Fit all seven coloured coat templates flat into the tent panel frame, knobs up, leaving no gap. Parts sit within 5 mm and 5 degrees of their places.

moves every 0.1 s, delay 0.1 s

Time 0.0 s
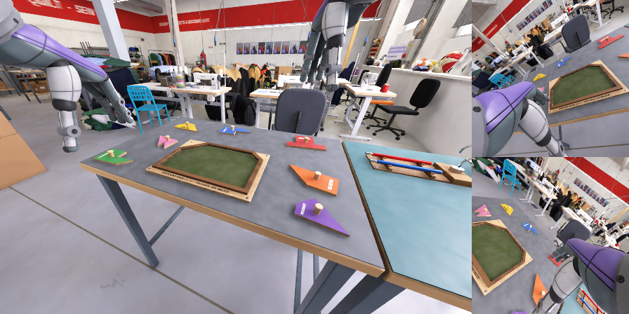C531 R537505329500600500506500600096t515488623i521606624m504606625r487607622e592495272 L444523315500600500494500400096t515512623i521394624m504394625r487393622e385513260 E503532

hold
R500498500 L500498500
R500492499e498497502 L500492499e502500506
R500485499e497492503 L500485499e504497509
R500479499e496486502 L500479500e505493510
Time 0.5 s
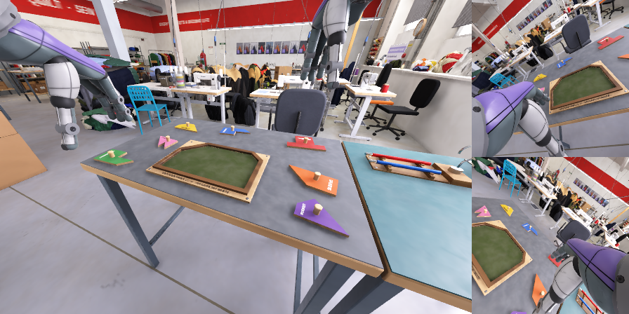C531 R537504329500600500506500600096t515488623i521606624m504606625r487607622e592496272 L444522315500600500494500400096t515512623i521394624m504394625r487393622e386515261 E503532

R500476499e495483502 L500476500501500500500e506490510
R500476500501500500500e496482501 L500477499e505487508
R500477500e497481500 L500477500e505485506
R500478500e497480499 L500478500e505484505
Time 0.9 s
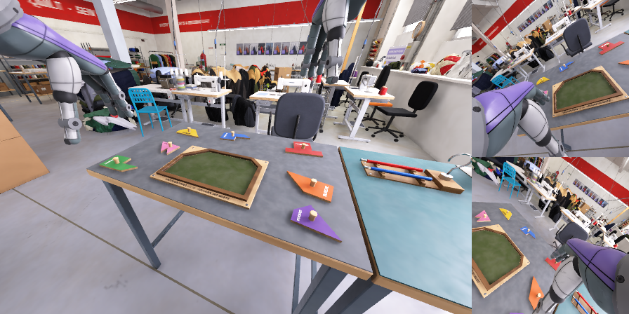C531 R537503331500600501506499600096t515488623i521606624m504606625r487607622e590498275 L444520316500600501494501400096t515512623i521394624m504394625r487393622e388519267 E503532

R500479500e497480499 L500479500e504484504
R500479500e497480499 L500479500e504484503
R500479500e497480499 L500479500e504484503
R500480500e498481499 L500480500e504484503
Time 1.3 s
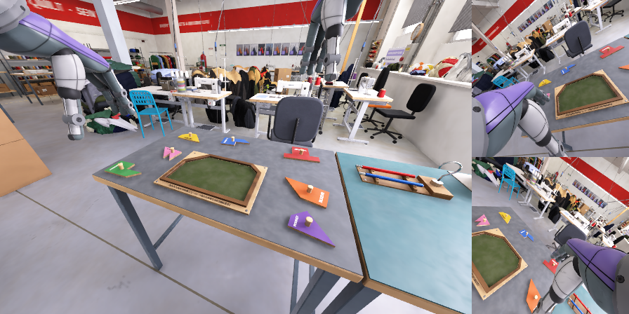C531 R537502333500600501506499600096t515488623i521606624m504606625r487607622e589499276 L444519318500600501494501400096t515512623i521394624m504394625r487393622e390521271 E503532

R500478500e498479498 L500478500e504483504
R500477500e498478498 L500478500e505483504
R500479500e498479498 L500479500e505484503
R500482501e499481498 L500482501e504485503
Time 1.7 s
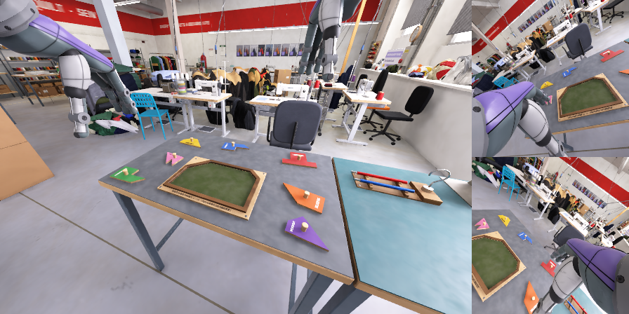C531 R538502335500600501506500600096t515488623i521606624m504606625r487607622e588499278 L445520321500600501494501400096t515512623i521394624m504394625r487393622e392524274 E503532

R500489502499500500500e500485499 L500488501499500500500e503489501
R500497502e500493500 L501496502e504497502
Re500500501 Le503502503
L500501500
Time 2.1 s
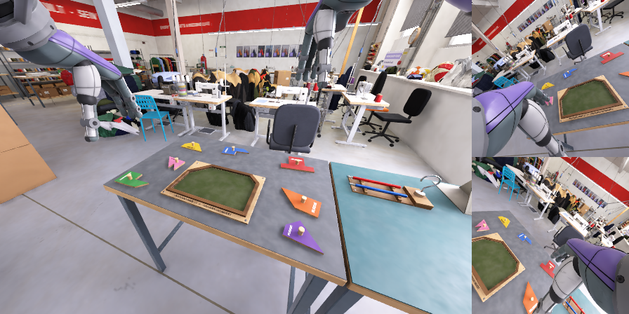C531 R538506338500600499506501600096t515488623i521606624m504606625r487607622e588500279 L445523323500600500494500400096t515512623i521394624m504394625r487393622e393526277 E503532

hold
hold
hold
B501501499
B504504498
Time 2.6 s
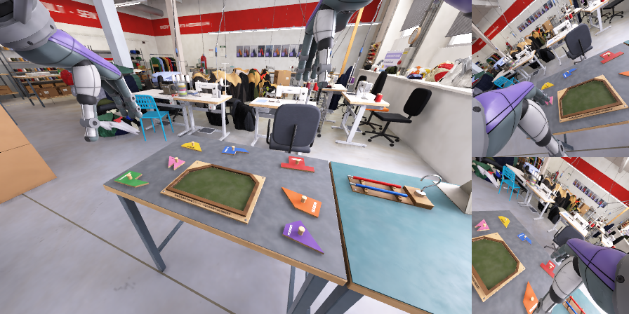C531 R538505338500600500506500600096t515488623i521606624m504606625r487607622e588501279 L445523323500600500494500400096t515512623i521394624m504394625r487393622e394527277 E503532

B507509495
B510513493
B513516491
B516519489
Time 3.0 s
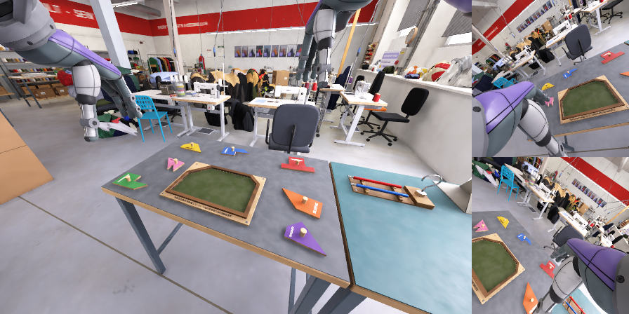C531 R538505338499600500505500600096t515488623i521606624m504606625r487607622e588501280 L445523323500600500494500400096t515512623i521394624m504394625r487393622e393527278 E503532

B519523487
B521526486
B523528484
B526531482
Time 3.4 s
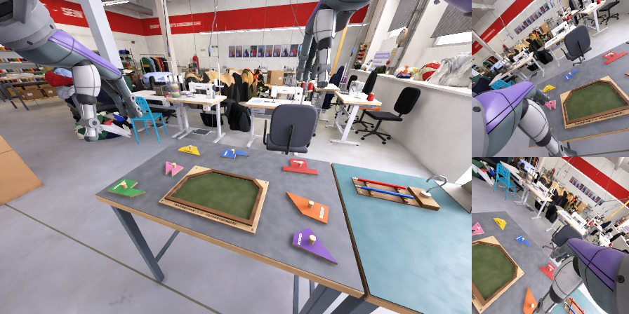C531 R538505338499600500505500600096t515488623i521606624m504606625r487607622e588501280 L445523323500600500494500400096t515512623i521394624m504394625r487393622e394527278 E503532

B527533481
B529535480
B530536479
B532537479
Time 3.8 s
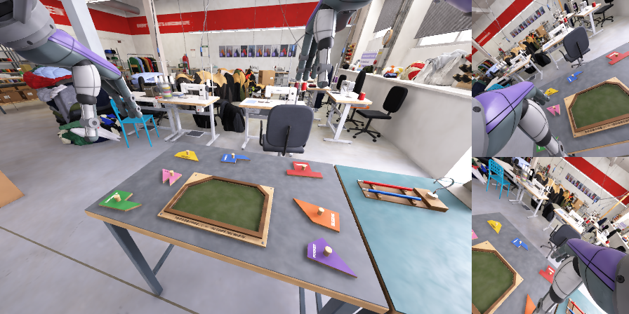C531 R538505338500600500506500600096t515488623i521606624m504606625r487607622e588501279 L445523323500600500494500400096t515512623i521394624m504394625r487393622e394527277 E503532

B533539478
B533540477
B532539478
B532538478
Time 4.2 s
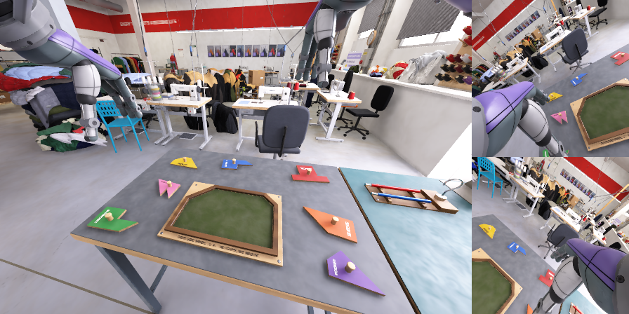C531 R538505338500600500506500600096t515488623i521606624m504606625r487607622e588500279 L445523323500600500494500400096t515512623i521394624m504394625r487393622e394527277 E503532

B532537479
B531536479
B530535480
B528534481
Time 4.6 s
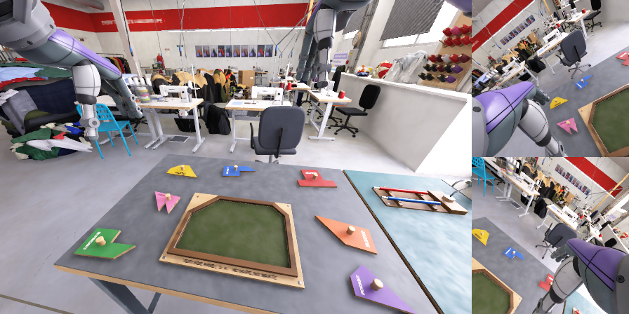C531 R538505338500600500506500600096t515488623i521606624m504606625r487607622e588500279 L445523323500600500494500400096t515512623i521394624m504394625r487393622e394527277 E503532

B526532482
B524530483
B522527485
B520524486
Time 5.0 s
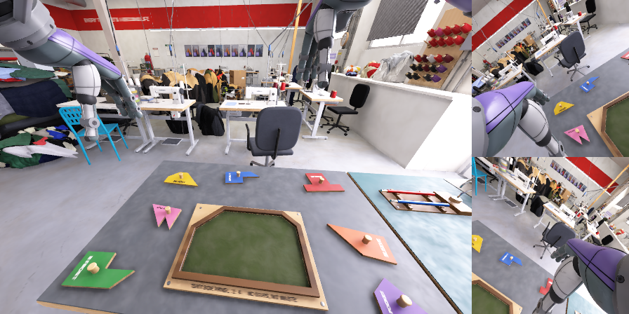C531 R538505338500600500506500600096t515488623i521606624m504606625r487607622e588500279 L445523323500600500494500400096t515512623i521394624m504394625r487393622e394527277 E503532

B517520488
B514517490
B511514492
B509511494
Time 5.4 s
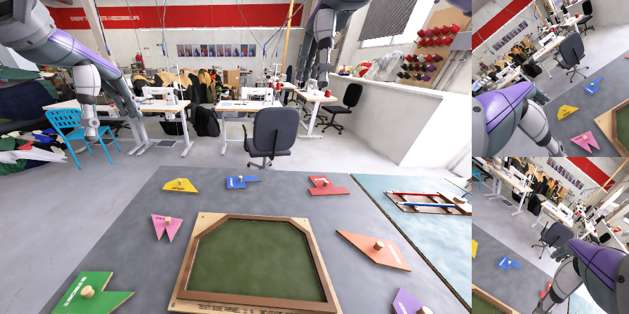C531 R538505338500600500506500600096t515488623i521606624m504606625r487607622e588500279 L445523323500600500494500400096t515512623i521394624m504394625r487393622e394527277 E503532

B505506496
hold
hold
hold
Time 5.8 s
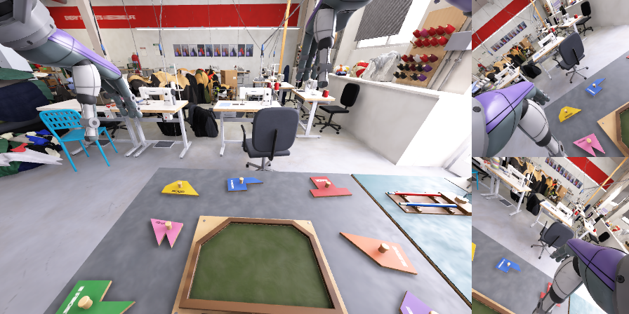C531 R538505338500600500506500600096t515488623i521606624m504606625r487607622e588500279 L445523323500600500494500400096t515512623i521394624m504394625r487393622e394527277 E503532

hold
hold
hold
hold
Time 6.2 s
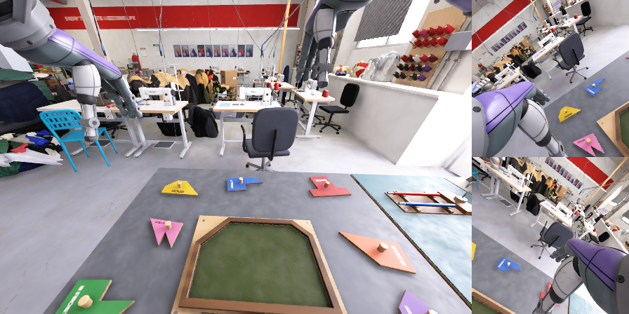C531 R538505338500600500506500600096t515488623i521606624m504606625r487607622e588500279 L445523323500600500494500400096t515512623i521394624m504394625r487393622e394527277 E503532

hold
Rr500499500
Ri501500500m501500500r500480501
Ri502500500m502500500r501448487
Ri502500500r502438457
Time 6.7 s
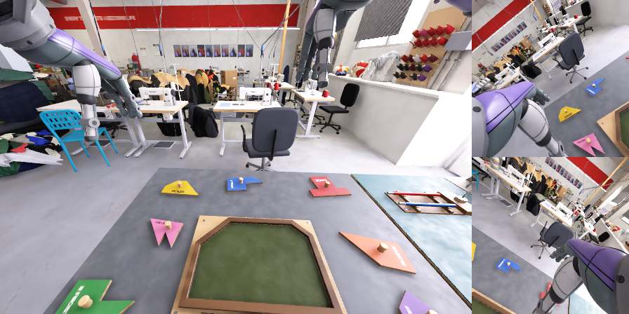C531 R538505338500600500506500600096t515488623i522605624m505606625r487593623e588500279 L445523323500600500494500400096t515512623i521394624m504394625r487393622e394527277 E503532

Rr502459447
hold
Rr501498487
Rr501500495
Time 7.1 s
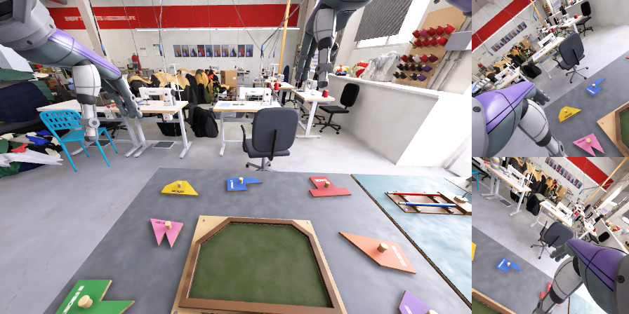C531 R538505338500600500506500600096t515488623i523606624m506606625r490540570e588500279 L445523323500600500494500400096t515512623i521394624m504394625r487393622e394527277 E503532

hold
Lr500502500
Li501500500m501500500r500520501
Li502500500r501552487
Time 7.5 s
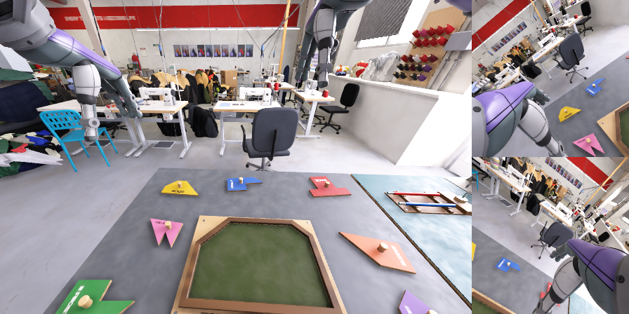C531 R538505338500600500506500600096t515488623i523606624m506606625r490540566e588500279 L445523323500600500494500400096t515512623i521394624m504394625r488395622e394527277 E503532

Li502500500m502500500r502562457
Lr502541447
hold
Lr501501487
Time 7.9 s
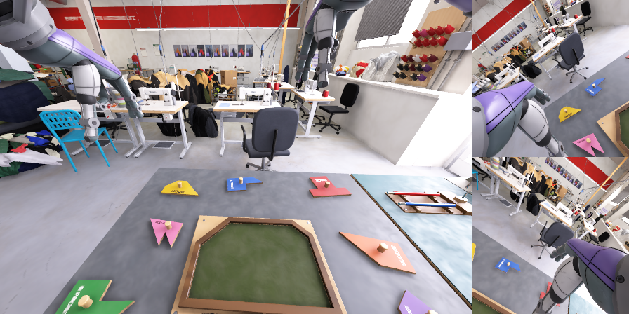C531 R538505338500600500506500600096t515488623i523606624m506606625r491540566e588500279 L445523323500600500494500400096t515512623i523394624m506394625r489460575e394527277 E503532

Lr500500495
hold
R498501500500500501500
R494505501499499503500
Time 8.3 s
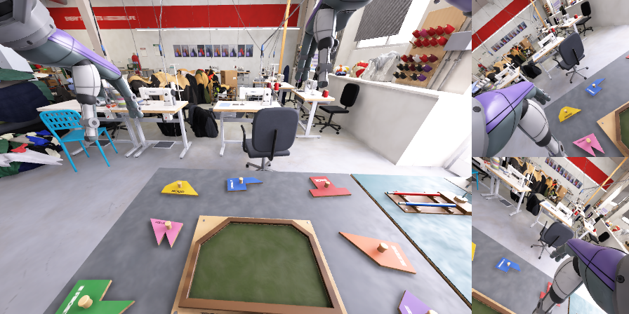C531 R538505338499600500506500600096t515488623i523606624m506606625r491540566e588500279 L445523323500600500494500400096t515512623i523394624m506394625r490460567e394527277 E503532

R489510503498498506500e500503502
R482514504497498510500e502507502
R476518504495498513500e501510504
R470522504493498517500e501512505
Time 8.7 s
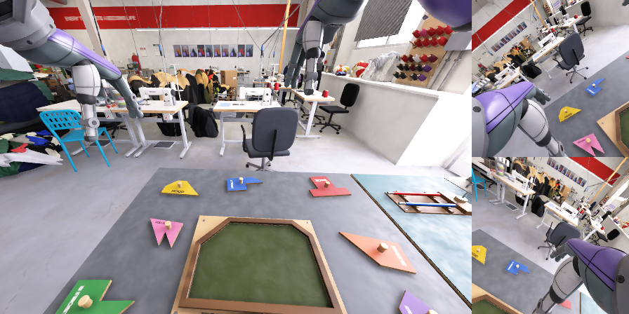C531 R531510339489599496503504600096t515488623i523606624m506606625r491540566e588502280 L445522323500600500494500400096t515512623i523394624m506394625r490460566e394527277 E503532

R465525503491498521500e502514505
R461526500489499525500e503516505
R456525498485501529500e502519506
R453524496481503532500e502522506
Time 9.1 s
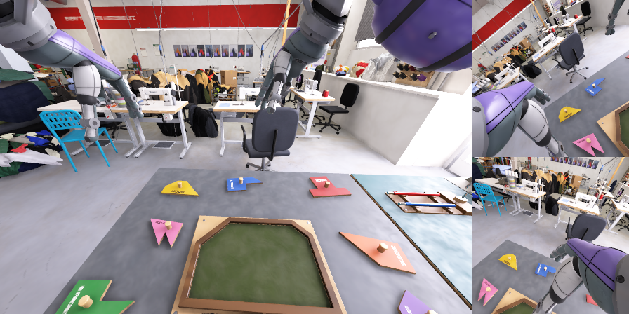C531 R515520339459589482497519598096t515488623i523606624m506606625r491540566e588508283 L445523323500600500494500400096t515512623i523394624m506394625r490460566e394527277 E503532

R452521495477506535500e502524506
R456516495473509537500e504525505
R459512498469512539500e505528503
R464509504463516541500e503531504
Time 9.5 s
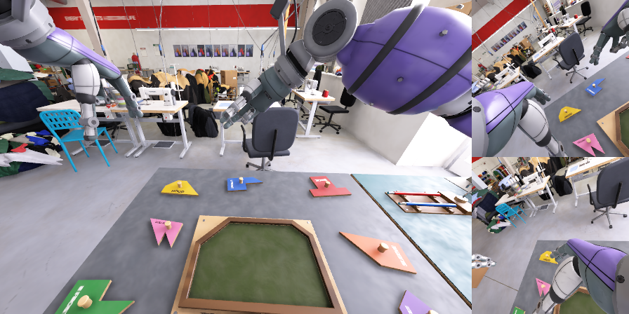C531 R493526336420547463489549587096t515488623i523606624m506606625r491540566e589517285 L445522323500600500494500400096t515512623i523394624m506394625r490460566e394526277 E503532

R472504512459519541500e502531503
R479498522454522542500e499530503
R486489534450525544500e494528505
R492480546446525546500e488526507
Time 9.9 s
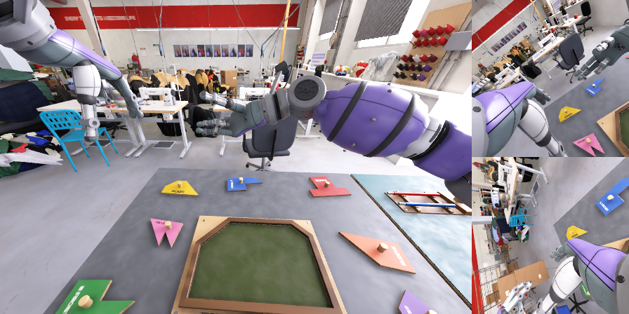C531 R481524343405473484469581550096t515488623i523606624m506606625r491540566e589530287 L445523323500600500494500400096t515512623i523394624m506394625r490460566e394527277 E503532

R499475555442525550500e483521509
R507474561439524554500
R513486561438521555500
R517504558436518557500
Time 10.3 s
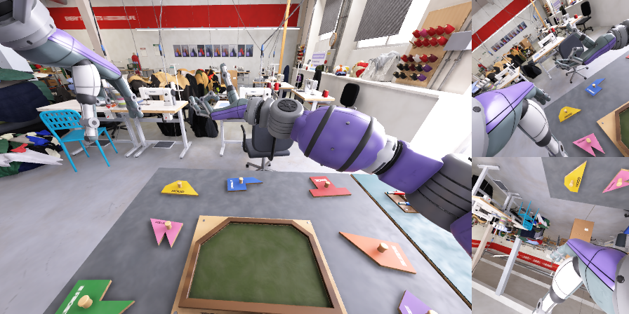C531 R484512370452434558421561503096t515488623i523606624m506606625r491540566e582538291 L445522323500600500494500400096t515512623i523394624m506394625r490460566e394527277 E503532

R518524550438517557500e472518508
R516541542438518556500e471517507
R514551532442519552500e472514505
R514559524445521548500e473511504
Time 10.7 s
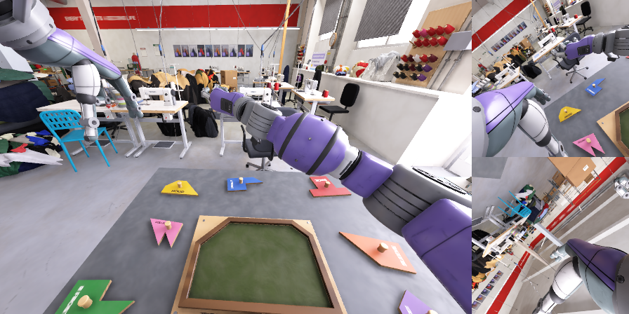C531 R493527391507496600402483506096t515488623i523606624m506606625r491540566e570545294 L445522323500600500494500400096t515512623i523394624m506394625r490460566e394527277 E503532

R516560517449524543500e474506504
R518559510454526537500e477501504
R519554503459528531500e479497504
R517548497464527525500e481495503
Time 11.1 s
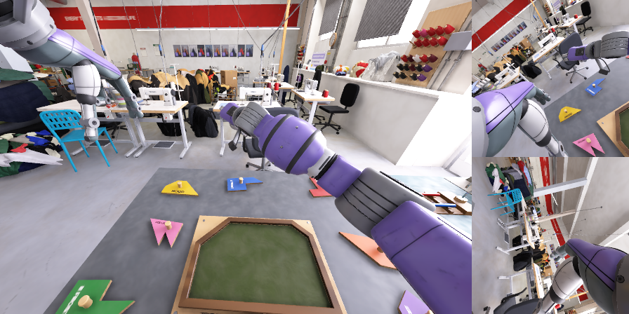C531 R501555396518570569436455562096t515488623i523606624m506606625r491540566e560549296 L445523323500600500494500400096t515512623i523394624m506394625r490460566e394527277 E503532

R513541491468525521500e483495503
R510534487472523518500e485495502
R507529484475521514500e487496501
R503522485480517511500e489495501
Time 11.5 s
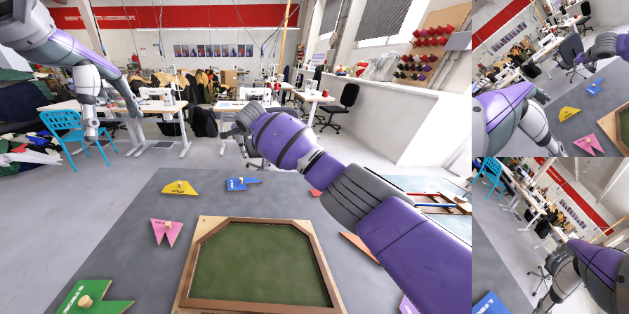C531 R506573390509597524476479595096t515488623i523606624m506606625r491540566e553547297 L445523323500600500494500400096t515512623i523394624m506394625r490460566e394527278 E503532

R501517487484513508500
R501511490488510506500
R501508492492506503500
R500504496497503501500
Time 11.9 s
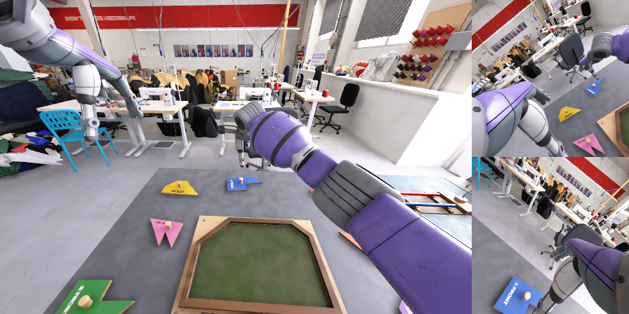C531 R506580384500600502496499600096t515488623i523606624m506606625r491540566e548546297 L445523323500600500494500400096t515512623i523394624m506394625r490460566e394527277 E503532

hold
R500500500500500500500
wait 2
E498510
E495534
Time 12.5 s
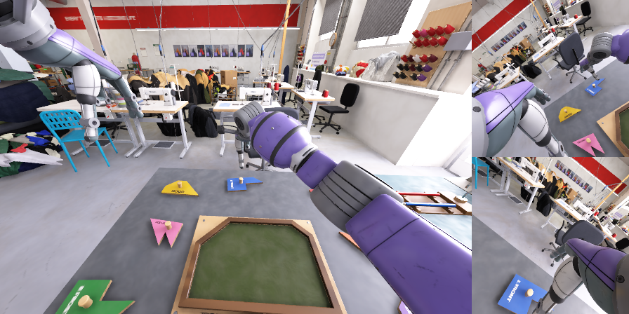C531 R506581383500600500497500600096t515488623i523606624m506606625r491540566e548546297 L445523323500600500494500400096t515512623i523394624m506394625r490460566e394527277 E503532

E491562
E488578
E489571
E493546
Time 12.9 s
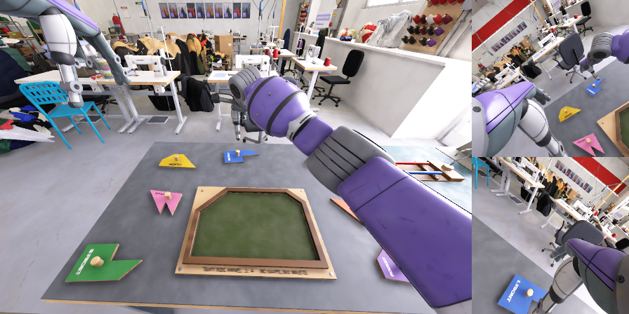C543 R501576386500600500494500600096t515488623i523606624m506606625r491540566e546542301 L442518323500600500497500400096t515512623i523394624m506394625r490460566e392523277 E501543

hold
hold
hold
hold
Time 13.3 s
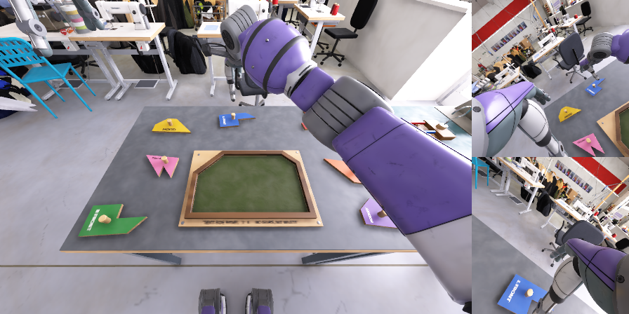C552 R498574388500600500492500600096t515488623i523606624m506606625r491540566e544539304 L440516324500600500499500400096t515512623i523394624m506394625r490460566e391520276 E500552

hold
hold
R500507500t500504501i500493501m500496500 L500509501500502500500t500496501i501507501m500504500e495503494
R500517500t500509501i500487501m500491500 L500521502500505500500t500491501i501513501m500509500e490510488
R500536500t500511501i500486501m500488500 L500535503500509500500t500489501i500514501m500512500e486518482
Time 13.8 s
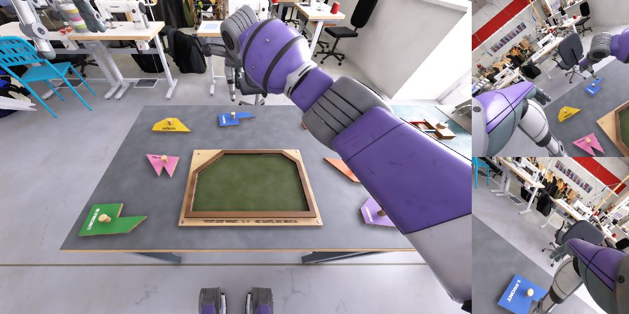C552 R498575388500600500492500600096t515490624i523601625m506604625r491540566e544539304 L440518325500600500497500400096t515510624i524399625m506396625r490460566e391520276 E500553

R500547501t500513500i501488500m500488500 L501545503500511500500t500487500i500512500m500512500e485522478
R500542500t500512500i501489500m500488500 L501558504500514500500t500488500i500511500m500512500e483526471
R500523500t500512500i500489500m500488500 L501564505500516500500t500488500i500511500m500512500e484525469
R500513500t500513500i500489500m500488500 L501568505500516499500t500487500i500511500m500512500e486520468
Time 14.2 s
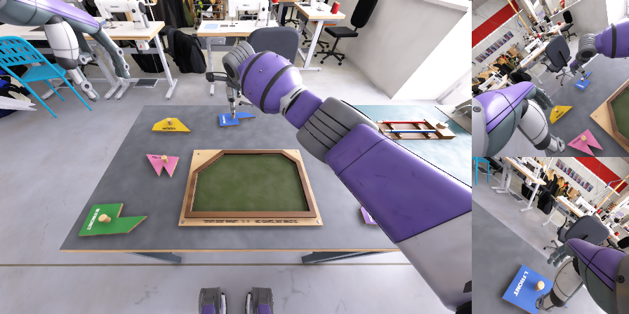C552 R498591388500600500492500600065t515506624i524584626m506588625r491540566e544547302 L440539326500600500480500402066t515494624i524416626m506412625r490460566e384529267 E500553

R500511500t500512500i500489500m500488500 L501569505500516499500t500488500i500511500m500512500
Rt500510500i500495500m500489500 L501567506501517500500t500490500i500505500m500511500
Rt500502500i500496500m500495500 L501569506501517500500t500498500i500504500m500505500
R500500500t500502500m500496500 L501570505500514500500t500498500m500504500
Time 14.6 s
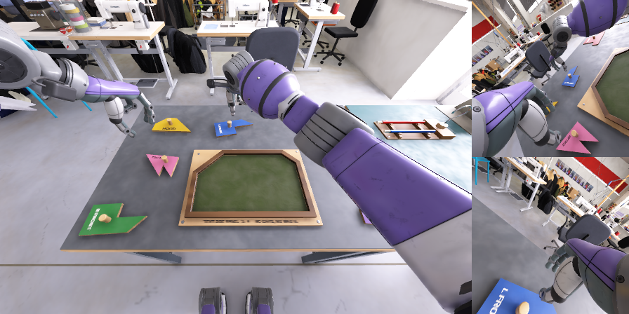C552 R498595388500600500492500600039t515520624i524573626m506573625r491540566e543549302 L441568329500600500456500410039t515480624i524427626m506427625r490460566e380537255 E500553

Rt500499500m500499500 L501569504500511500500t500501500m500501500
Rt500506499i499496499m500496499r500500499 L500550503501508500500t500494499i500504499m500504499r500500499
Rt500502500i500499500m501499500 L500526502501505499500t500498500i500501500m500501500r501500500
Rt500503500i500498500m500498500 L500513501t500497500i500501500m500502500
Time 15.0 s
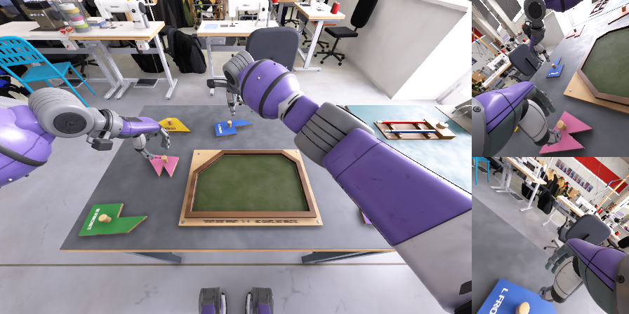C552 R498595388500600500492500600033t515522624i523570625m506570625r491540566e543549302 L441592330500600500443500418033t515478624i524430625m506430625r490460566e380544252 E500553

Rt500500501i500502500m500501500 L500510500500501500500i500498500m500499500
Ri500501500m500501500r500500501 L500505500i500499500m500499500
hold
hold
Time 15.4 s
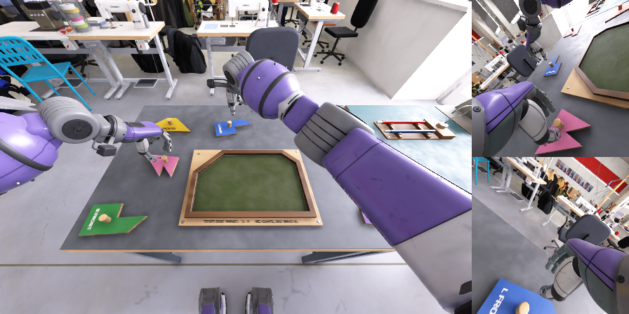C552 R498595388500600500492500600033t515522625i524571625m506571625r491540566e543549302 L441595330500600500442500419033t515477624i524429625m506429625r491460566e381545252 E500553

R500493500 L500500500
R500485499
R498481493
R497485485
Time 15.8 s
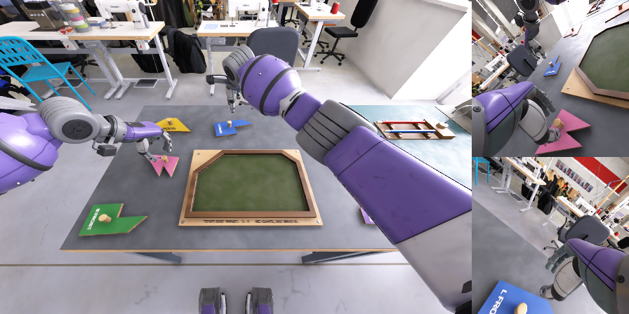C552 R498591388500600500492500600033t515523625i524571625m506571625r491540566e544548302 L441595330500600500442500418033t515477624i524429625m506429625r491460566e381545252 E500553

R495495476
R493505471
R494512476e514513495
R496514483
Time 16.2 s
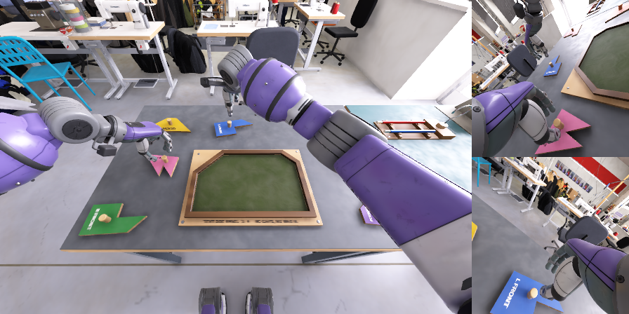C552 R495590378500600501492499600033t515523625i524571625m506571625r491540566e550552301 L441595330500600500442500418033t515477624i524429625m506429625r491460566e381545252 E500553

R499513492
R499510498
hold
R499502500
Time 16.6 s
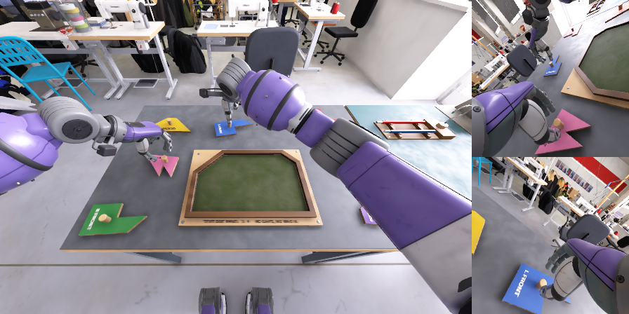C552 R495595375500600500492500600033t515523625i524571625m506571625r491540566e553555300 L441595330500600500442500418033t515477624i524429625m506429625r491460566e381545252 E500553

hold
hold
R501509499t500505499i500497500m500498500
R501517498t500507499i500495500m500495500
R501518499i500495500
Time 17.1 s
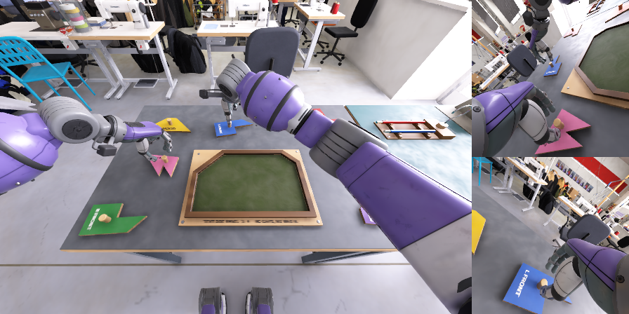C552 R495596375500600500492500600032t515523625i524570625m506571625r491540566e552556299 L441595330500600500442500418033t515477624i524429625m506429625r491460566e381545252 E500553

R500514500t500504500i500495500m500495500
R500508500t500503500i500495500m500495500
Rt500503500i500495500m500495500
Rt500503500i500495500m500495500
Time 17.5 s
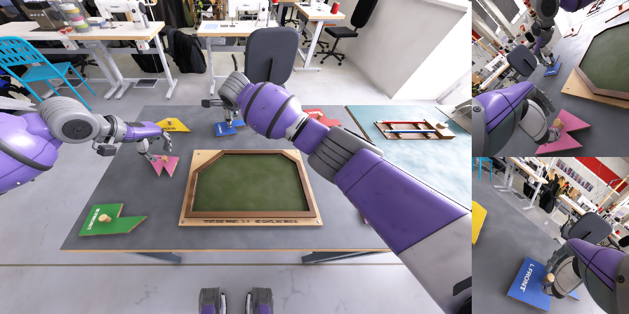C552 R495602374500600500492500600019t515530624i524564626m506564625r491540566e552559298 L441595330500600500442500418033t515477624i524429625m506429625r491460566e381545252 E500553

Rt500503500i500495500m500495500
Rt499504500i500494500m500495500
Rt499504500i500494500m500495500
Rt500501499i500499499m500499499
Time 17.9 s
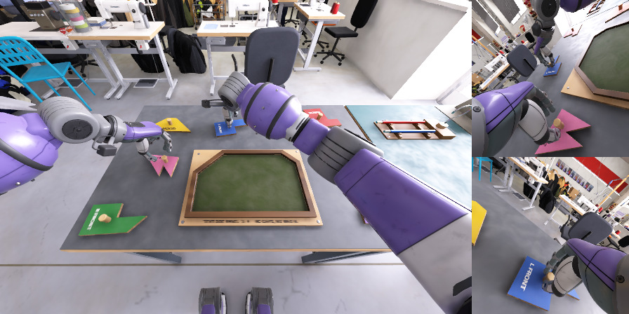C552 R495602374500600500492500600010t515533624i524558626m506558626r491540566e552559298 L441595330500600500442500418033t515477624i524429625m506429625r491460566e381545252 E500553

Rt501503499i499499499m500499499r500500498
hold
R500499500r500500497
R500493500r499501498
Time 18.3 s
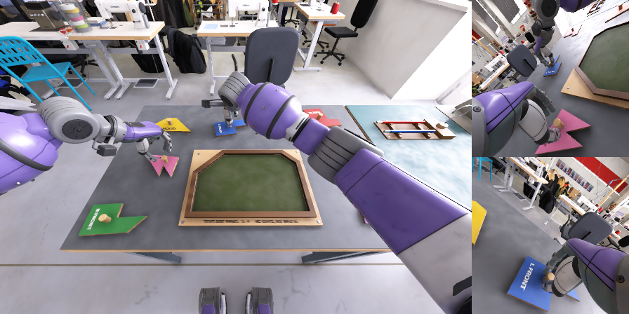C552 R495602374500600500492500600009t515533624i524557626m506558625r491540565e552559298 L441595330500600500442500418033t515477624i524429625m506429625r491460566e381545252 E500553

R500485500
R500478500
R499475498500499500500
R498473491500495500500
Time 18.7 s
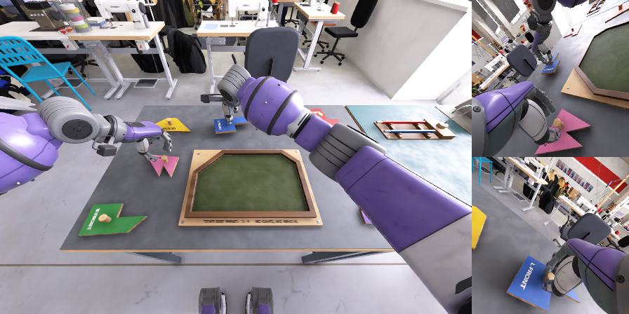C552 R495597374500600500492500600009t516533624i523557626m506558625r490541563e553557299 L441595330500600500442500418033t515477624i524429625m506429625r491460566e381545252 E500553

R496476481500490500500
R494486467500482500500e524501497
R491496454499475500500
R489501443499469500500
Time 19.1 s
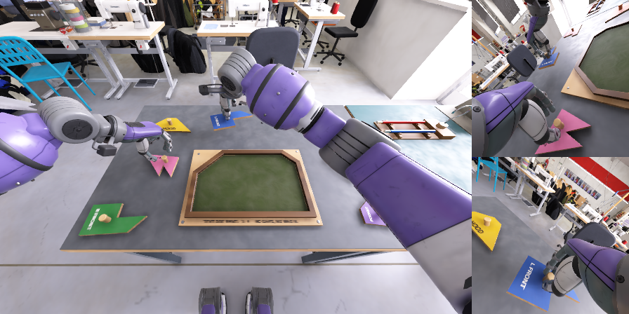C552 R493587366500600501477499597009t516533624i523557626m506558625r490541563e559555299 L441595330500600500442500418033t515477624i524429625m506429625r491460566e381545252 E500553

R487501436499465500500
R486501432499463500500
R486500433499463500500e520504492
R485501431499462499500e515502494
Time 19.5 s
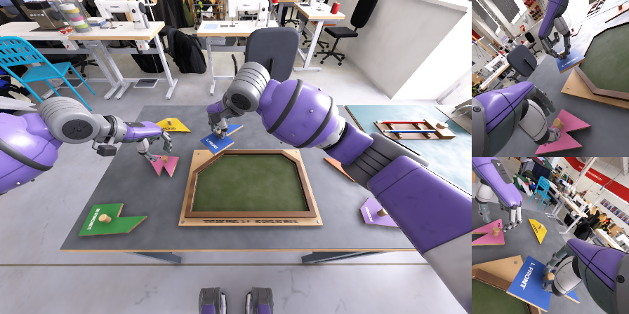C552 R488588341500600501434499575009t516533624i523557626m506558625r490541563e570560294 L441595330500600500442500418033t515477624i524429625m506429625r491460566e381545252 E500553

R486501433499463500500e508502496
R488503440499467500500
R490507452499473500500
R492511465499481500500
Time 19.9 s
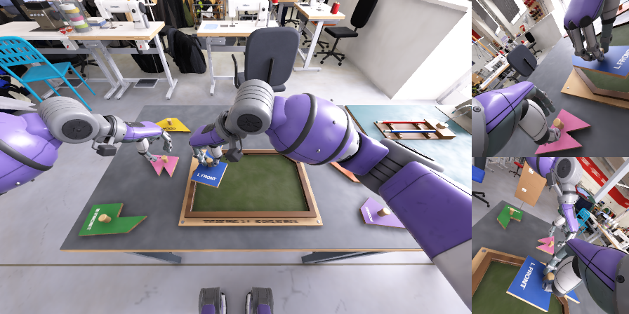C552 R482588313500600501406500533009t516533624i523557626m506558625r490541563e575561292 L441595330500600500442500418033t515477624i524429625m506429625r491460566e381545252 E500553

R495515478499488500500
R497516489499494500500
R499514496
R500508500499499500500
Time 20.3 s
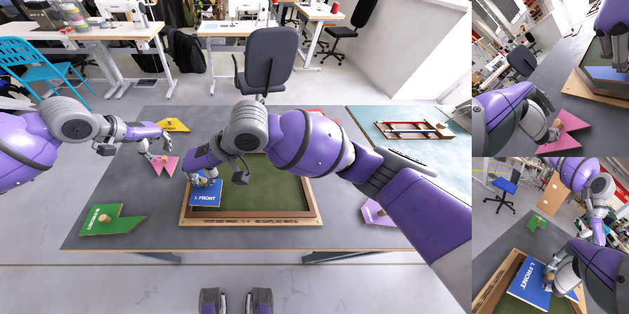C552 R480593303500600501401500513009t516533624i523557626m506558625r490541563e575565290 L441595330500600500442500418033t515477624i524429625m506429625r491460566e381545252 E500553

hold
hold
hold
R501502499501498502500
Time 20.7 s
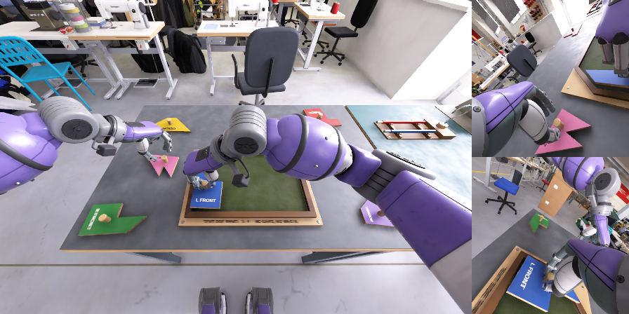C552 R480596303500600500401500512009t516533624i523557626m506558625r490541563e575565289 L441595330500600500442500418033t515477624i524429625m506429625r491460566e381545252 E500553

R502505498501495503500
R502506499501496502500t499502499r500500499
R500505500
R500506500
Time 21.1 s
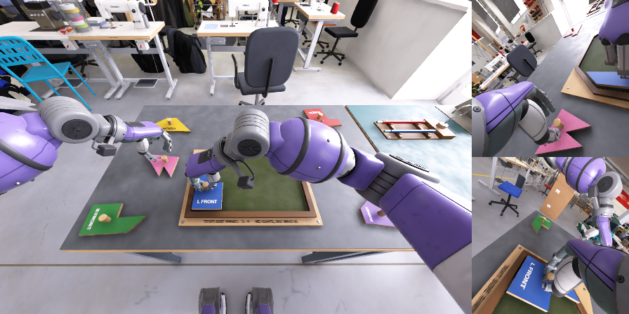C552 R480597302497600501400497508009t516533624i523557626m506558625r490541563e576566288 L441595330500600500442500418033t515477624i524429625m506429625r491460566e381545252 E500553

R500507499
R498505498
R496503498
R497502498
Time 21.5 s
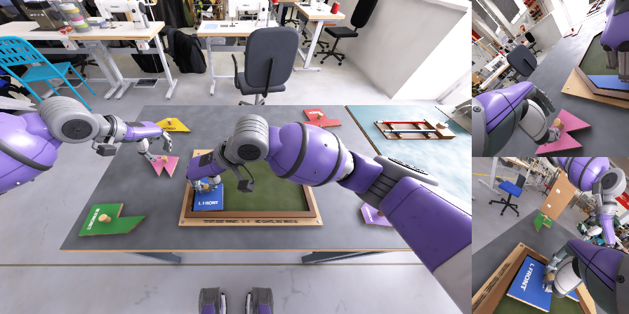C552 R480600302497600501400497508009t515533624i523557626m506558625r490541562e576568287 L441595330500600500442500418033t515477624i524429625m506429625r491460566e381545252 E500553

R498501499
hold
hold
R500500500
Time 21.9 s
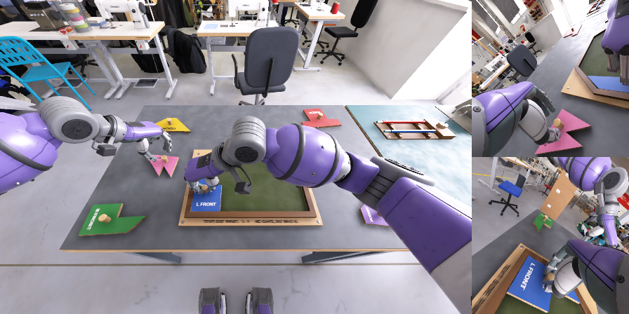C552 R479600301497600501400497508009t515533624i523556625m506558625r490541562e575568287 L441595330500600500442500418033t515477624i524429625m506429625r491460566e381545252 E500553

hold
Rt500502500i501500500 L500501500t500498500i500503500m500502500
Rt500501500i501500500m500499500 L501508500t500495500i500505500m500505500
Rt500499500i500501500m500501500 L502516500i500505500
Rt500499500i499502500m500502500 L501517500t500496500i500505500m500505500e501503501
Rt500498500i499503500m500503500 L501514500t500496500i500505500m500505500
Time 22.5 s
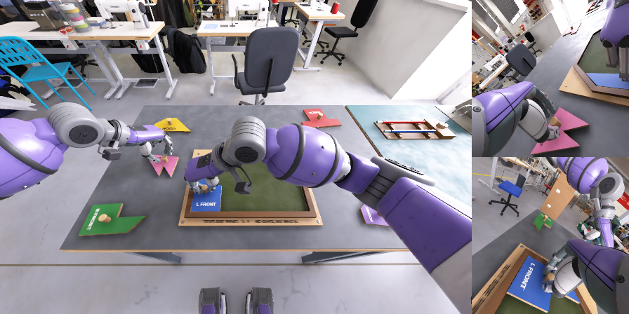C552 R479600301497600501400497508011t515532624i524557625m506558625r490541562e575568287 L442599330500600500442500418024t515472624i524434625m506434625r491460566e381547252 E500553

R500495500t500497500i500503500m500503500 L500507500i500505500m500505500
R500489500t500494500i500508500m500507500r500500501 Lt499496500i500505500m500505500
R500482500t500491500i500512500m500510500r500500502 Lt499496500i500506500m500505500
R502478500t500493500r500499503 Lt500496500i500506500m500505500
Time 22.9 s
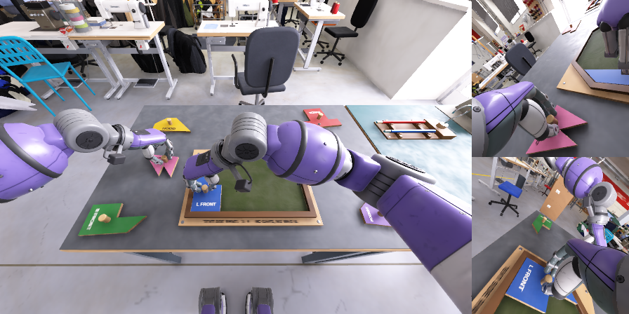C552 R479597301497600501400497508022t515527624i523563625m506564625r490541563e575567288 L442602330500600500442500418014t515468624i524440626m506440625r491460566e381547253 E500553

R509476501500498500500t500497500 Lt500496500i500506500m500505500
R518478503500495500500r500500502 Lt500498499i499502499m500501499
R531486506500492500500 Lt500497499r499499498
R543495508500490499500
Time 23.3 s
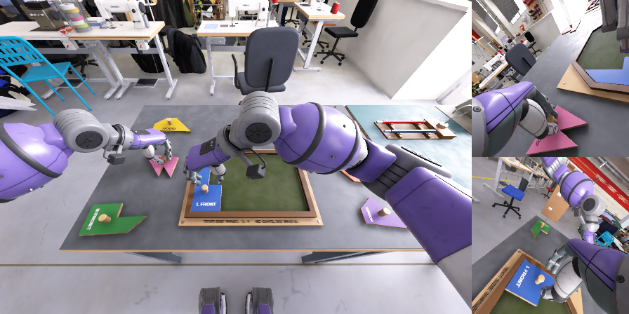C552 R484588302497600501400497503033t515522624i523571625m506571626r490540565e578562290 L442602330500600500442500418009t515467625i524444626m506443625r491460566e381547253 E500553

R554500509500487499500 Lt501497499r500500497
R560501510500485499500 L500499500r500500498
R562501510500485499500 L500493500
R565501511500484499500 L500486500
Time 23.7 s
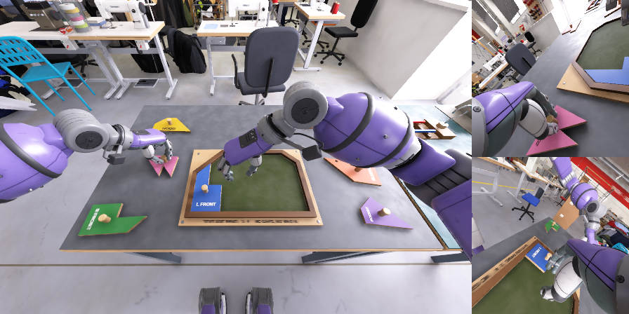C552 R507587306497600501401498484033t515523624i523571625m506571626r490541566e594558283 L442602330500600500442500418010t515466624i524443625m506442625r490459563e381547252 E500553

R564501511499484498500 L500479500
R563501511499484498500e523485482 L501475500
R563501511500485499500e519485484 L508474501
R565501511500484498500e516487486 L518476501499499500500
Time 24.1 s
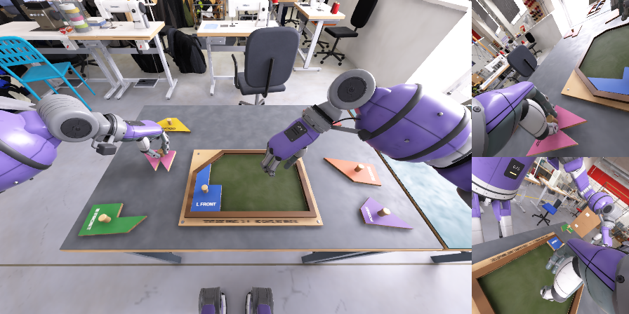C552 R534587310498600501408498461033t515523624i523571625m506571626r490541566e606553273 L442592330500600500442500418009t515466624i524443625m506442625r490459563e381545253 E500553

R563502510499484498500e511490490 L532486501
R563501511499484498500 L543495501500498500500
R564501511500484498500 L553500501
R563501511500485498500 L559500500500498500500
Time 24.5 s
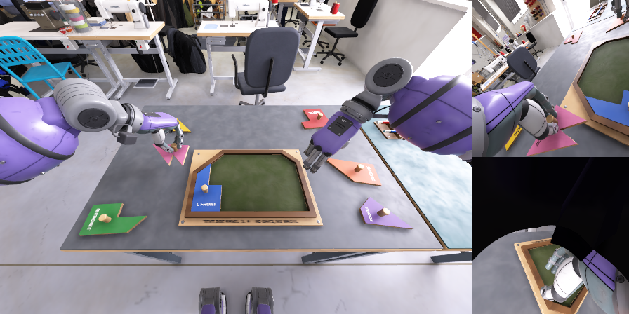C552 R561587315498600500419499441033t515523624i523571625m506571626r490541566e612548268 L457588331500600500444500417009t515466624i524443625m506442625r490459563e385548261 E500553

R564501511500485498500e502486504 L562500500500498500500
R563501510499484498500e502478506 L563500501500497500500t499498500
R555505509499486498500e500478507 L562500501
R546509508500489498500e497487509 L563500500501498500500
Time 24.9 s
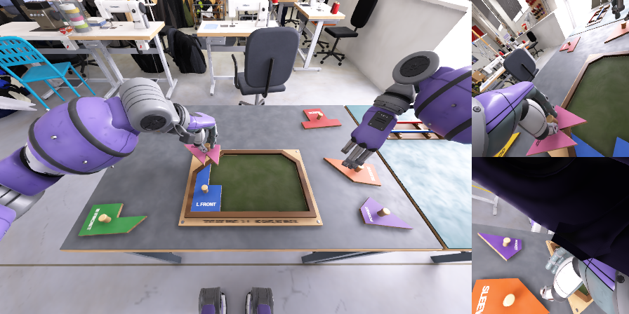C552 R587588319498600500434499425033t515523624i523571625m506571626r490541566e613542269 L483588331500600499447499415010t515467624i524443625m506442625r490459563e401558277 E500553

R533512506500492498500e496494507 L563499500501497500500
R521514503500495498500e496497506 L561500500e554505528
R510513502500497498500e497499504 L553503500500498500500e548502520
R503510501 L545505501
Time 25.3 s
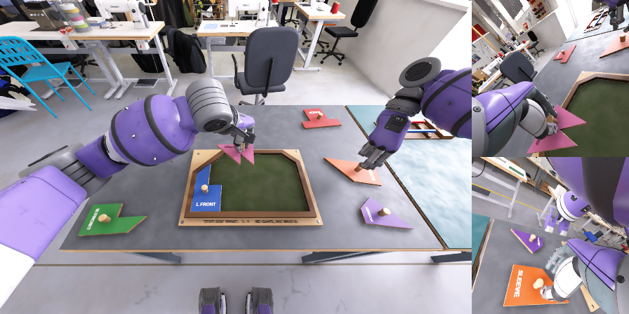C552 R599593320499600500442499419033t515523624i523571625m506571626r490541566e612538272 L509588331500600500450500414010t514467624i524443625m506442625r490459563e424562291 E500553

R500506500 L530511500
L519514500
L509515500500499499500
L502514500
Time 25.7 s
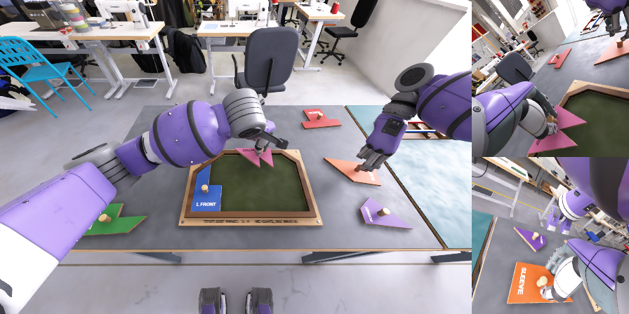C552 R600595321500600500442500418033t515523624i523571625m506571626r490541566e611539272 L521593331500600500451500413010t514467624i524443625m506442625r490459563e437564294 E500553

L500509499
hold
hold
hold
L500502500501500502500
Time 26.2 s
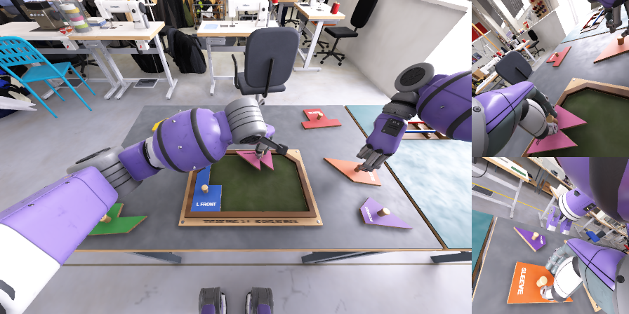C552 R600595321500600500442500418033t515523624i523571625m506571626r490541566e611539272 L521596331500600500452500413010t514467624i524443625m506442625r490459563e438566293 E500553

L501504500501499504500t501497499m500501500
L501505500
L500506500500500502500
L500507500
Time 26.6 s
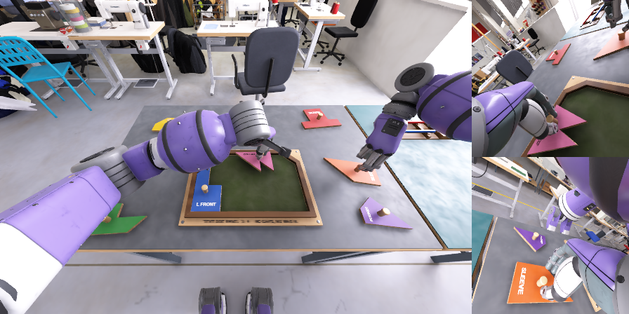C552 R600595321500600500442500418033t515523624i523571625m506571626r490541566e611539272 L521597331497600501452499412009t515466624i524443625m506442625r490459563e439566294 E500553

L500506500
L500505502
L500503503
L500502502
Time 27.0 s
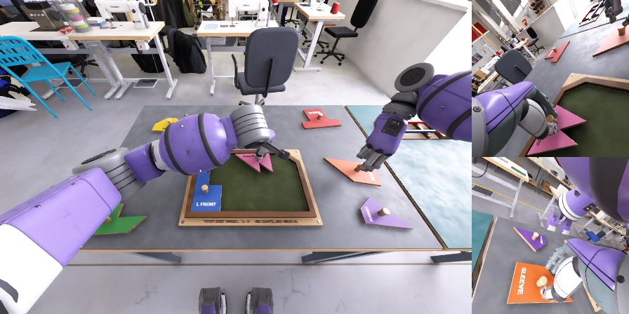C552 R600595321500600500442500418033t515523624i523571625m506571626r490541566e611539272 L521600331496600500452498412009t515466624i524443625m506442625r490459563e439567293 E500553

L500501501
L500501501
hold
hold
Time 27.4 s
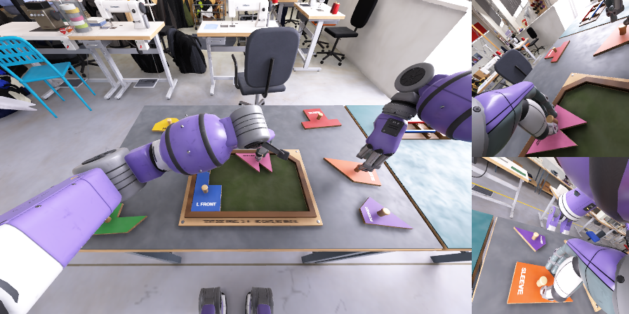C552 R600595321500600500442500418033t515523624i523571625m506571626r490541566e611539272 L521600332496600500452498412010t515467624i524443625m506442625r490459563e439567293 E500553

R500509500t500503500i500497500m500497500 Lt501498500i500501500
R499517499t500505500i500495500m500495500 Lt500499500
R499518499t500505500i500495500m500495500 Lt500501500i500499500m500499500
R500514500t500504500i500495500m500494500 L500499500t500501500i500498500m500498500
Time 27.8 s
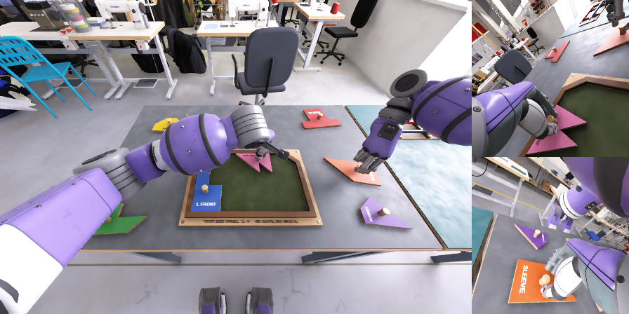C552 R599599320500600500442500418026t515526624i523568626m506567626r490541566e611540272 L522600332496600500452498412010t515467625i524443626m506442625r490459563e439567293 E500553

R500508500t500504500i500495500m500494500 L500495500t500502500i500497500m500497500
Rt500504500i500495500m500494500 L500490500t500503500i500497500m500497500
Rt500504500i500494500m500494500 L500482500t500506500i500493500m500494500r500500501
Rt500504500i500494500m500494500 L499477500t500509500i500489500m500490500r500500502
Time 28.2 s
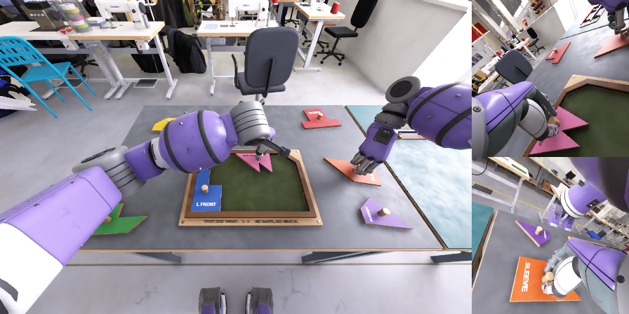C552 R599602320500600500442500418015t515531624i523562626m506560626r490541566e610542273 L521597332496600500452498412017t514470625i524440625m506439625r490459563e439566293 E500553

Rt500504500i500494500m500494500 L492476504t500506500r500500502e494487507
Rt501500500i500494500m500499500 L483479509r500500502e486486505
Rt500503499i500498499m500498499r500500499 L470487516500500499500t501501500e475490499
Rr500500498 L460495521
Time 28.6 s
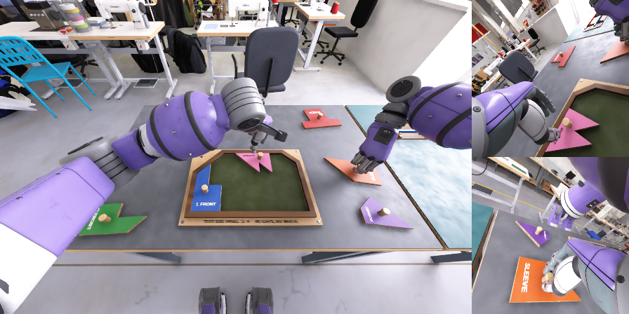C552 R599602320500600500442500418010t515531625i524556626m506556626r490541566e611542273 L517588334496600501452499412033t514477625i524429626m506429625r490459565e437561296 E500553

Ri500500499 L449500526
R500499500m500499499r500500498 L443501530
R500493501 L441501531500501499500
R500486501 L441500531
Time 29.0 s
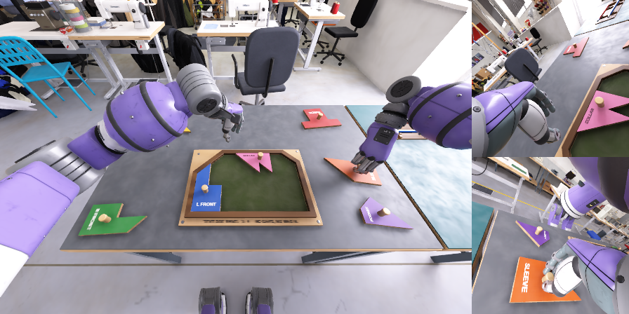C552 R600602320500600500442500418009t515532624i524557626m506556626r490541563e611542273 L495588346497600501452499413034t515477625i524429626m506429625r490459565e422559292 E500553

R500479500 L441500530e470488487
R499474499500501500500 L441500530500500499500
R492473498500505500500 L441500531
R484477496500511500500 L441500531
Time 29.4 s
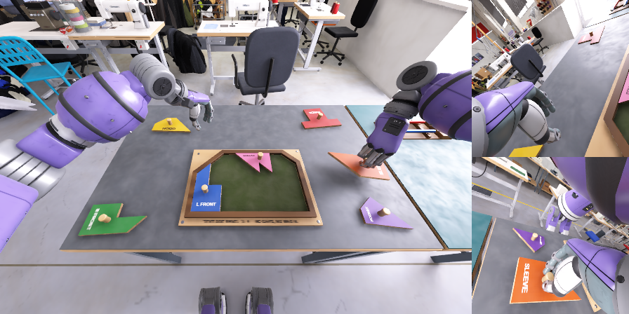C552 R599592320500600500441500419009t515532624i524557626m507556626r490541563e612539272 L470587359499600500451500413034t515477625i524429626m506429625r490459566e408555286 E500553

R473486492500519501500 L440500531500501500500
R463495488500526501500e514496478 L442500530
R454500486500532501500e516496473 L449504527
R448500484500536501500e516496469 L458508522500500499500
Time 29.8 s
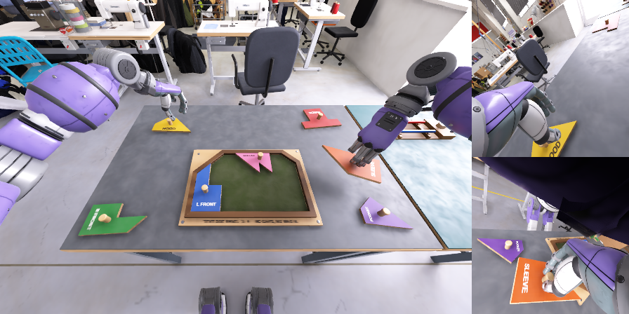C552 R586587317501600500420501440009t515532624i524557626m507556626r490541563e616537265 L445588372499600500450500414034t515477625i524429626m506429625r490459566e404551284 E500553

R445501482500538501500e514496470 L470513515
R444499483500538501500e512494472 L481512510
R445500483500538502500e509493478 L492513504
R446501484501537502500t501503499r500500499e506496484 L497510501
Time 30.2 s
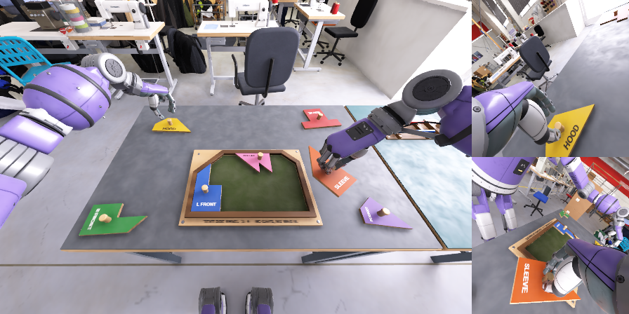C552 R563588310502600499400502491009t515532624i524557626m507556625r490541563e622535254 L434593378501600499450500414034t515477625i524429626m506429625r490459566e406550286 E500553

R452502486501532502500 L500506500
R460505488501527502500 L500502500
R471510491501519502500
R481514494501512502500
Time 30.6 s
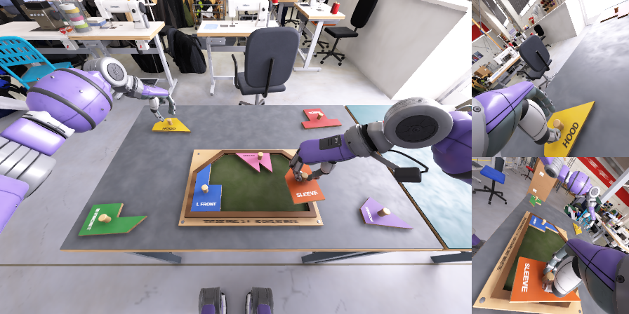C552 R545589304501600499406501534009t515533624i524557626m507556625r490541562e623534250 L434595378500600500450500414034t515477625i524429626m506429625r490459566e407551286 E500553

R491516497500506501500
R497514499
R499508500
hold
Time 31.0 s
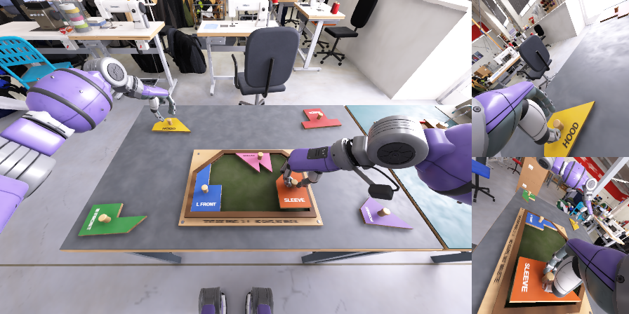C552 R541595303500600499409501542009t515533624i524557626m507556625r490541562e622537251 L434595378500600500450500414034t515477625i524429626m506429625r490459566e407551286 E500553

hold
hold
R501503500501500503500
R502506500502500505500
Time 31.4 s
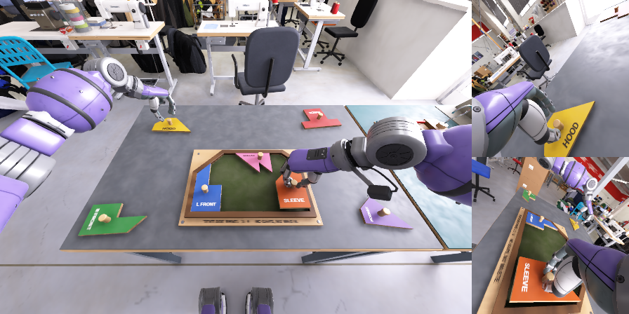C552 R541595303500600500409500541009t515533624i524557626m507556625r490541562e622537251 L434595378500600500450500414034t515477625i524429626m506429625r490459566e407551286 E500553

R502507499502500504500
R500505499
R500506500
R500506500
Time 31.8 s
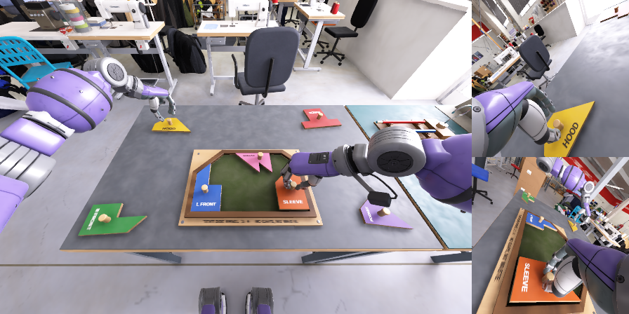C552 R541598303495600502409495541009t515533624i524557626m507556625r490541562e623537249 L434595378500600500450500414034t515477625i524429626m506429625r490459566e407551286 E500553

R502505499
R503503498
R503502498
R501501498
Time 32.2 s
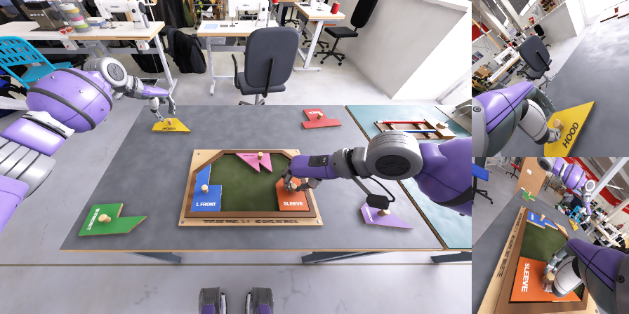C552 R542600302495600502409495542009t515533624i524557626m507556625r490541562e623538248 L434595378500600500450500414034t515477625i524429626m506429625r490459566e407551286 E500553

hold
hold
Rt500502500m500499500 L500508500t500496500i500503500m500503500
Rt500501500i500499500 L500517500t500494500i500506500m500505500
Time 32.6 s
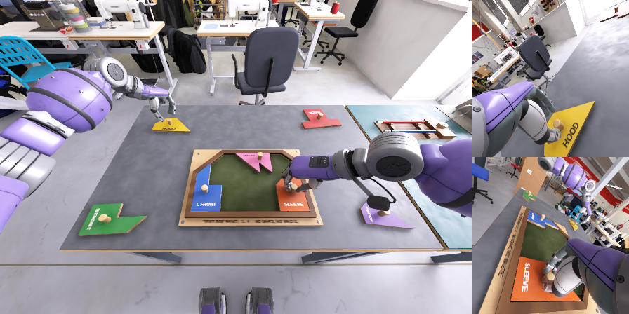C552 R542600302495600502409495541009t515533624i524558626m507556626r490541562e623537248 L434595378500600500450500414034t515477625i524429626m506429625r490459566e407551286 E500553

Rt500499500i500501500m500501500 L500519500t500494500m500505500
Rt500498500i500501500 L501513500t500495500i500506500m500505500
R501496500t500498500i500502500m500502500 L500507500t500495500i500506500m500505500
R500490500t500497500i500503500m500503500 Lt500495500i500506500m500505500
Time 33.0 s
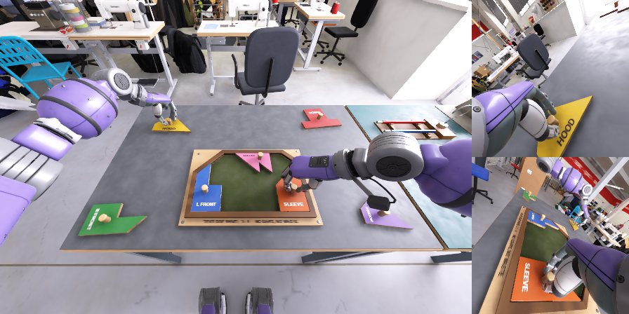C552 R542600302495600502409495541012t515532624i524559626m507558626r490541562e623537248 L434602378500600500450500414020t515470625i524436626m506436625r490459566e408554286 E500553

R500482500t500494500i500507500m500508500r500500501 Lt500495500i500506500m500505500
R502476500500499500500t500490500i500511500m500515499r500500502 Lt500495500i500506500m500505500
R510476497500496499500t500493500m500511499r500500503 Lt500499500i500506500m500505500
R519478495500493499500t500497500m500505500 Li500501499m500505500
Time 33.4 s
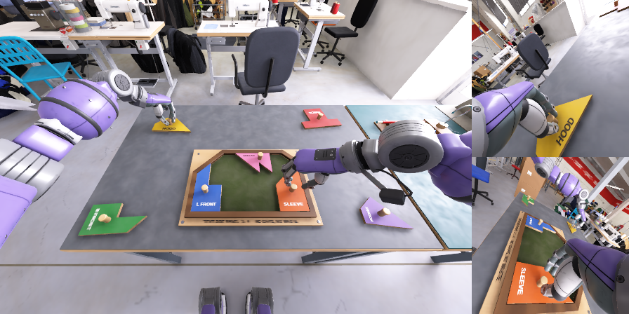C552 R543592302495600502409495540030t515524624i524568626m507569625r490540564e624535247 L434602378500600500450500414010t515466625i524442626m506442626r490459566e408554286 E500553

R533488491500488499500 Lt500495498i499503498m500501499
R546496487500482498500r500500501 Lr500500499
R557500484500478498500i499500500 Lr500500498
R563500482499476498500 L501499500
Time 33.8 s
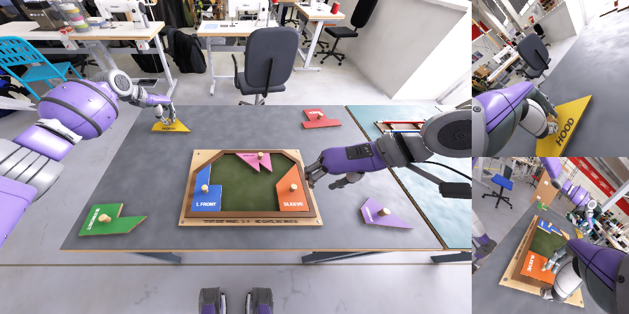C552 R559587297497600502402497520034t515522624i524571626m507571626r490541566e626529237 L434602378500600500450500414009t515466624i524443625m506442625r490459565e408554286 E500553

R566501481499474498500 L500493500
R566502481499473498500 L500486500
R558505483499477498500 L500479500
R549509485498482498500 L502474500
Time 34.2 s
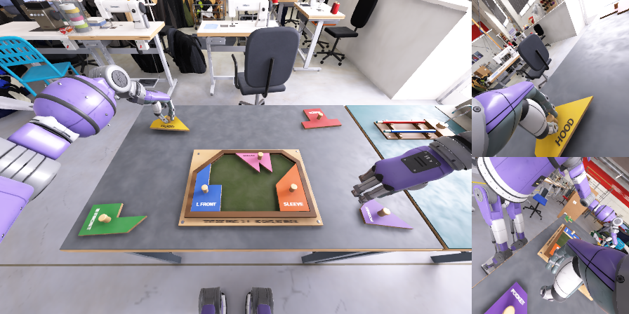C552 R586588289498600502401498483034t515522624i523571626m507571626r490541566e627524228 L434598378500600500450500414009t515466624i524443625m506442625r490459564e407553286 E500553

R534513490498487498500 L507473495
R522515494499491498500 L514477488
R511514497 L524486480e488497490
R504511498 L534495473500499500500
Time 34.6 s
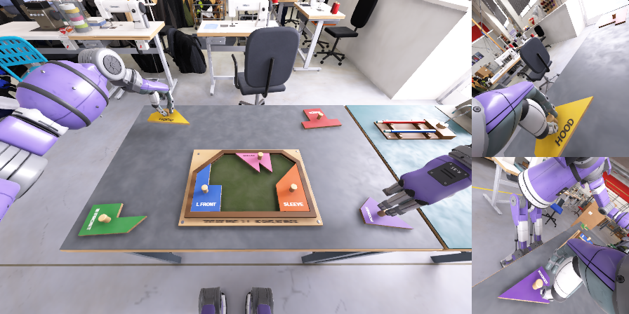C552 R599592285499600500406499467034t515522624i523571626m507571626r490541566e627524228 L438588375500600500450500414009t515466624i524443625m506442625r490459564e405550285 E500553

R501506499 L543500466
L548501461
L551500459
L550500460499499500500
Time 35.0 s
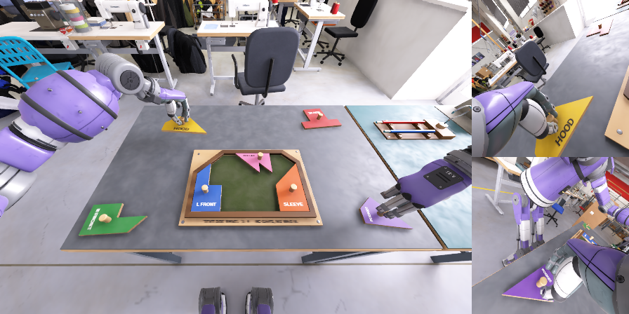C552 R599595285500600500406500467034t515522624i523571626m507571626r490541566e627525229 L456588360500600501451500413009t515466624i524443625m506442625r490459564e401553280 E500553

L551500459
L551500459499499499500
L551500459500499499500e516509509
R500501500 L549500461500499500500e520509513
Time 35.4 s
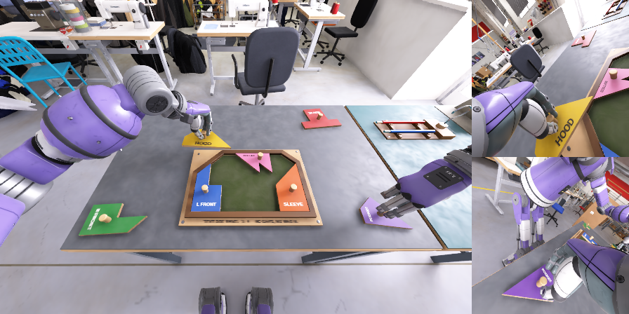C552 R599595285500600500406500467034t515522624i523571626m507571626r490541566e627525229 L477588343500600500452500412009t515466624i524443625m506442625r490459564e404557280 E500553

L543502466500499500500
L536506472499499500500t502496499m500502499r500500499
R500499500 L525510480
L516514487
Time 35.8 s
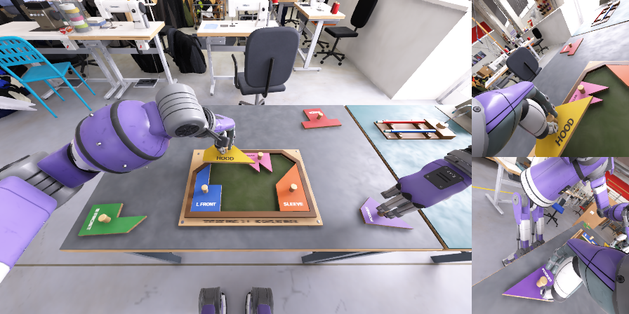C552 R599595285500600500406500467034t515522624i523571626m507571626r490541566e627525228 L494589329500600500454500411009t515466624i524443625m506442625r490459563e412561285 E500553

L507515494
L503514498
L500509500
hold
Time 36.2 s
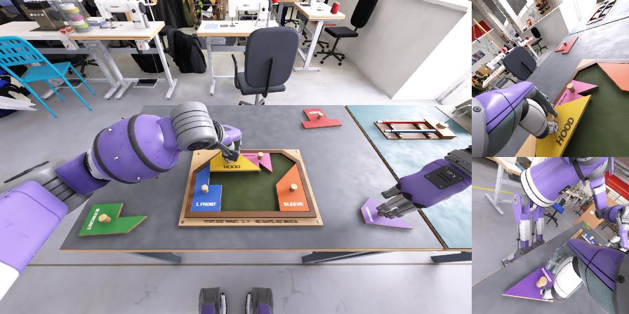C552 R599595285500600500406500467034t515522624i523571626m507571626r490541566e627524228 L497595326500600500454500411009t516466624i524443626m506442625r490459563e415565284 E500553

hold
hold
L499502500500502497500
L499504500501504495500
L499505500
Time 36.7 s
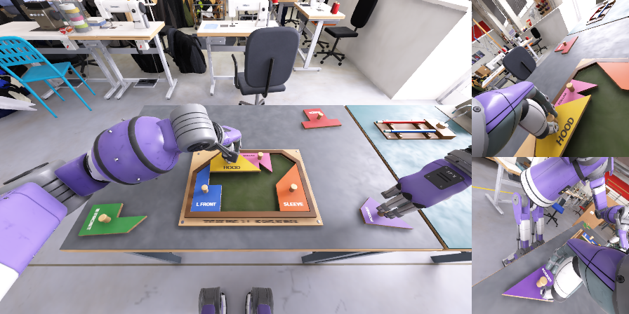C552 R599595285500600500406500467034t515522624i523571626m507571626r490541566e627524228 L497596326501600500453500412009t516466624i524443626m506442625r490459563e414566283 E500553

L500505500
L500506501
L500506501t500496499
L499505502
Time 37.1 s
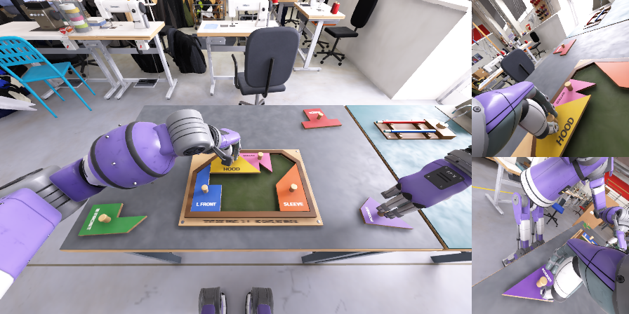C552 R599595285500600500406500467034t515522624i523571626m507571626r490541566e627524228 L497598327504600501451503413009t516466624i524443626m506442625r490459563e413567281 E500553

L500504503
L500502503
L500501501
hold
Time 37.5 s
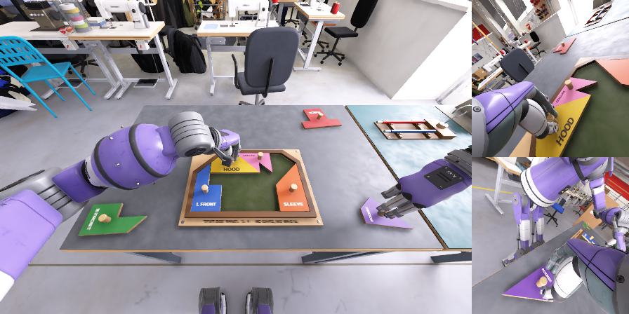C552 R599595285500600500406500467034t515522624i523571626m507571626r490541566e627524228 L497600328504600500451502413009t516466624i524443625m506442625r490459563e413568281 E500553

hold
L500500501
hold
R500502500t500503500i500495499m500496499 Li500502500
R500509501t500505500i500493499m500494499 Lt500499500i500501500m500501500
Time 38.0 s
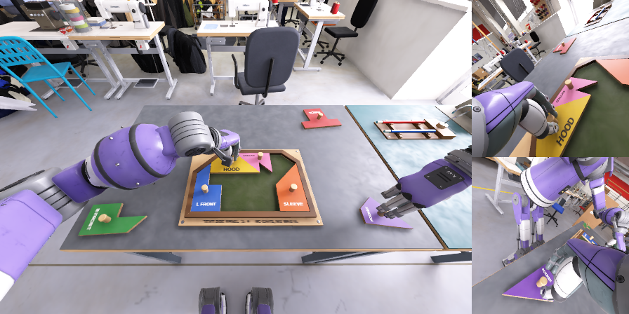C552 R599595285500600500406500467033t515523624i523571626m507571626r490541566e627525228 L497600328504600501451503413009t516466624i524443625m506443625r490459563e413568281 E500553

R500516501i500494500m500495500 Lt500501500i500499500m500499500
R500517501t500504500i500496500m500496500 Lt500501500i500498500m500498500
R499514500500499500500t500504500i500496500m500496500 Lt500502500i500497500m500497500
R499508499t500504500i500495500m500495500 L500496500t500502500i500497500m500497500
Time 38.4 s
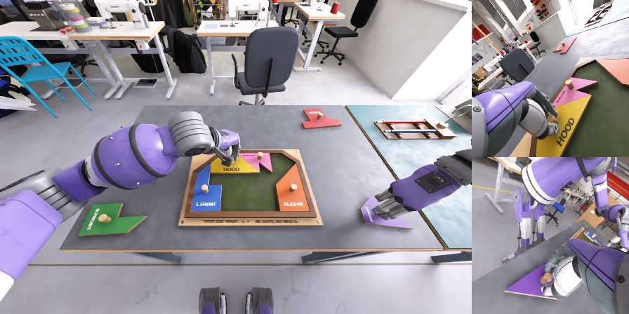C552 R599601285500600500406500467021t515528624i523563625m507565625r490541566e627526230 L497600328504600501451503413012t516468625i524442626m506441625r490459563e413568281 E500553

Rt500504500i500495500m500495500 L500490500t500505500i500493500m500494500r500500501
Rt500504500i500495500m500495500 L500482499t500510499i500489499m500490500r500500502
Rt500504500i500495500m500495500 L499477499m500491500e499487508
Rt500504500m500495500 L493476496500503500500t499504500i499494500r500500502
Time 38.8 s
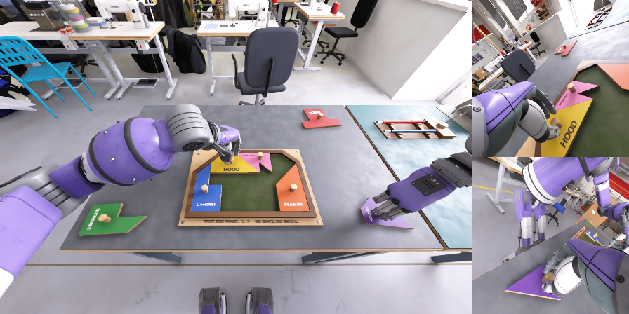C552 R599602285500600500406500466011t515532624i524558626m507558625r490541566e627526231 L497594328504600501451503413028t516475624i524432625m506433625r490459564e413566282 E500553

Rt500499500i500500499m500495500 L484479491500506500500
R500500500t500504499i500497499m500499499 L473487484500510500500
Rr500500498 L463495479500514501500
L454500474500518501500
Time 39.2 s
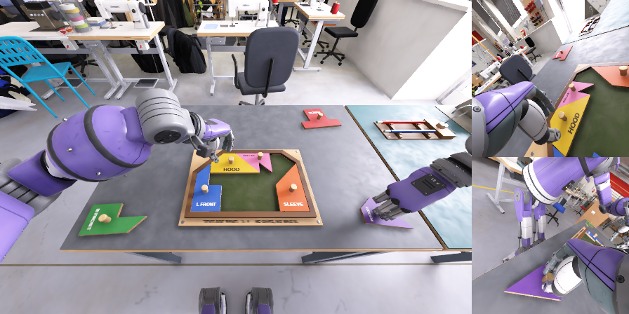C552 R599602285500600500406500466009t515532625i524556625m507556625r490541566e627526231 L488587323504600501442503419034t515477625i523428625m506429625r490459566e405560280 E500553

R500499500i499498500r500500498 L448501471500520501500
R500493500 L445501469500520501500
R500486500 L445500469500520501500
R500479500 L446500470500520501500
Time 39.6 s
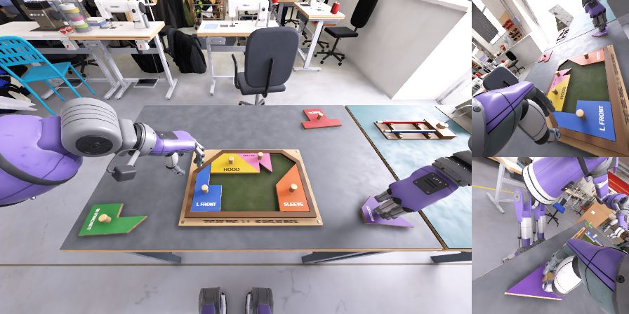C552 R599600285500600500406500466009t515533625i524557626m507557625r490541564e627526230 L466588310502600501421502439034t515477625i523428625m506429625r490459566e385549260 E500553

R498475501500501500500 L446501470499520501500
R492474506500506500500 L443501469499521501500
R484477511500511500500 L444500470499521500500
R471486518500519500500 L444500470500521500500
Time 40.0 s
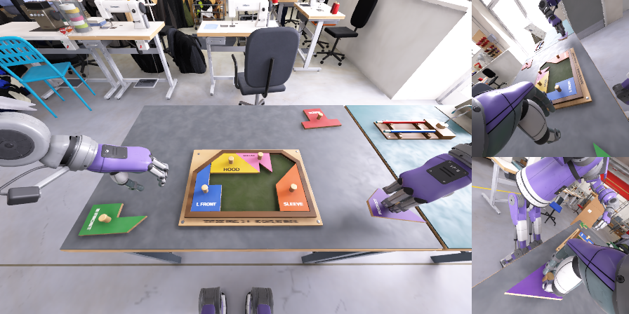C552 R597590287500600500404500472009t515533625i524557626m507557625r490541563e627524228 L444588298501600501406501465034t515477625i523429625m506429625r490459566e375529237 E500553

R460495525500527500500 L445501470500521501500e502469469
R452500531500533501500 L452505473499518501500
R446500536500537501500 L460509477499515501500
R446500535501537500500 L473513485499510501500
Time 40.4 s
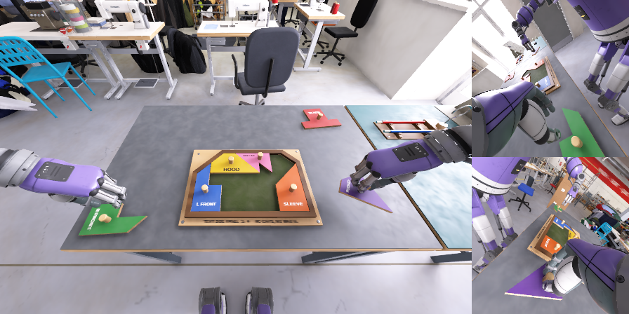C552 R580588298501600499401501512009t515533625i524557626m507557625r490541563e627525230 L422589286501600501400501492034t515477625i523429625m506429625r490459566e375515223 E500553

R447500533501536500500 L482513491499507501500
R449499532501534501500e495513532 L490512494
R452499530502532502500 L496509498
R452499530502531501500 L499507500
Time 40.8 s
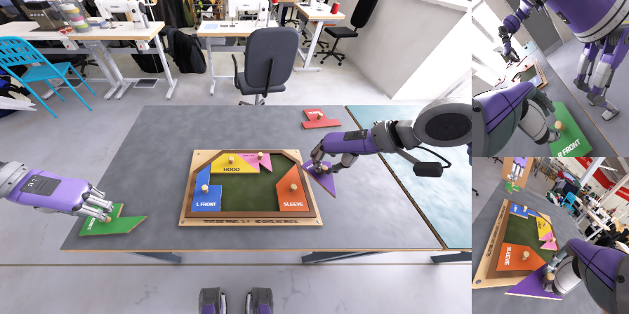C552 R558588312501600498419502559009t515533625i524557626m507557625r490541563e626531241 L416593282500600500400500500034t515477625i523429625m506429625r490459566e375514222 E500553

R455503528501530501500 L500504500
R462506525502526501500t502504499i500497499r500500499
R472511518502519500500
R483515511501512500500
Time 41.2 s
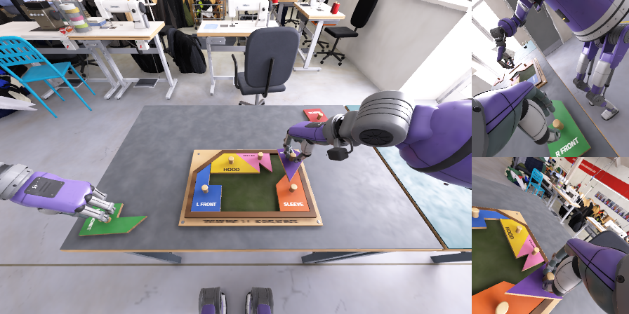C552 R541589323500600499449500586009t515533625i524556626m507557625r490541563e619538260 L416595282500600500400500500034t515477625i523429625m506429625r490459566e375515222 E500553

R492516505
R498513501
R500507500
hold
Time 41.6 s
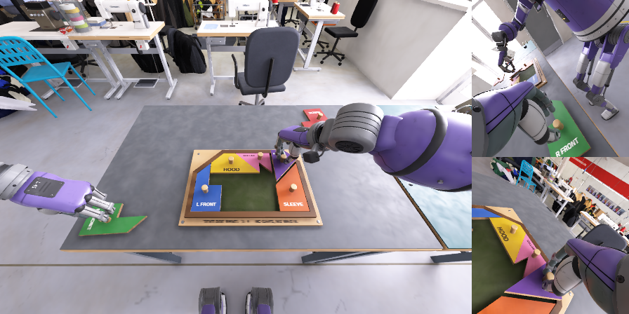C552 R538595325500600500455500589009t516533625i525556626m507557625r490540563e615544265 L415595282500600500400500500034t515477625i523429625m506429625r490459566e375515223 E500553

hold
R501504499501501502500
R501506499502501504500
R501507499
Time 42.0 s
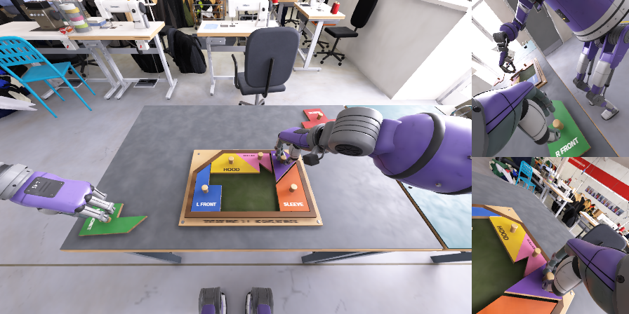C552 R538597325498600501456498590009t516533625i525556626m507557625r490540563e615544265 L415595282500600500400500500034t515477625i523429625m506429625r490459566e375515222 E500553

R500506500501500502500
R500506500
R500506500
R501505500
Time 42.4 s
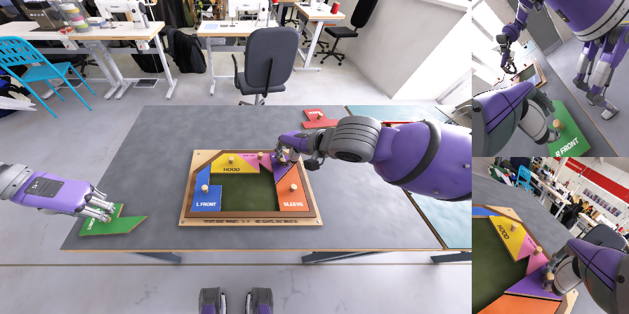C552 R538599325495600502456496590009t516533625i525556626m507557625r490540563e616545263 L415595282500600500400500500034t515477625i523429625m506429625r490459566e375515222 E500553

R502503500
R502502500
hold
hold
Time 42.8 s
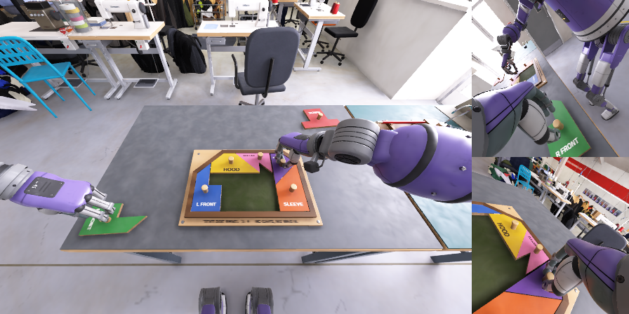C552 R539600325495600502456496590009t516533625i525556626m507557625r490541563e616546262 L415595282500600500400500500034t515477625i523429625m506429625r490459566e375515223 E500553

hold
Rt500502499i499499499m499500500 L501509500t500494500i500505500m500504501
Rt499500500i500499500m500499500 L501517500
Rt500499500i500501500m500501500 L500518500t500494500i500505500m500505500
Rt500498500i500502500m501502500 L500514499t500495500i500505500m500506500
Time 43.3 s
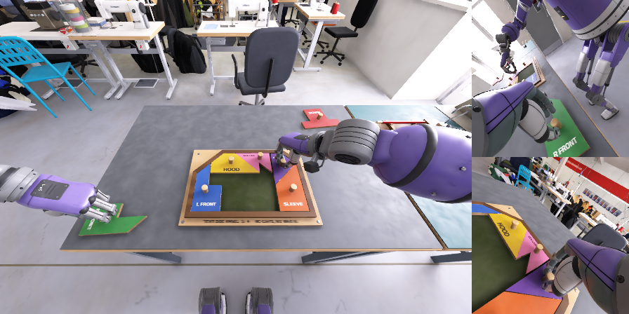C552 R539600325495600502456496590009t515533624i524557626m506557625r490540563e616546262 L416598282500600500400500500026t515473625i523432625m506432626r490459566e375516224 E500553

R500496500t501498500i500503500m500503500 L500508500t500495500i500505500m500506500
R500490500t500497500i500503500m500504500 Lt500495500i500505500m500506500
R500482500t500493500i500510500m500509500r500500501 Lt500495500i500506500m500506500
R501477501t500491500i499512499m500511500r500500502 Lt500495500i500506500m500506500
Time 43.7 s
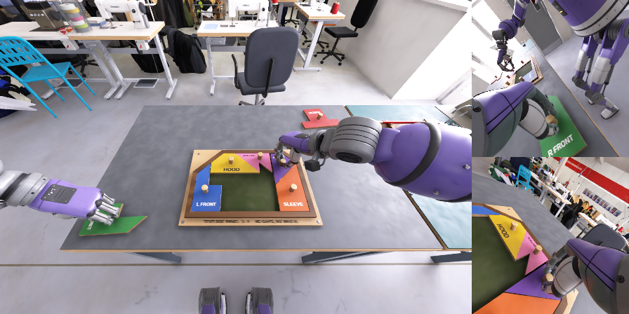C552 R539599325495600502456496590015t516530625i524560626m507560625r490540563e616545262 L416602282500600500400500500014t515467625i523438626m506439626r490459566e375518225 E500553

R505475507499504500500t500494500r500500503 Lt500499500i500506500m500501500
R511477514499509500500i500504500 Lt500497499i500503500m500502499
R519486524499515500500i500501500e499491506 Lt500494498i500501499m500503498r500500499
R527496532499520499500 Lr500500498
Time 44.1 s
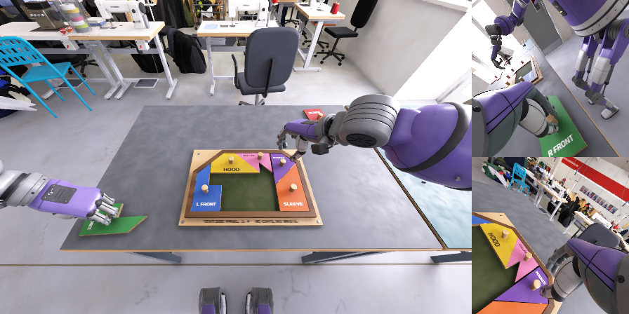C552 R541589328495600502462497592034t515522625i524571625m507571625r490540565e616541263 L416602282500600500400500500010t515466625i524443626m506441626r490459566e375517225 E500553

R533500540499525499500
R537500546499529499500t500501500 L500498500i499502499r500500498
R539500548499530499500 L500493500
R540500549499530499500 L500486500
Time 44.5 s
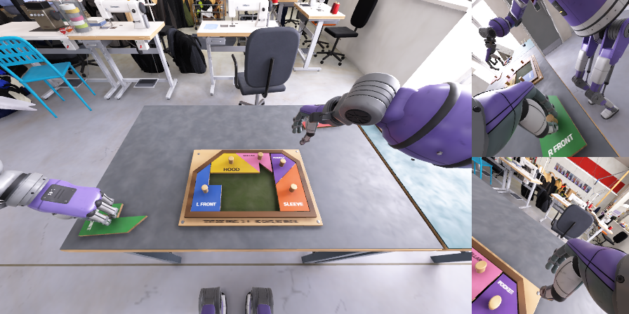C552 R555587344497600501496499600034t515522625i524571625m507571625r490540566e614541268 L416602282500600500400500500009t515465625i524442625m506442626r490459563e375517225 E500553

R541500549500531499500 L500479500
R539500548500530499500e477499527 L501474502
R539500548500530499500 L507474507500498500500
R538500547500529498500 L514478514500495500500
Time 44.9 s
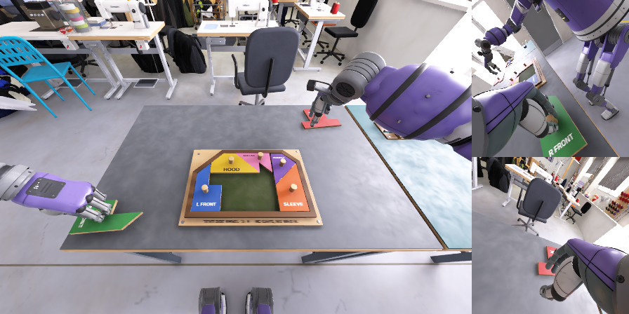C552 R572588364497600500539501592033t516523625i524571625m507571625r490541566e606542278 L416594282500600500400500500009t515465625i524442625m506442626r490459563e375514222 E500553

R534505542500526498500 L524487524500491499500
R528509535500522498500 L533495532500487499500
R520512524501516498500 L540500536500484500500
R513513516501510498500 L545500537500482500500
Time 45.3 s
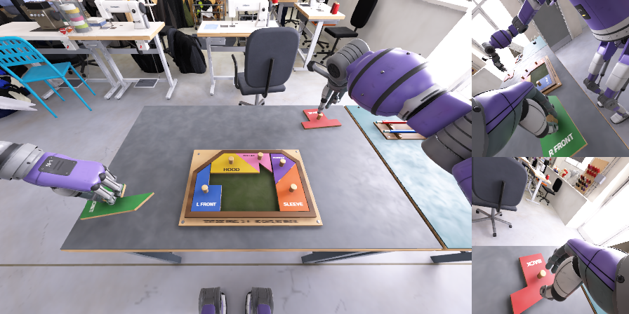C552 R586589382498600499571502571033t516523625i524571625m507571625r490541566e591541291 L425588292500600500401500488009t515465625i524442625m506442626r490459563e374519227 E500553

R507513508 L549499536500481500500
R502511503 L549499533501481499500
L548499529501481499500
R500502500 L547499524501482500500
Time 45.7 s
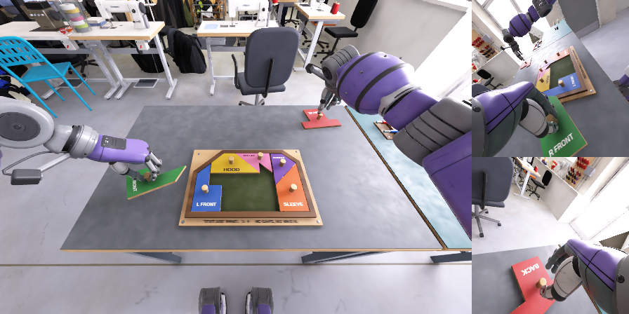C552 R590595386500600500577500564033t516523625i524571625m507571625r490541566e584542295 L445588306500600499408500462009t515465625i524442625m506442626r490459563e376535243 E500553

L547500520501482500500e519527540
L546500517501481500500
L545500512501481500500
L545500508501481500500
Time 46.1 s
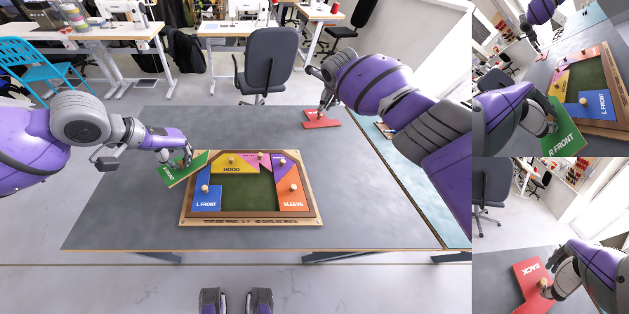C552 R590595386500600500577500564033t516523625i524571625m507571625r490541566e584543295 L465588316500600499421500438009t515465625i524442625m506442626r490459563e384547260 E500553

L546500505501481500500
L546500502500481500500
L544500497500482500500
L545500493500481500500
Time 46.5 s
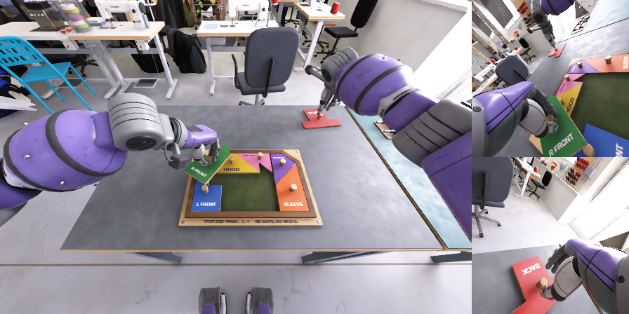C552 R590595386500600500577500564033t516523625i524571625m507571625r490541566e584543295 L484588318500600500441500419009t515465625i524442625m506442626r490459563e400558276 E500553

L545500489500481501500e556517532
L544500486500482501500e559513528
L543500482501482500500e562513521
L543500478501482500500e563506518
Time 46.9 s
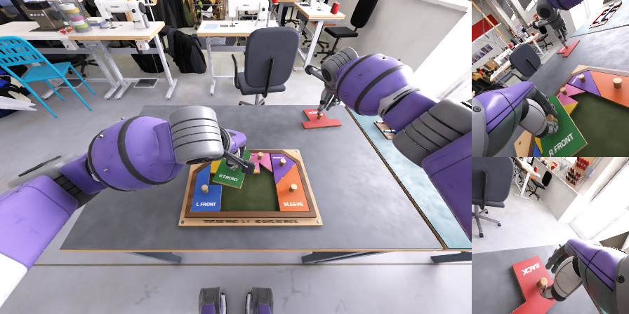C552 R590595386500600500577500564033t516523625i524571625m507571625r490541566e584543295 L502587314500600499465499406009t515465625i524442625m506442626r490459563e423565288 E500553

L537503477500484500500e554496516
L531506480500487500500e542483517
L520511485500491500500e527484512
L512514490500494500500e516492505
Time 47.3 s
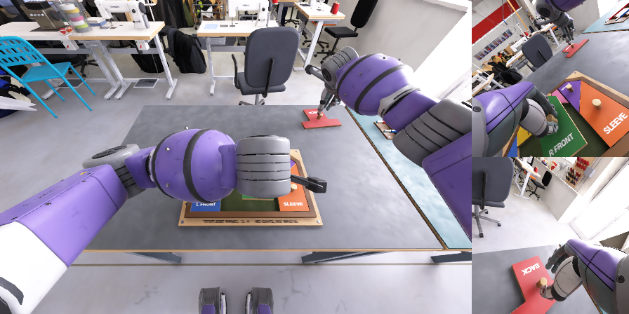C552 R590595386500600500577500564033t516523625i524571625m507571625r490541566e584543295 L518589305500600500488500401009t515465625i524442625m506442626r490459563e445564296 E500553

L506515495e506498501
L502514499499499500500e500498501
L500508500
hold
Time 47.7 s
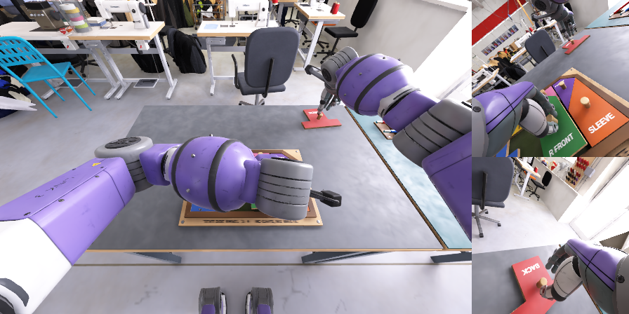C552 R590595386500600500577500564033t516523625i524571625m507571625r490541566e584543295 L522595302500600500494500400009t515465625i524442625m506442626r490459563e449562297 E500553

hold
hold
L500502500501502502500e501495502
L501505500501503503500e502491504
L501506500501503503500e502491505
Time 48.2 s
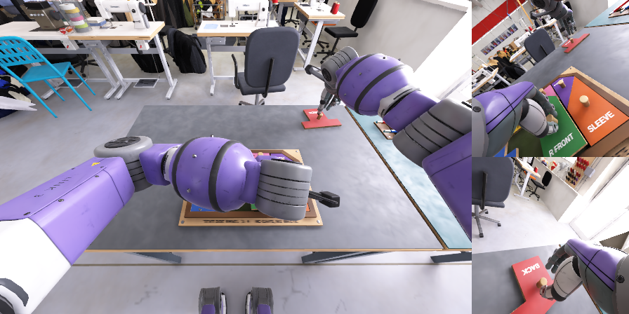C552 R590595386500600500577500564033t516523625i524571625m507571625r490541566e584543295 L522596302499600500493500400009t515465625i524442625m506442626r490459563e449562297 E500553

L500505500e500494503
L500505500e499497501
L500506500e499500500
L501506499
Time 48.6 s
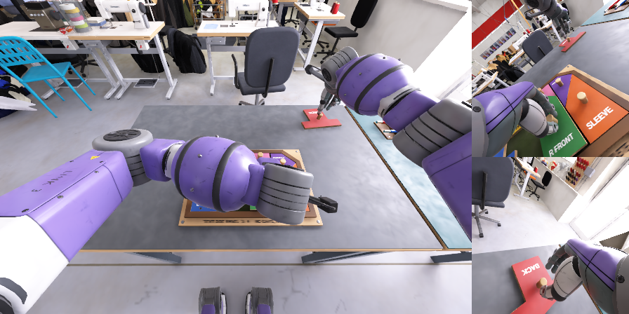C552 R590595386500600500577500564033t516523625i524571625m507571625r490541566e584543295 L522598302496600501490501400009t515465625i524442625m506442626r490459563e450559299 E500553

L502503498
L503501498
L502501499
hold
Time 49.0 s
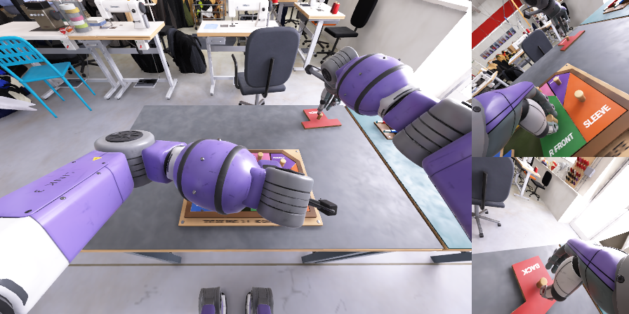C552 R590595386500600500577500564033t516523625i524571625m507571625r490541566e584543295 L523600302496600501490501400009t515465625i524442625m506441626r490459563e450560298 E500553

hold
hold
hold
R500509500t499504500i500497500m500497500 Lt500497499m500503499
R500517499t499506500i500495500m500495500 Lt500499500i500501500m500501500
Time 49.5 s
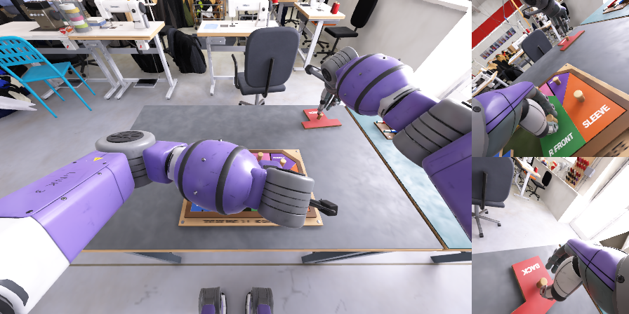C552 R590595386500600500577500564033t515523625i524571625m507571625r490541566e584543295 L523600301496600501490501400009t515465625i524442625m506441626r490459563e450560298 E500553

R500518499i500495500m500495500 Lt500501500i500499500m500499500
R500513500t500505500i500495500m500495500 Lt500501500i500499500m500499500
R500508500t500505500i500495500m500495500 L500496499t500502500i500498500m500498500e501495502
Rt500505500i500495500m500495500 L500490500t500503500i500497500m500498500e501488505
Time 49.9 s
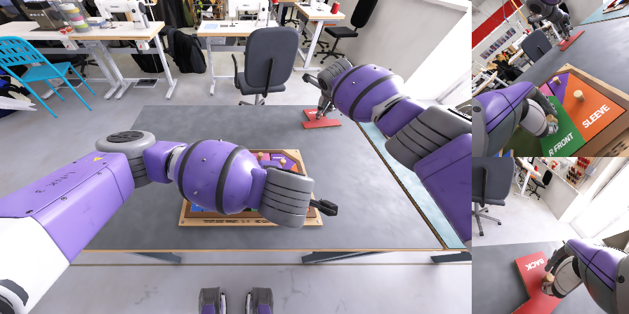C552 R590602386500600500577500564020t515530625i524565625m507565625r490541566e583545295 L523600301496600501490501400012t515466625i524440626m506439626r490459563e450560298 E500553

Rt500505500i500495500m500495500 L500482500t500506500i500494500m500494499r500500501e503480508
Rt500505500i500495500m500495500 L499477501t500510500i500490500m500489499r500500502e502474511
Rt500506500i500495500m500495500 L493476505m500491499r500500502e493467512
Rt500502499i500499499m500499499 L485478511499501500500m500495500r500500502e481469508
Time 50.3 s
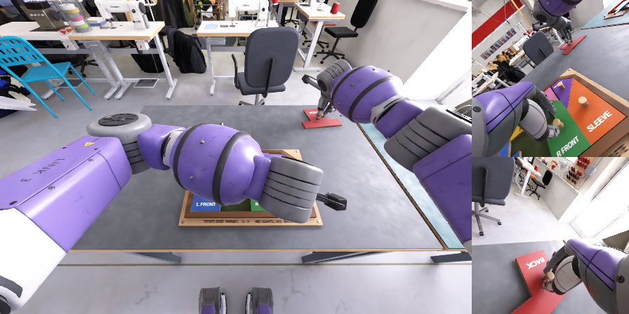C552 R590602386500600500577500564010t515534625i524559626m507559626r490541566e582546295 L523592302497600501490501401028t515474625i524432626m506431626r490459564e451552302 E500553

Rt500504498i499499499m499499499r500500499 L474485518499503500500e464478502
Rr500500498 L464494523500504500500m500501500e450488496
L455497525500505499500e440490489
R500498500r500500498 L450497525499506499500e434490481
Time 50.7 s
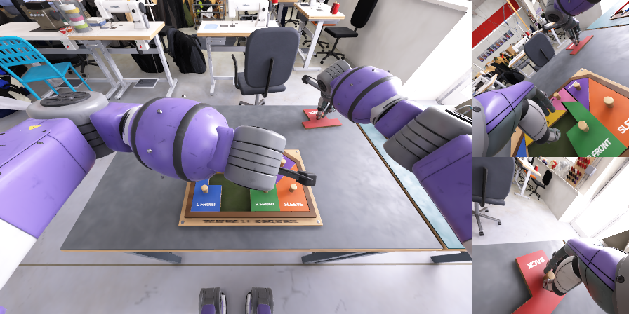C552 R590602386500600500577500564009t515535624i523559625m506559625r490541564e582546295 L510587310497600501486501401034t515477625i524429626m506429626r490459565e438542303 E500553

R500492500 L447497522499506499500e434490473
R500485500 L445497520500506499500e437489466
R500479500 L444497516500506500500e440489461
R499475499e507486500 L445497512500506500500e446489456
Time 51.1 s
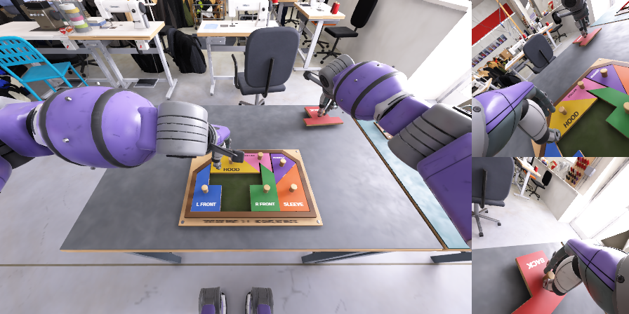C552 R590598386500600500577500564009t515535624i523559625m506559625r490541563e583545295 L488586319498600501477500403034t515478625i524429626m506429625r490459566e410538292 E500553

R495474495500495500500 L445497508500506499500e452488452
R489475490500489500500 L442497505500506499500
R481486483499482501500 L442498500499505500500
R475495477500475501500 L442497498499505500500
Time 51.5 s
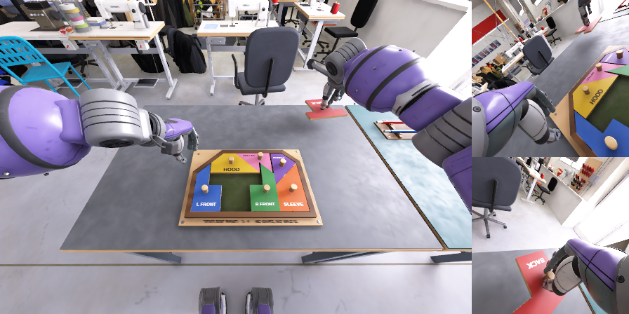C552 R586588383500600500569499572009t515535624i523559625m506559625r490541563e589540293 L464584322499600501468500405034t515478625i524429626m506429625r490459566e388533272 E500553

R469501470500469500500 L449497496500505499500
R465500466500465500500 L458498494500504499500
R462500465499463500500 L469499494500503500500
R462500465499463501500e521497479 L481499496
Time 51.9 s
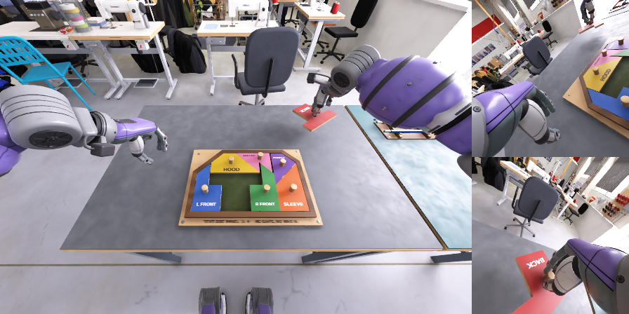C552 R573587370501600501530499595009t515535624i523559625m506559625r490541563e602542282 L444583320500600500462500408034t515478625i524429626m506429625r490459566e377529250 E500553

R461501465499462501500e518496481 L490500499
R462500465499463501500e513497485
R461501465499462501500e509498489
R462500466499462500500
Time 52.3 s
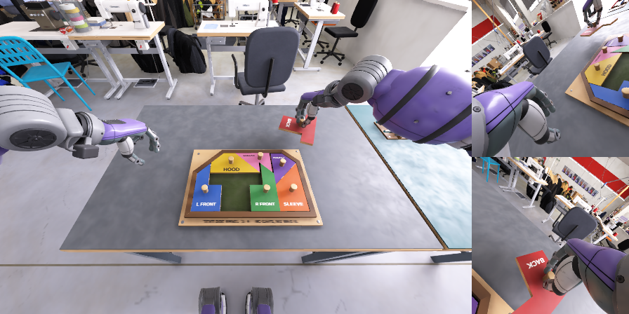C552 R557587355501600500476500597009t515535624i523559625m506559625r490541563e610541274 L440583320500600500461500408034t515478625i524429626m506429625r490459566e376529245 E500553

R461500465500462500500
R460500465500462501500
R461500465499462501500
R460500465499462501500
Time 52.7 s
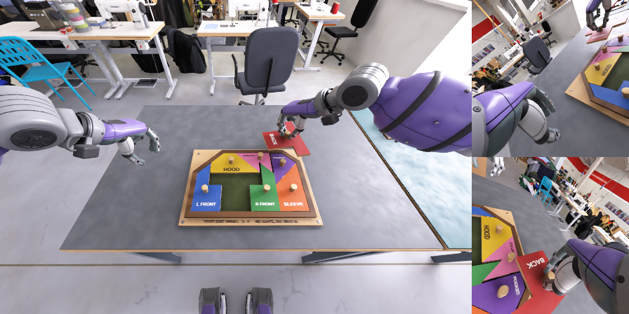C552 R541587341501600501429500570009t515535624i523559625m506559625r490541563e611541272 L440583320500600500461500408034t515478625i524429626m506429625r490459566e376529245 E500553

R461500466499463500500
R461501465499462500500
R461500465499462501500e482504519
R461500465500462501500
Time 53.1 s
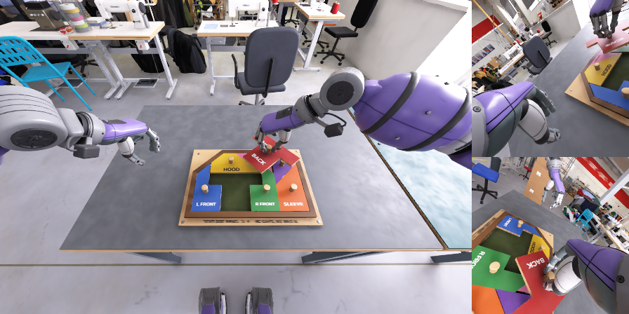C552 R524587326500600500402500522009t515535624i523559625m506559625r490541563e607543277 L440583320500600500461500408034t515478625i524429626m506429625r490459566e376529245 E500553

R462500467500463500500
R461501466499463500500
R466503470499468500500 L500500500
R472506475500473500500
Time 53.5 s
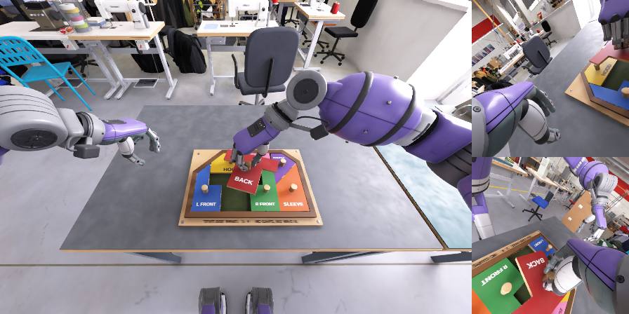C552 R508588312500600500405500470009t515535624i523559625m506559625r490541563e596546286 L440583320500600500461500408034t515478625i524429626m506429625r490459566e376529245 E500553

R481510482500481500500
R488514489499488500500
R494515494e493505502
R498513498500499500500
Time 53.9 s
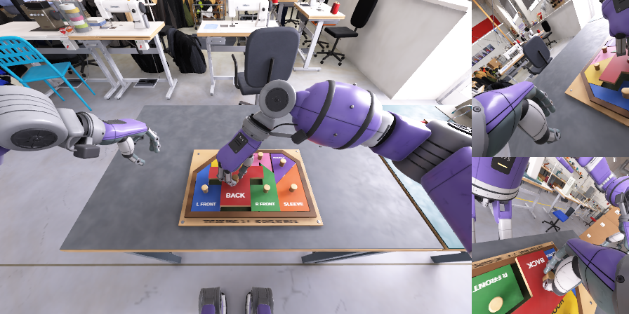C552 R501592305500600500416500446009t515535624i523559625m506559625r490541563e587550291 L440583320500600500461500408034t515478625i524429626m506429625r490459566e376529245 E500553

R500508500
hold
hold
hold
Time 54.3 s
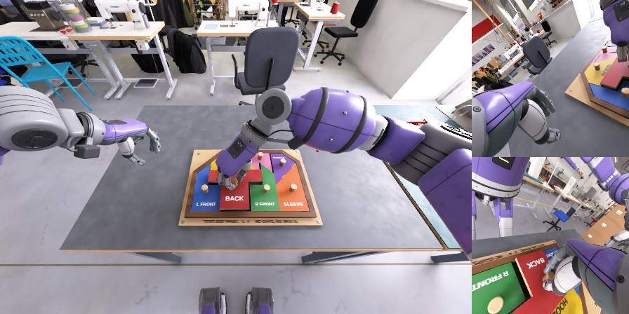C552 R501596305500600500415500447009t515535624i523559625m506559625r490541563e586551291 L440583320500600500461500408034t515478625i524429626m506429625r490459566e376529245 E500553

R502502501499499504500
R504505501499499507500
R504506501499499505500
R502505500
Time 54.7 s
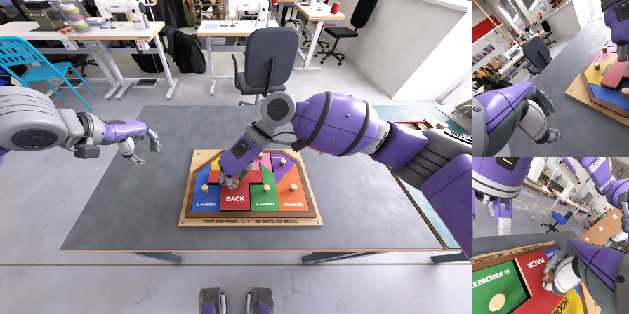C552 R501597305494600499416494446009t515535624i523559625m506559625r490541563e588552290 L440583320500600500461500408034t515478625i524429626m506429625r490459566e376529245 E500553

R500506500
R500507500
R500505500
R500503500
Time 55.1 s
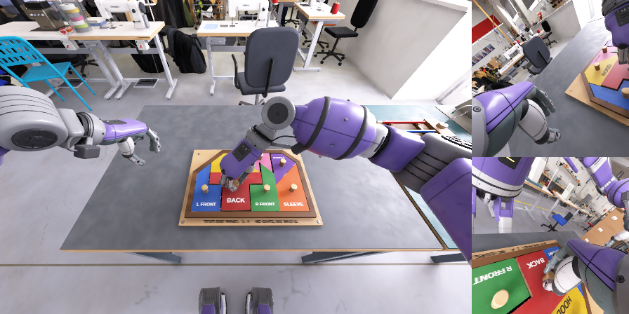C552 R502599305494600498416494445009t515535624i523559625m506559625r490541563e588554289 L440583320500600500461500408034t515478625i524429626m506429625r490459566e376529245 E500553

hold
R500501500
hold
hold
hold
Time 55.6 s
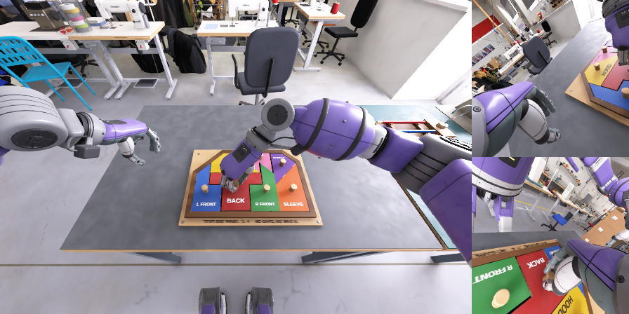C552 R502600305494600499416494445009t515535624i523559625m506559625r490541563e588554289 L440583320500600500461500408034t515478625i524429626m506429625r490459566e376529245 E500553

R500501500t500501500
Rt500501500i500499500m500499500
R500501500t500499500i500501500m500501500
R500500500t500498500i500502500m500502500
R500495500t500497500i500503500m500503500
R500489500t500497500i500503500m500504500
R500482500t500492500i500508500m500508500r500500501
R501477501500501500500t500491500i500508500m500509500r500500502
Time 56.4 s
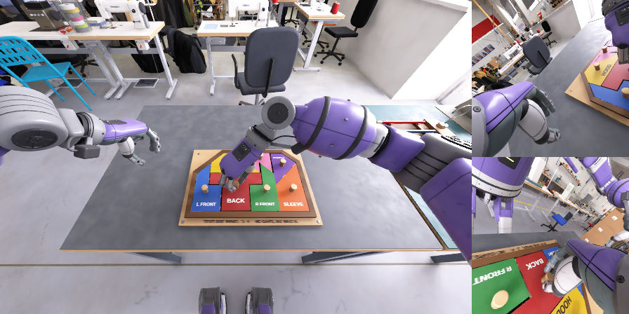C552 R502598305494600498416494446015t514532624i523562625m506562626r490541563e588554289 L440583320500600500461500408034t515478625i524429626m506429625r490459566e376529245 E500553

R508474504500504500500r500500503
R518475507499507500500i500503500e515484496
R530480512499511499500e525484488
R541485518499516498500t501499500e532486480
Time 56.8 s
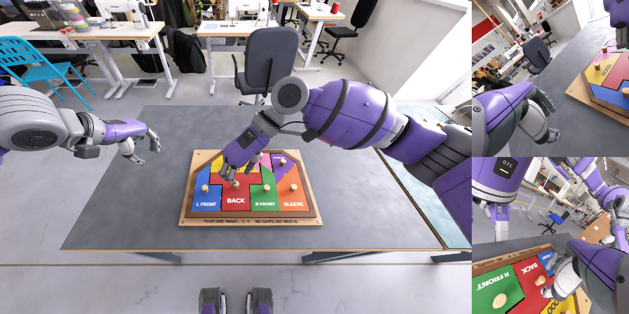C552 R505588306494600499414494450032t514523624i523570625m506571626r490540566e592549288 L440583320500600500461500408034t515478625i524429626m506429625r490459566e376529245 E500553

R551488522499521498500e536487473
R557488524499523498500e536485469
R561487526500524498500
R561487526500524498500
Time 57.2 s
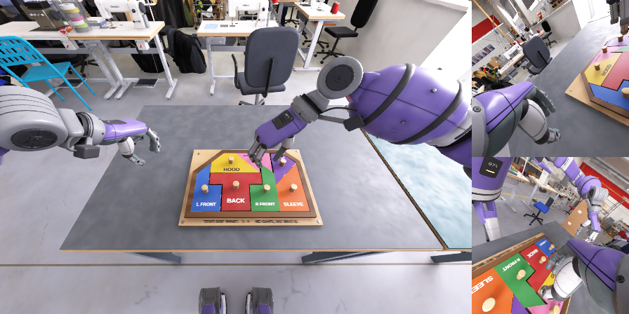C552 R526582315496600499403496477033t515523624i523571625m506571626r490541566e606542278 L440583320500600500461500408034t515478625i524429626m506429625r490459566e376529245 E500553

R561487526500525498500
R559487525500524498500
R552489522500521498500
R543491518500517498500
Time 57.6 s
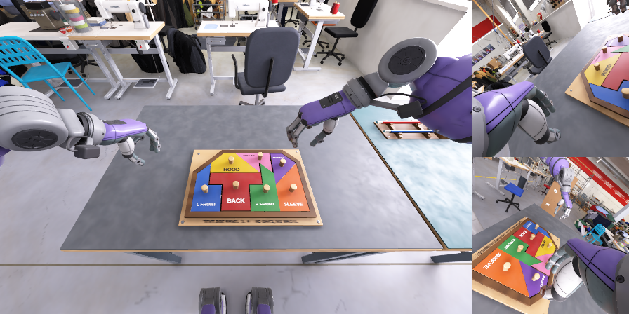C552 R551576326498600500401498512033t515523624i523571625m506571626r490541566e616537265 L440583320500600500461500408034t515478625i524429626m506429625r490459566e376529245 E500553

R529493512500511499500e505491493
R519495509500508499500
R509498504
hold
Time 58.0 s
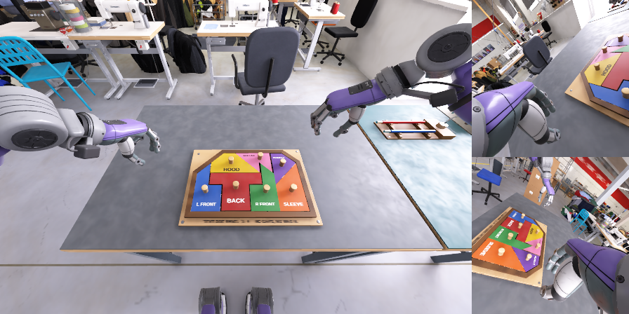C552 R565573332499600500405499531033t515523624i523571625m506571626r490541566e619534261 L440583320500600500461500408034t515478625i524429626m506429625r490459566e376529245 E500553

hold
hold
hold
hold
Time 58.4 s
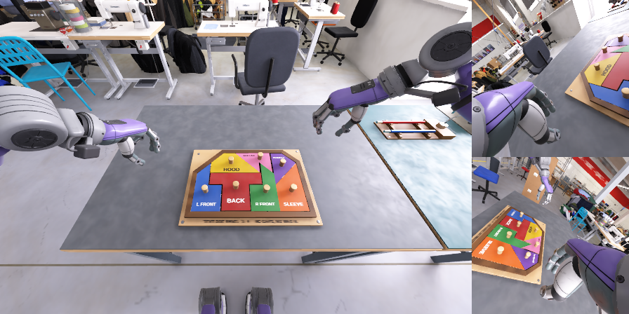C552 R566573332500600500405500532033t515523624i523571625m506571626r490541566e619534261 L440583320500600500461500408034t515478625i524429626m506429625r490459566e376529245 E500553

hold
hold
hold
hold
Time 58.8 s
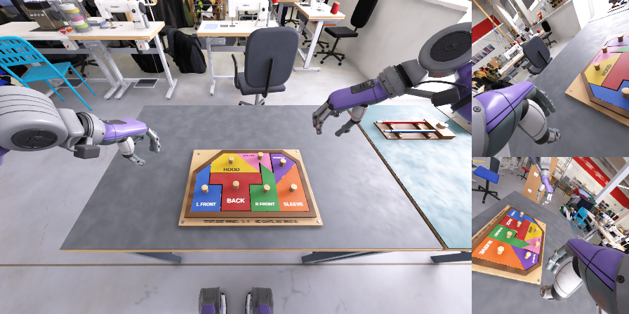C552 R566573332500600500405500532033t515523624i523571625m506571626r490541566e619534261 L440583320500600500461500408034t515478625i524429626m506429625r490459566e376529245 E500553

done
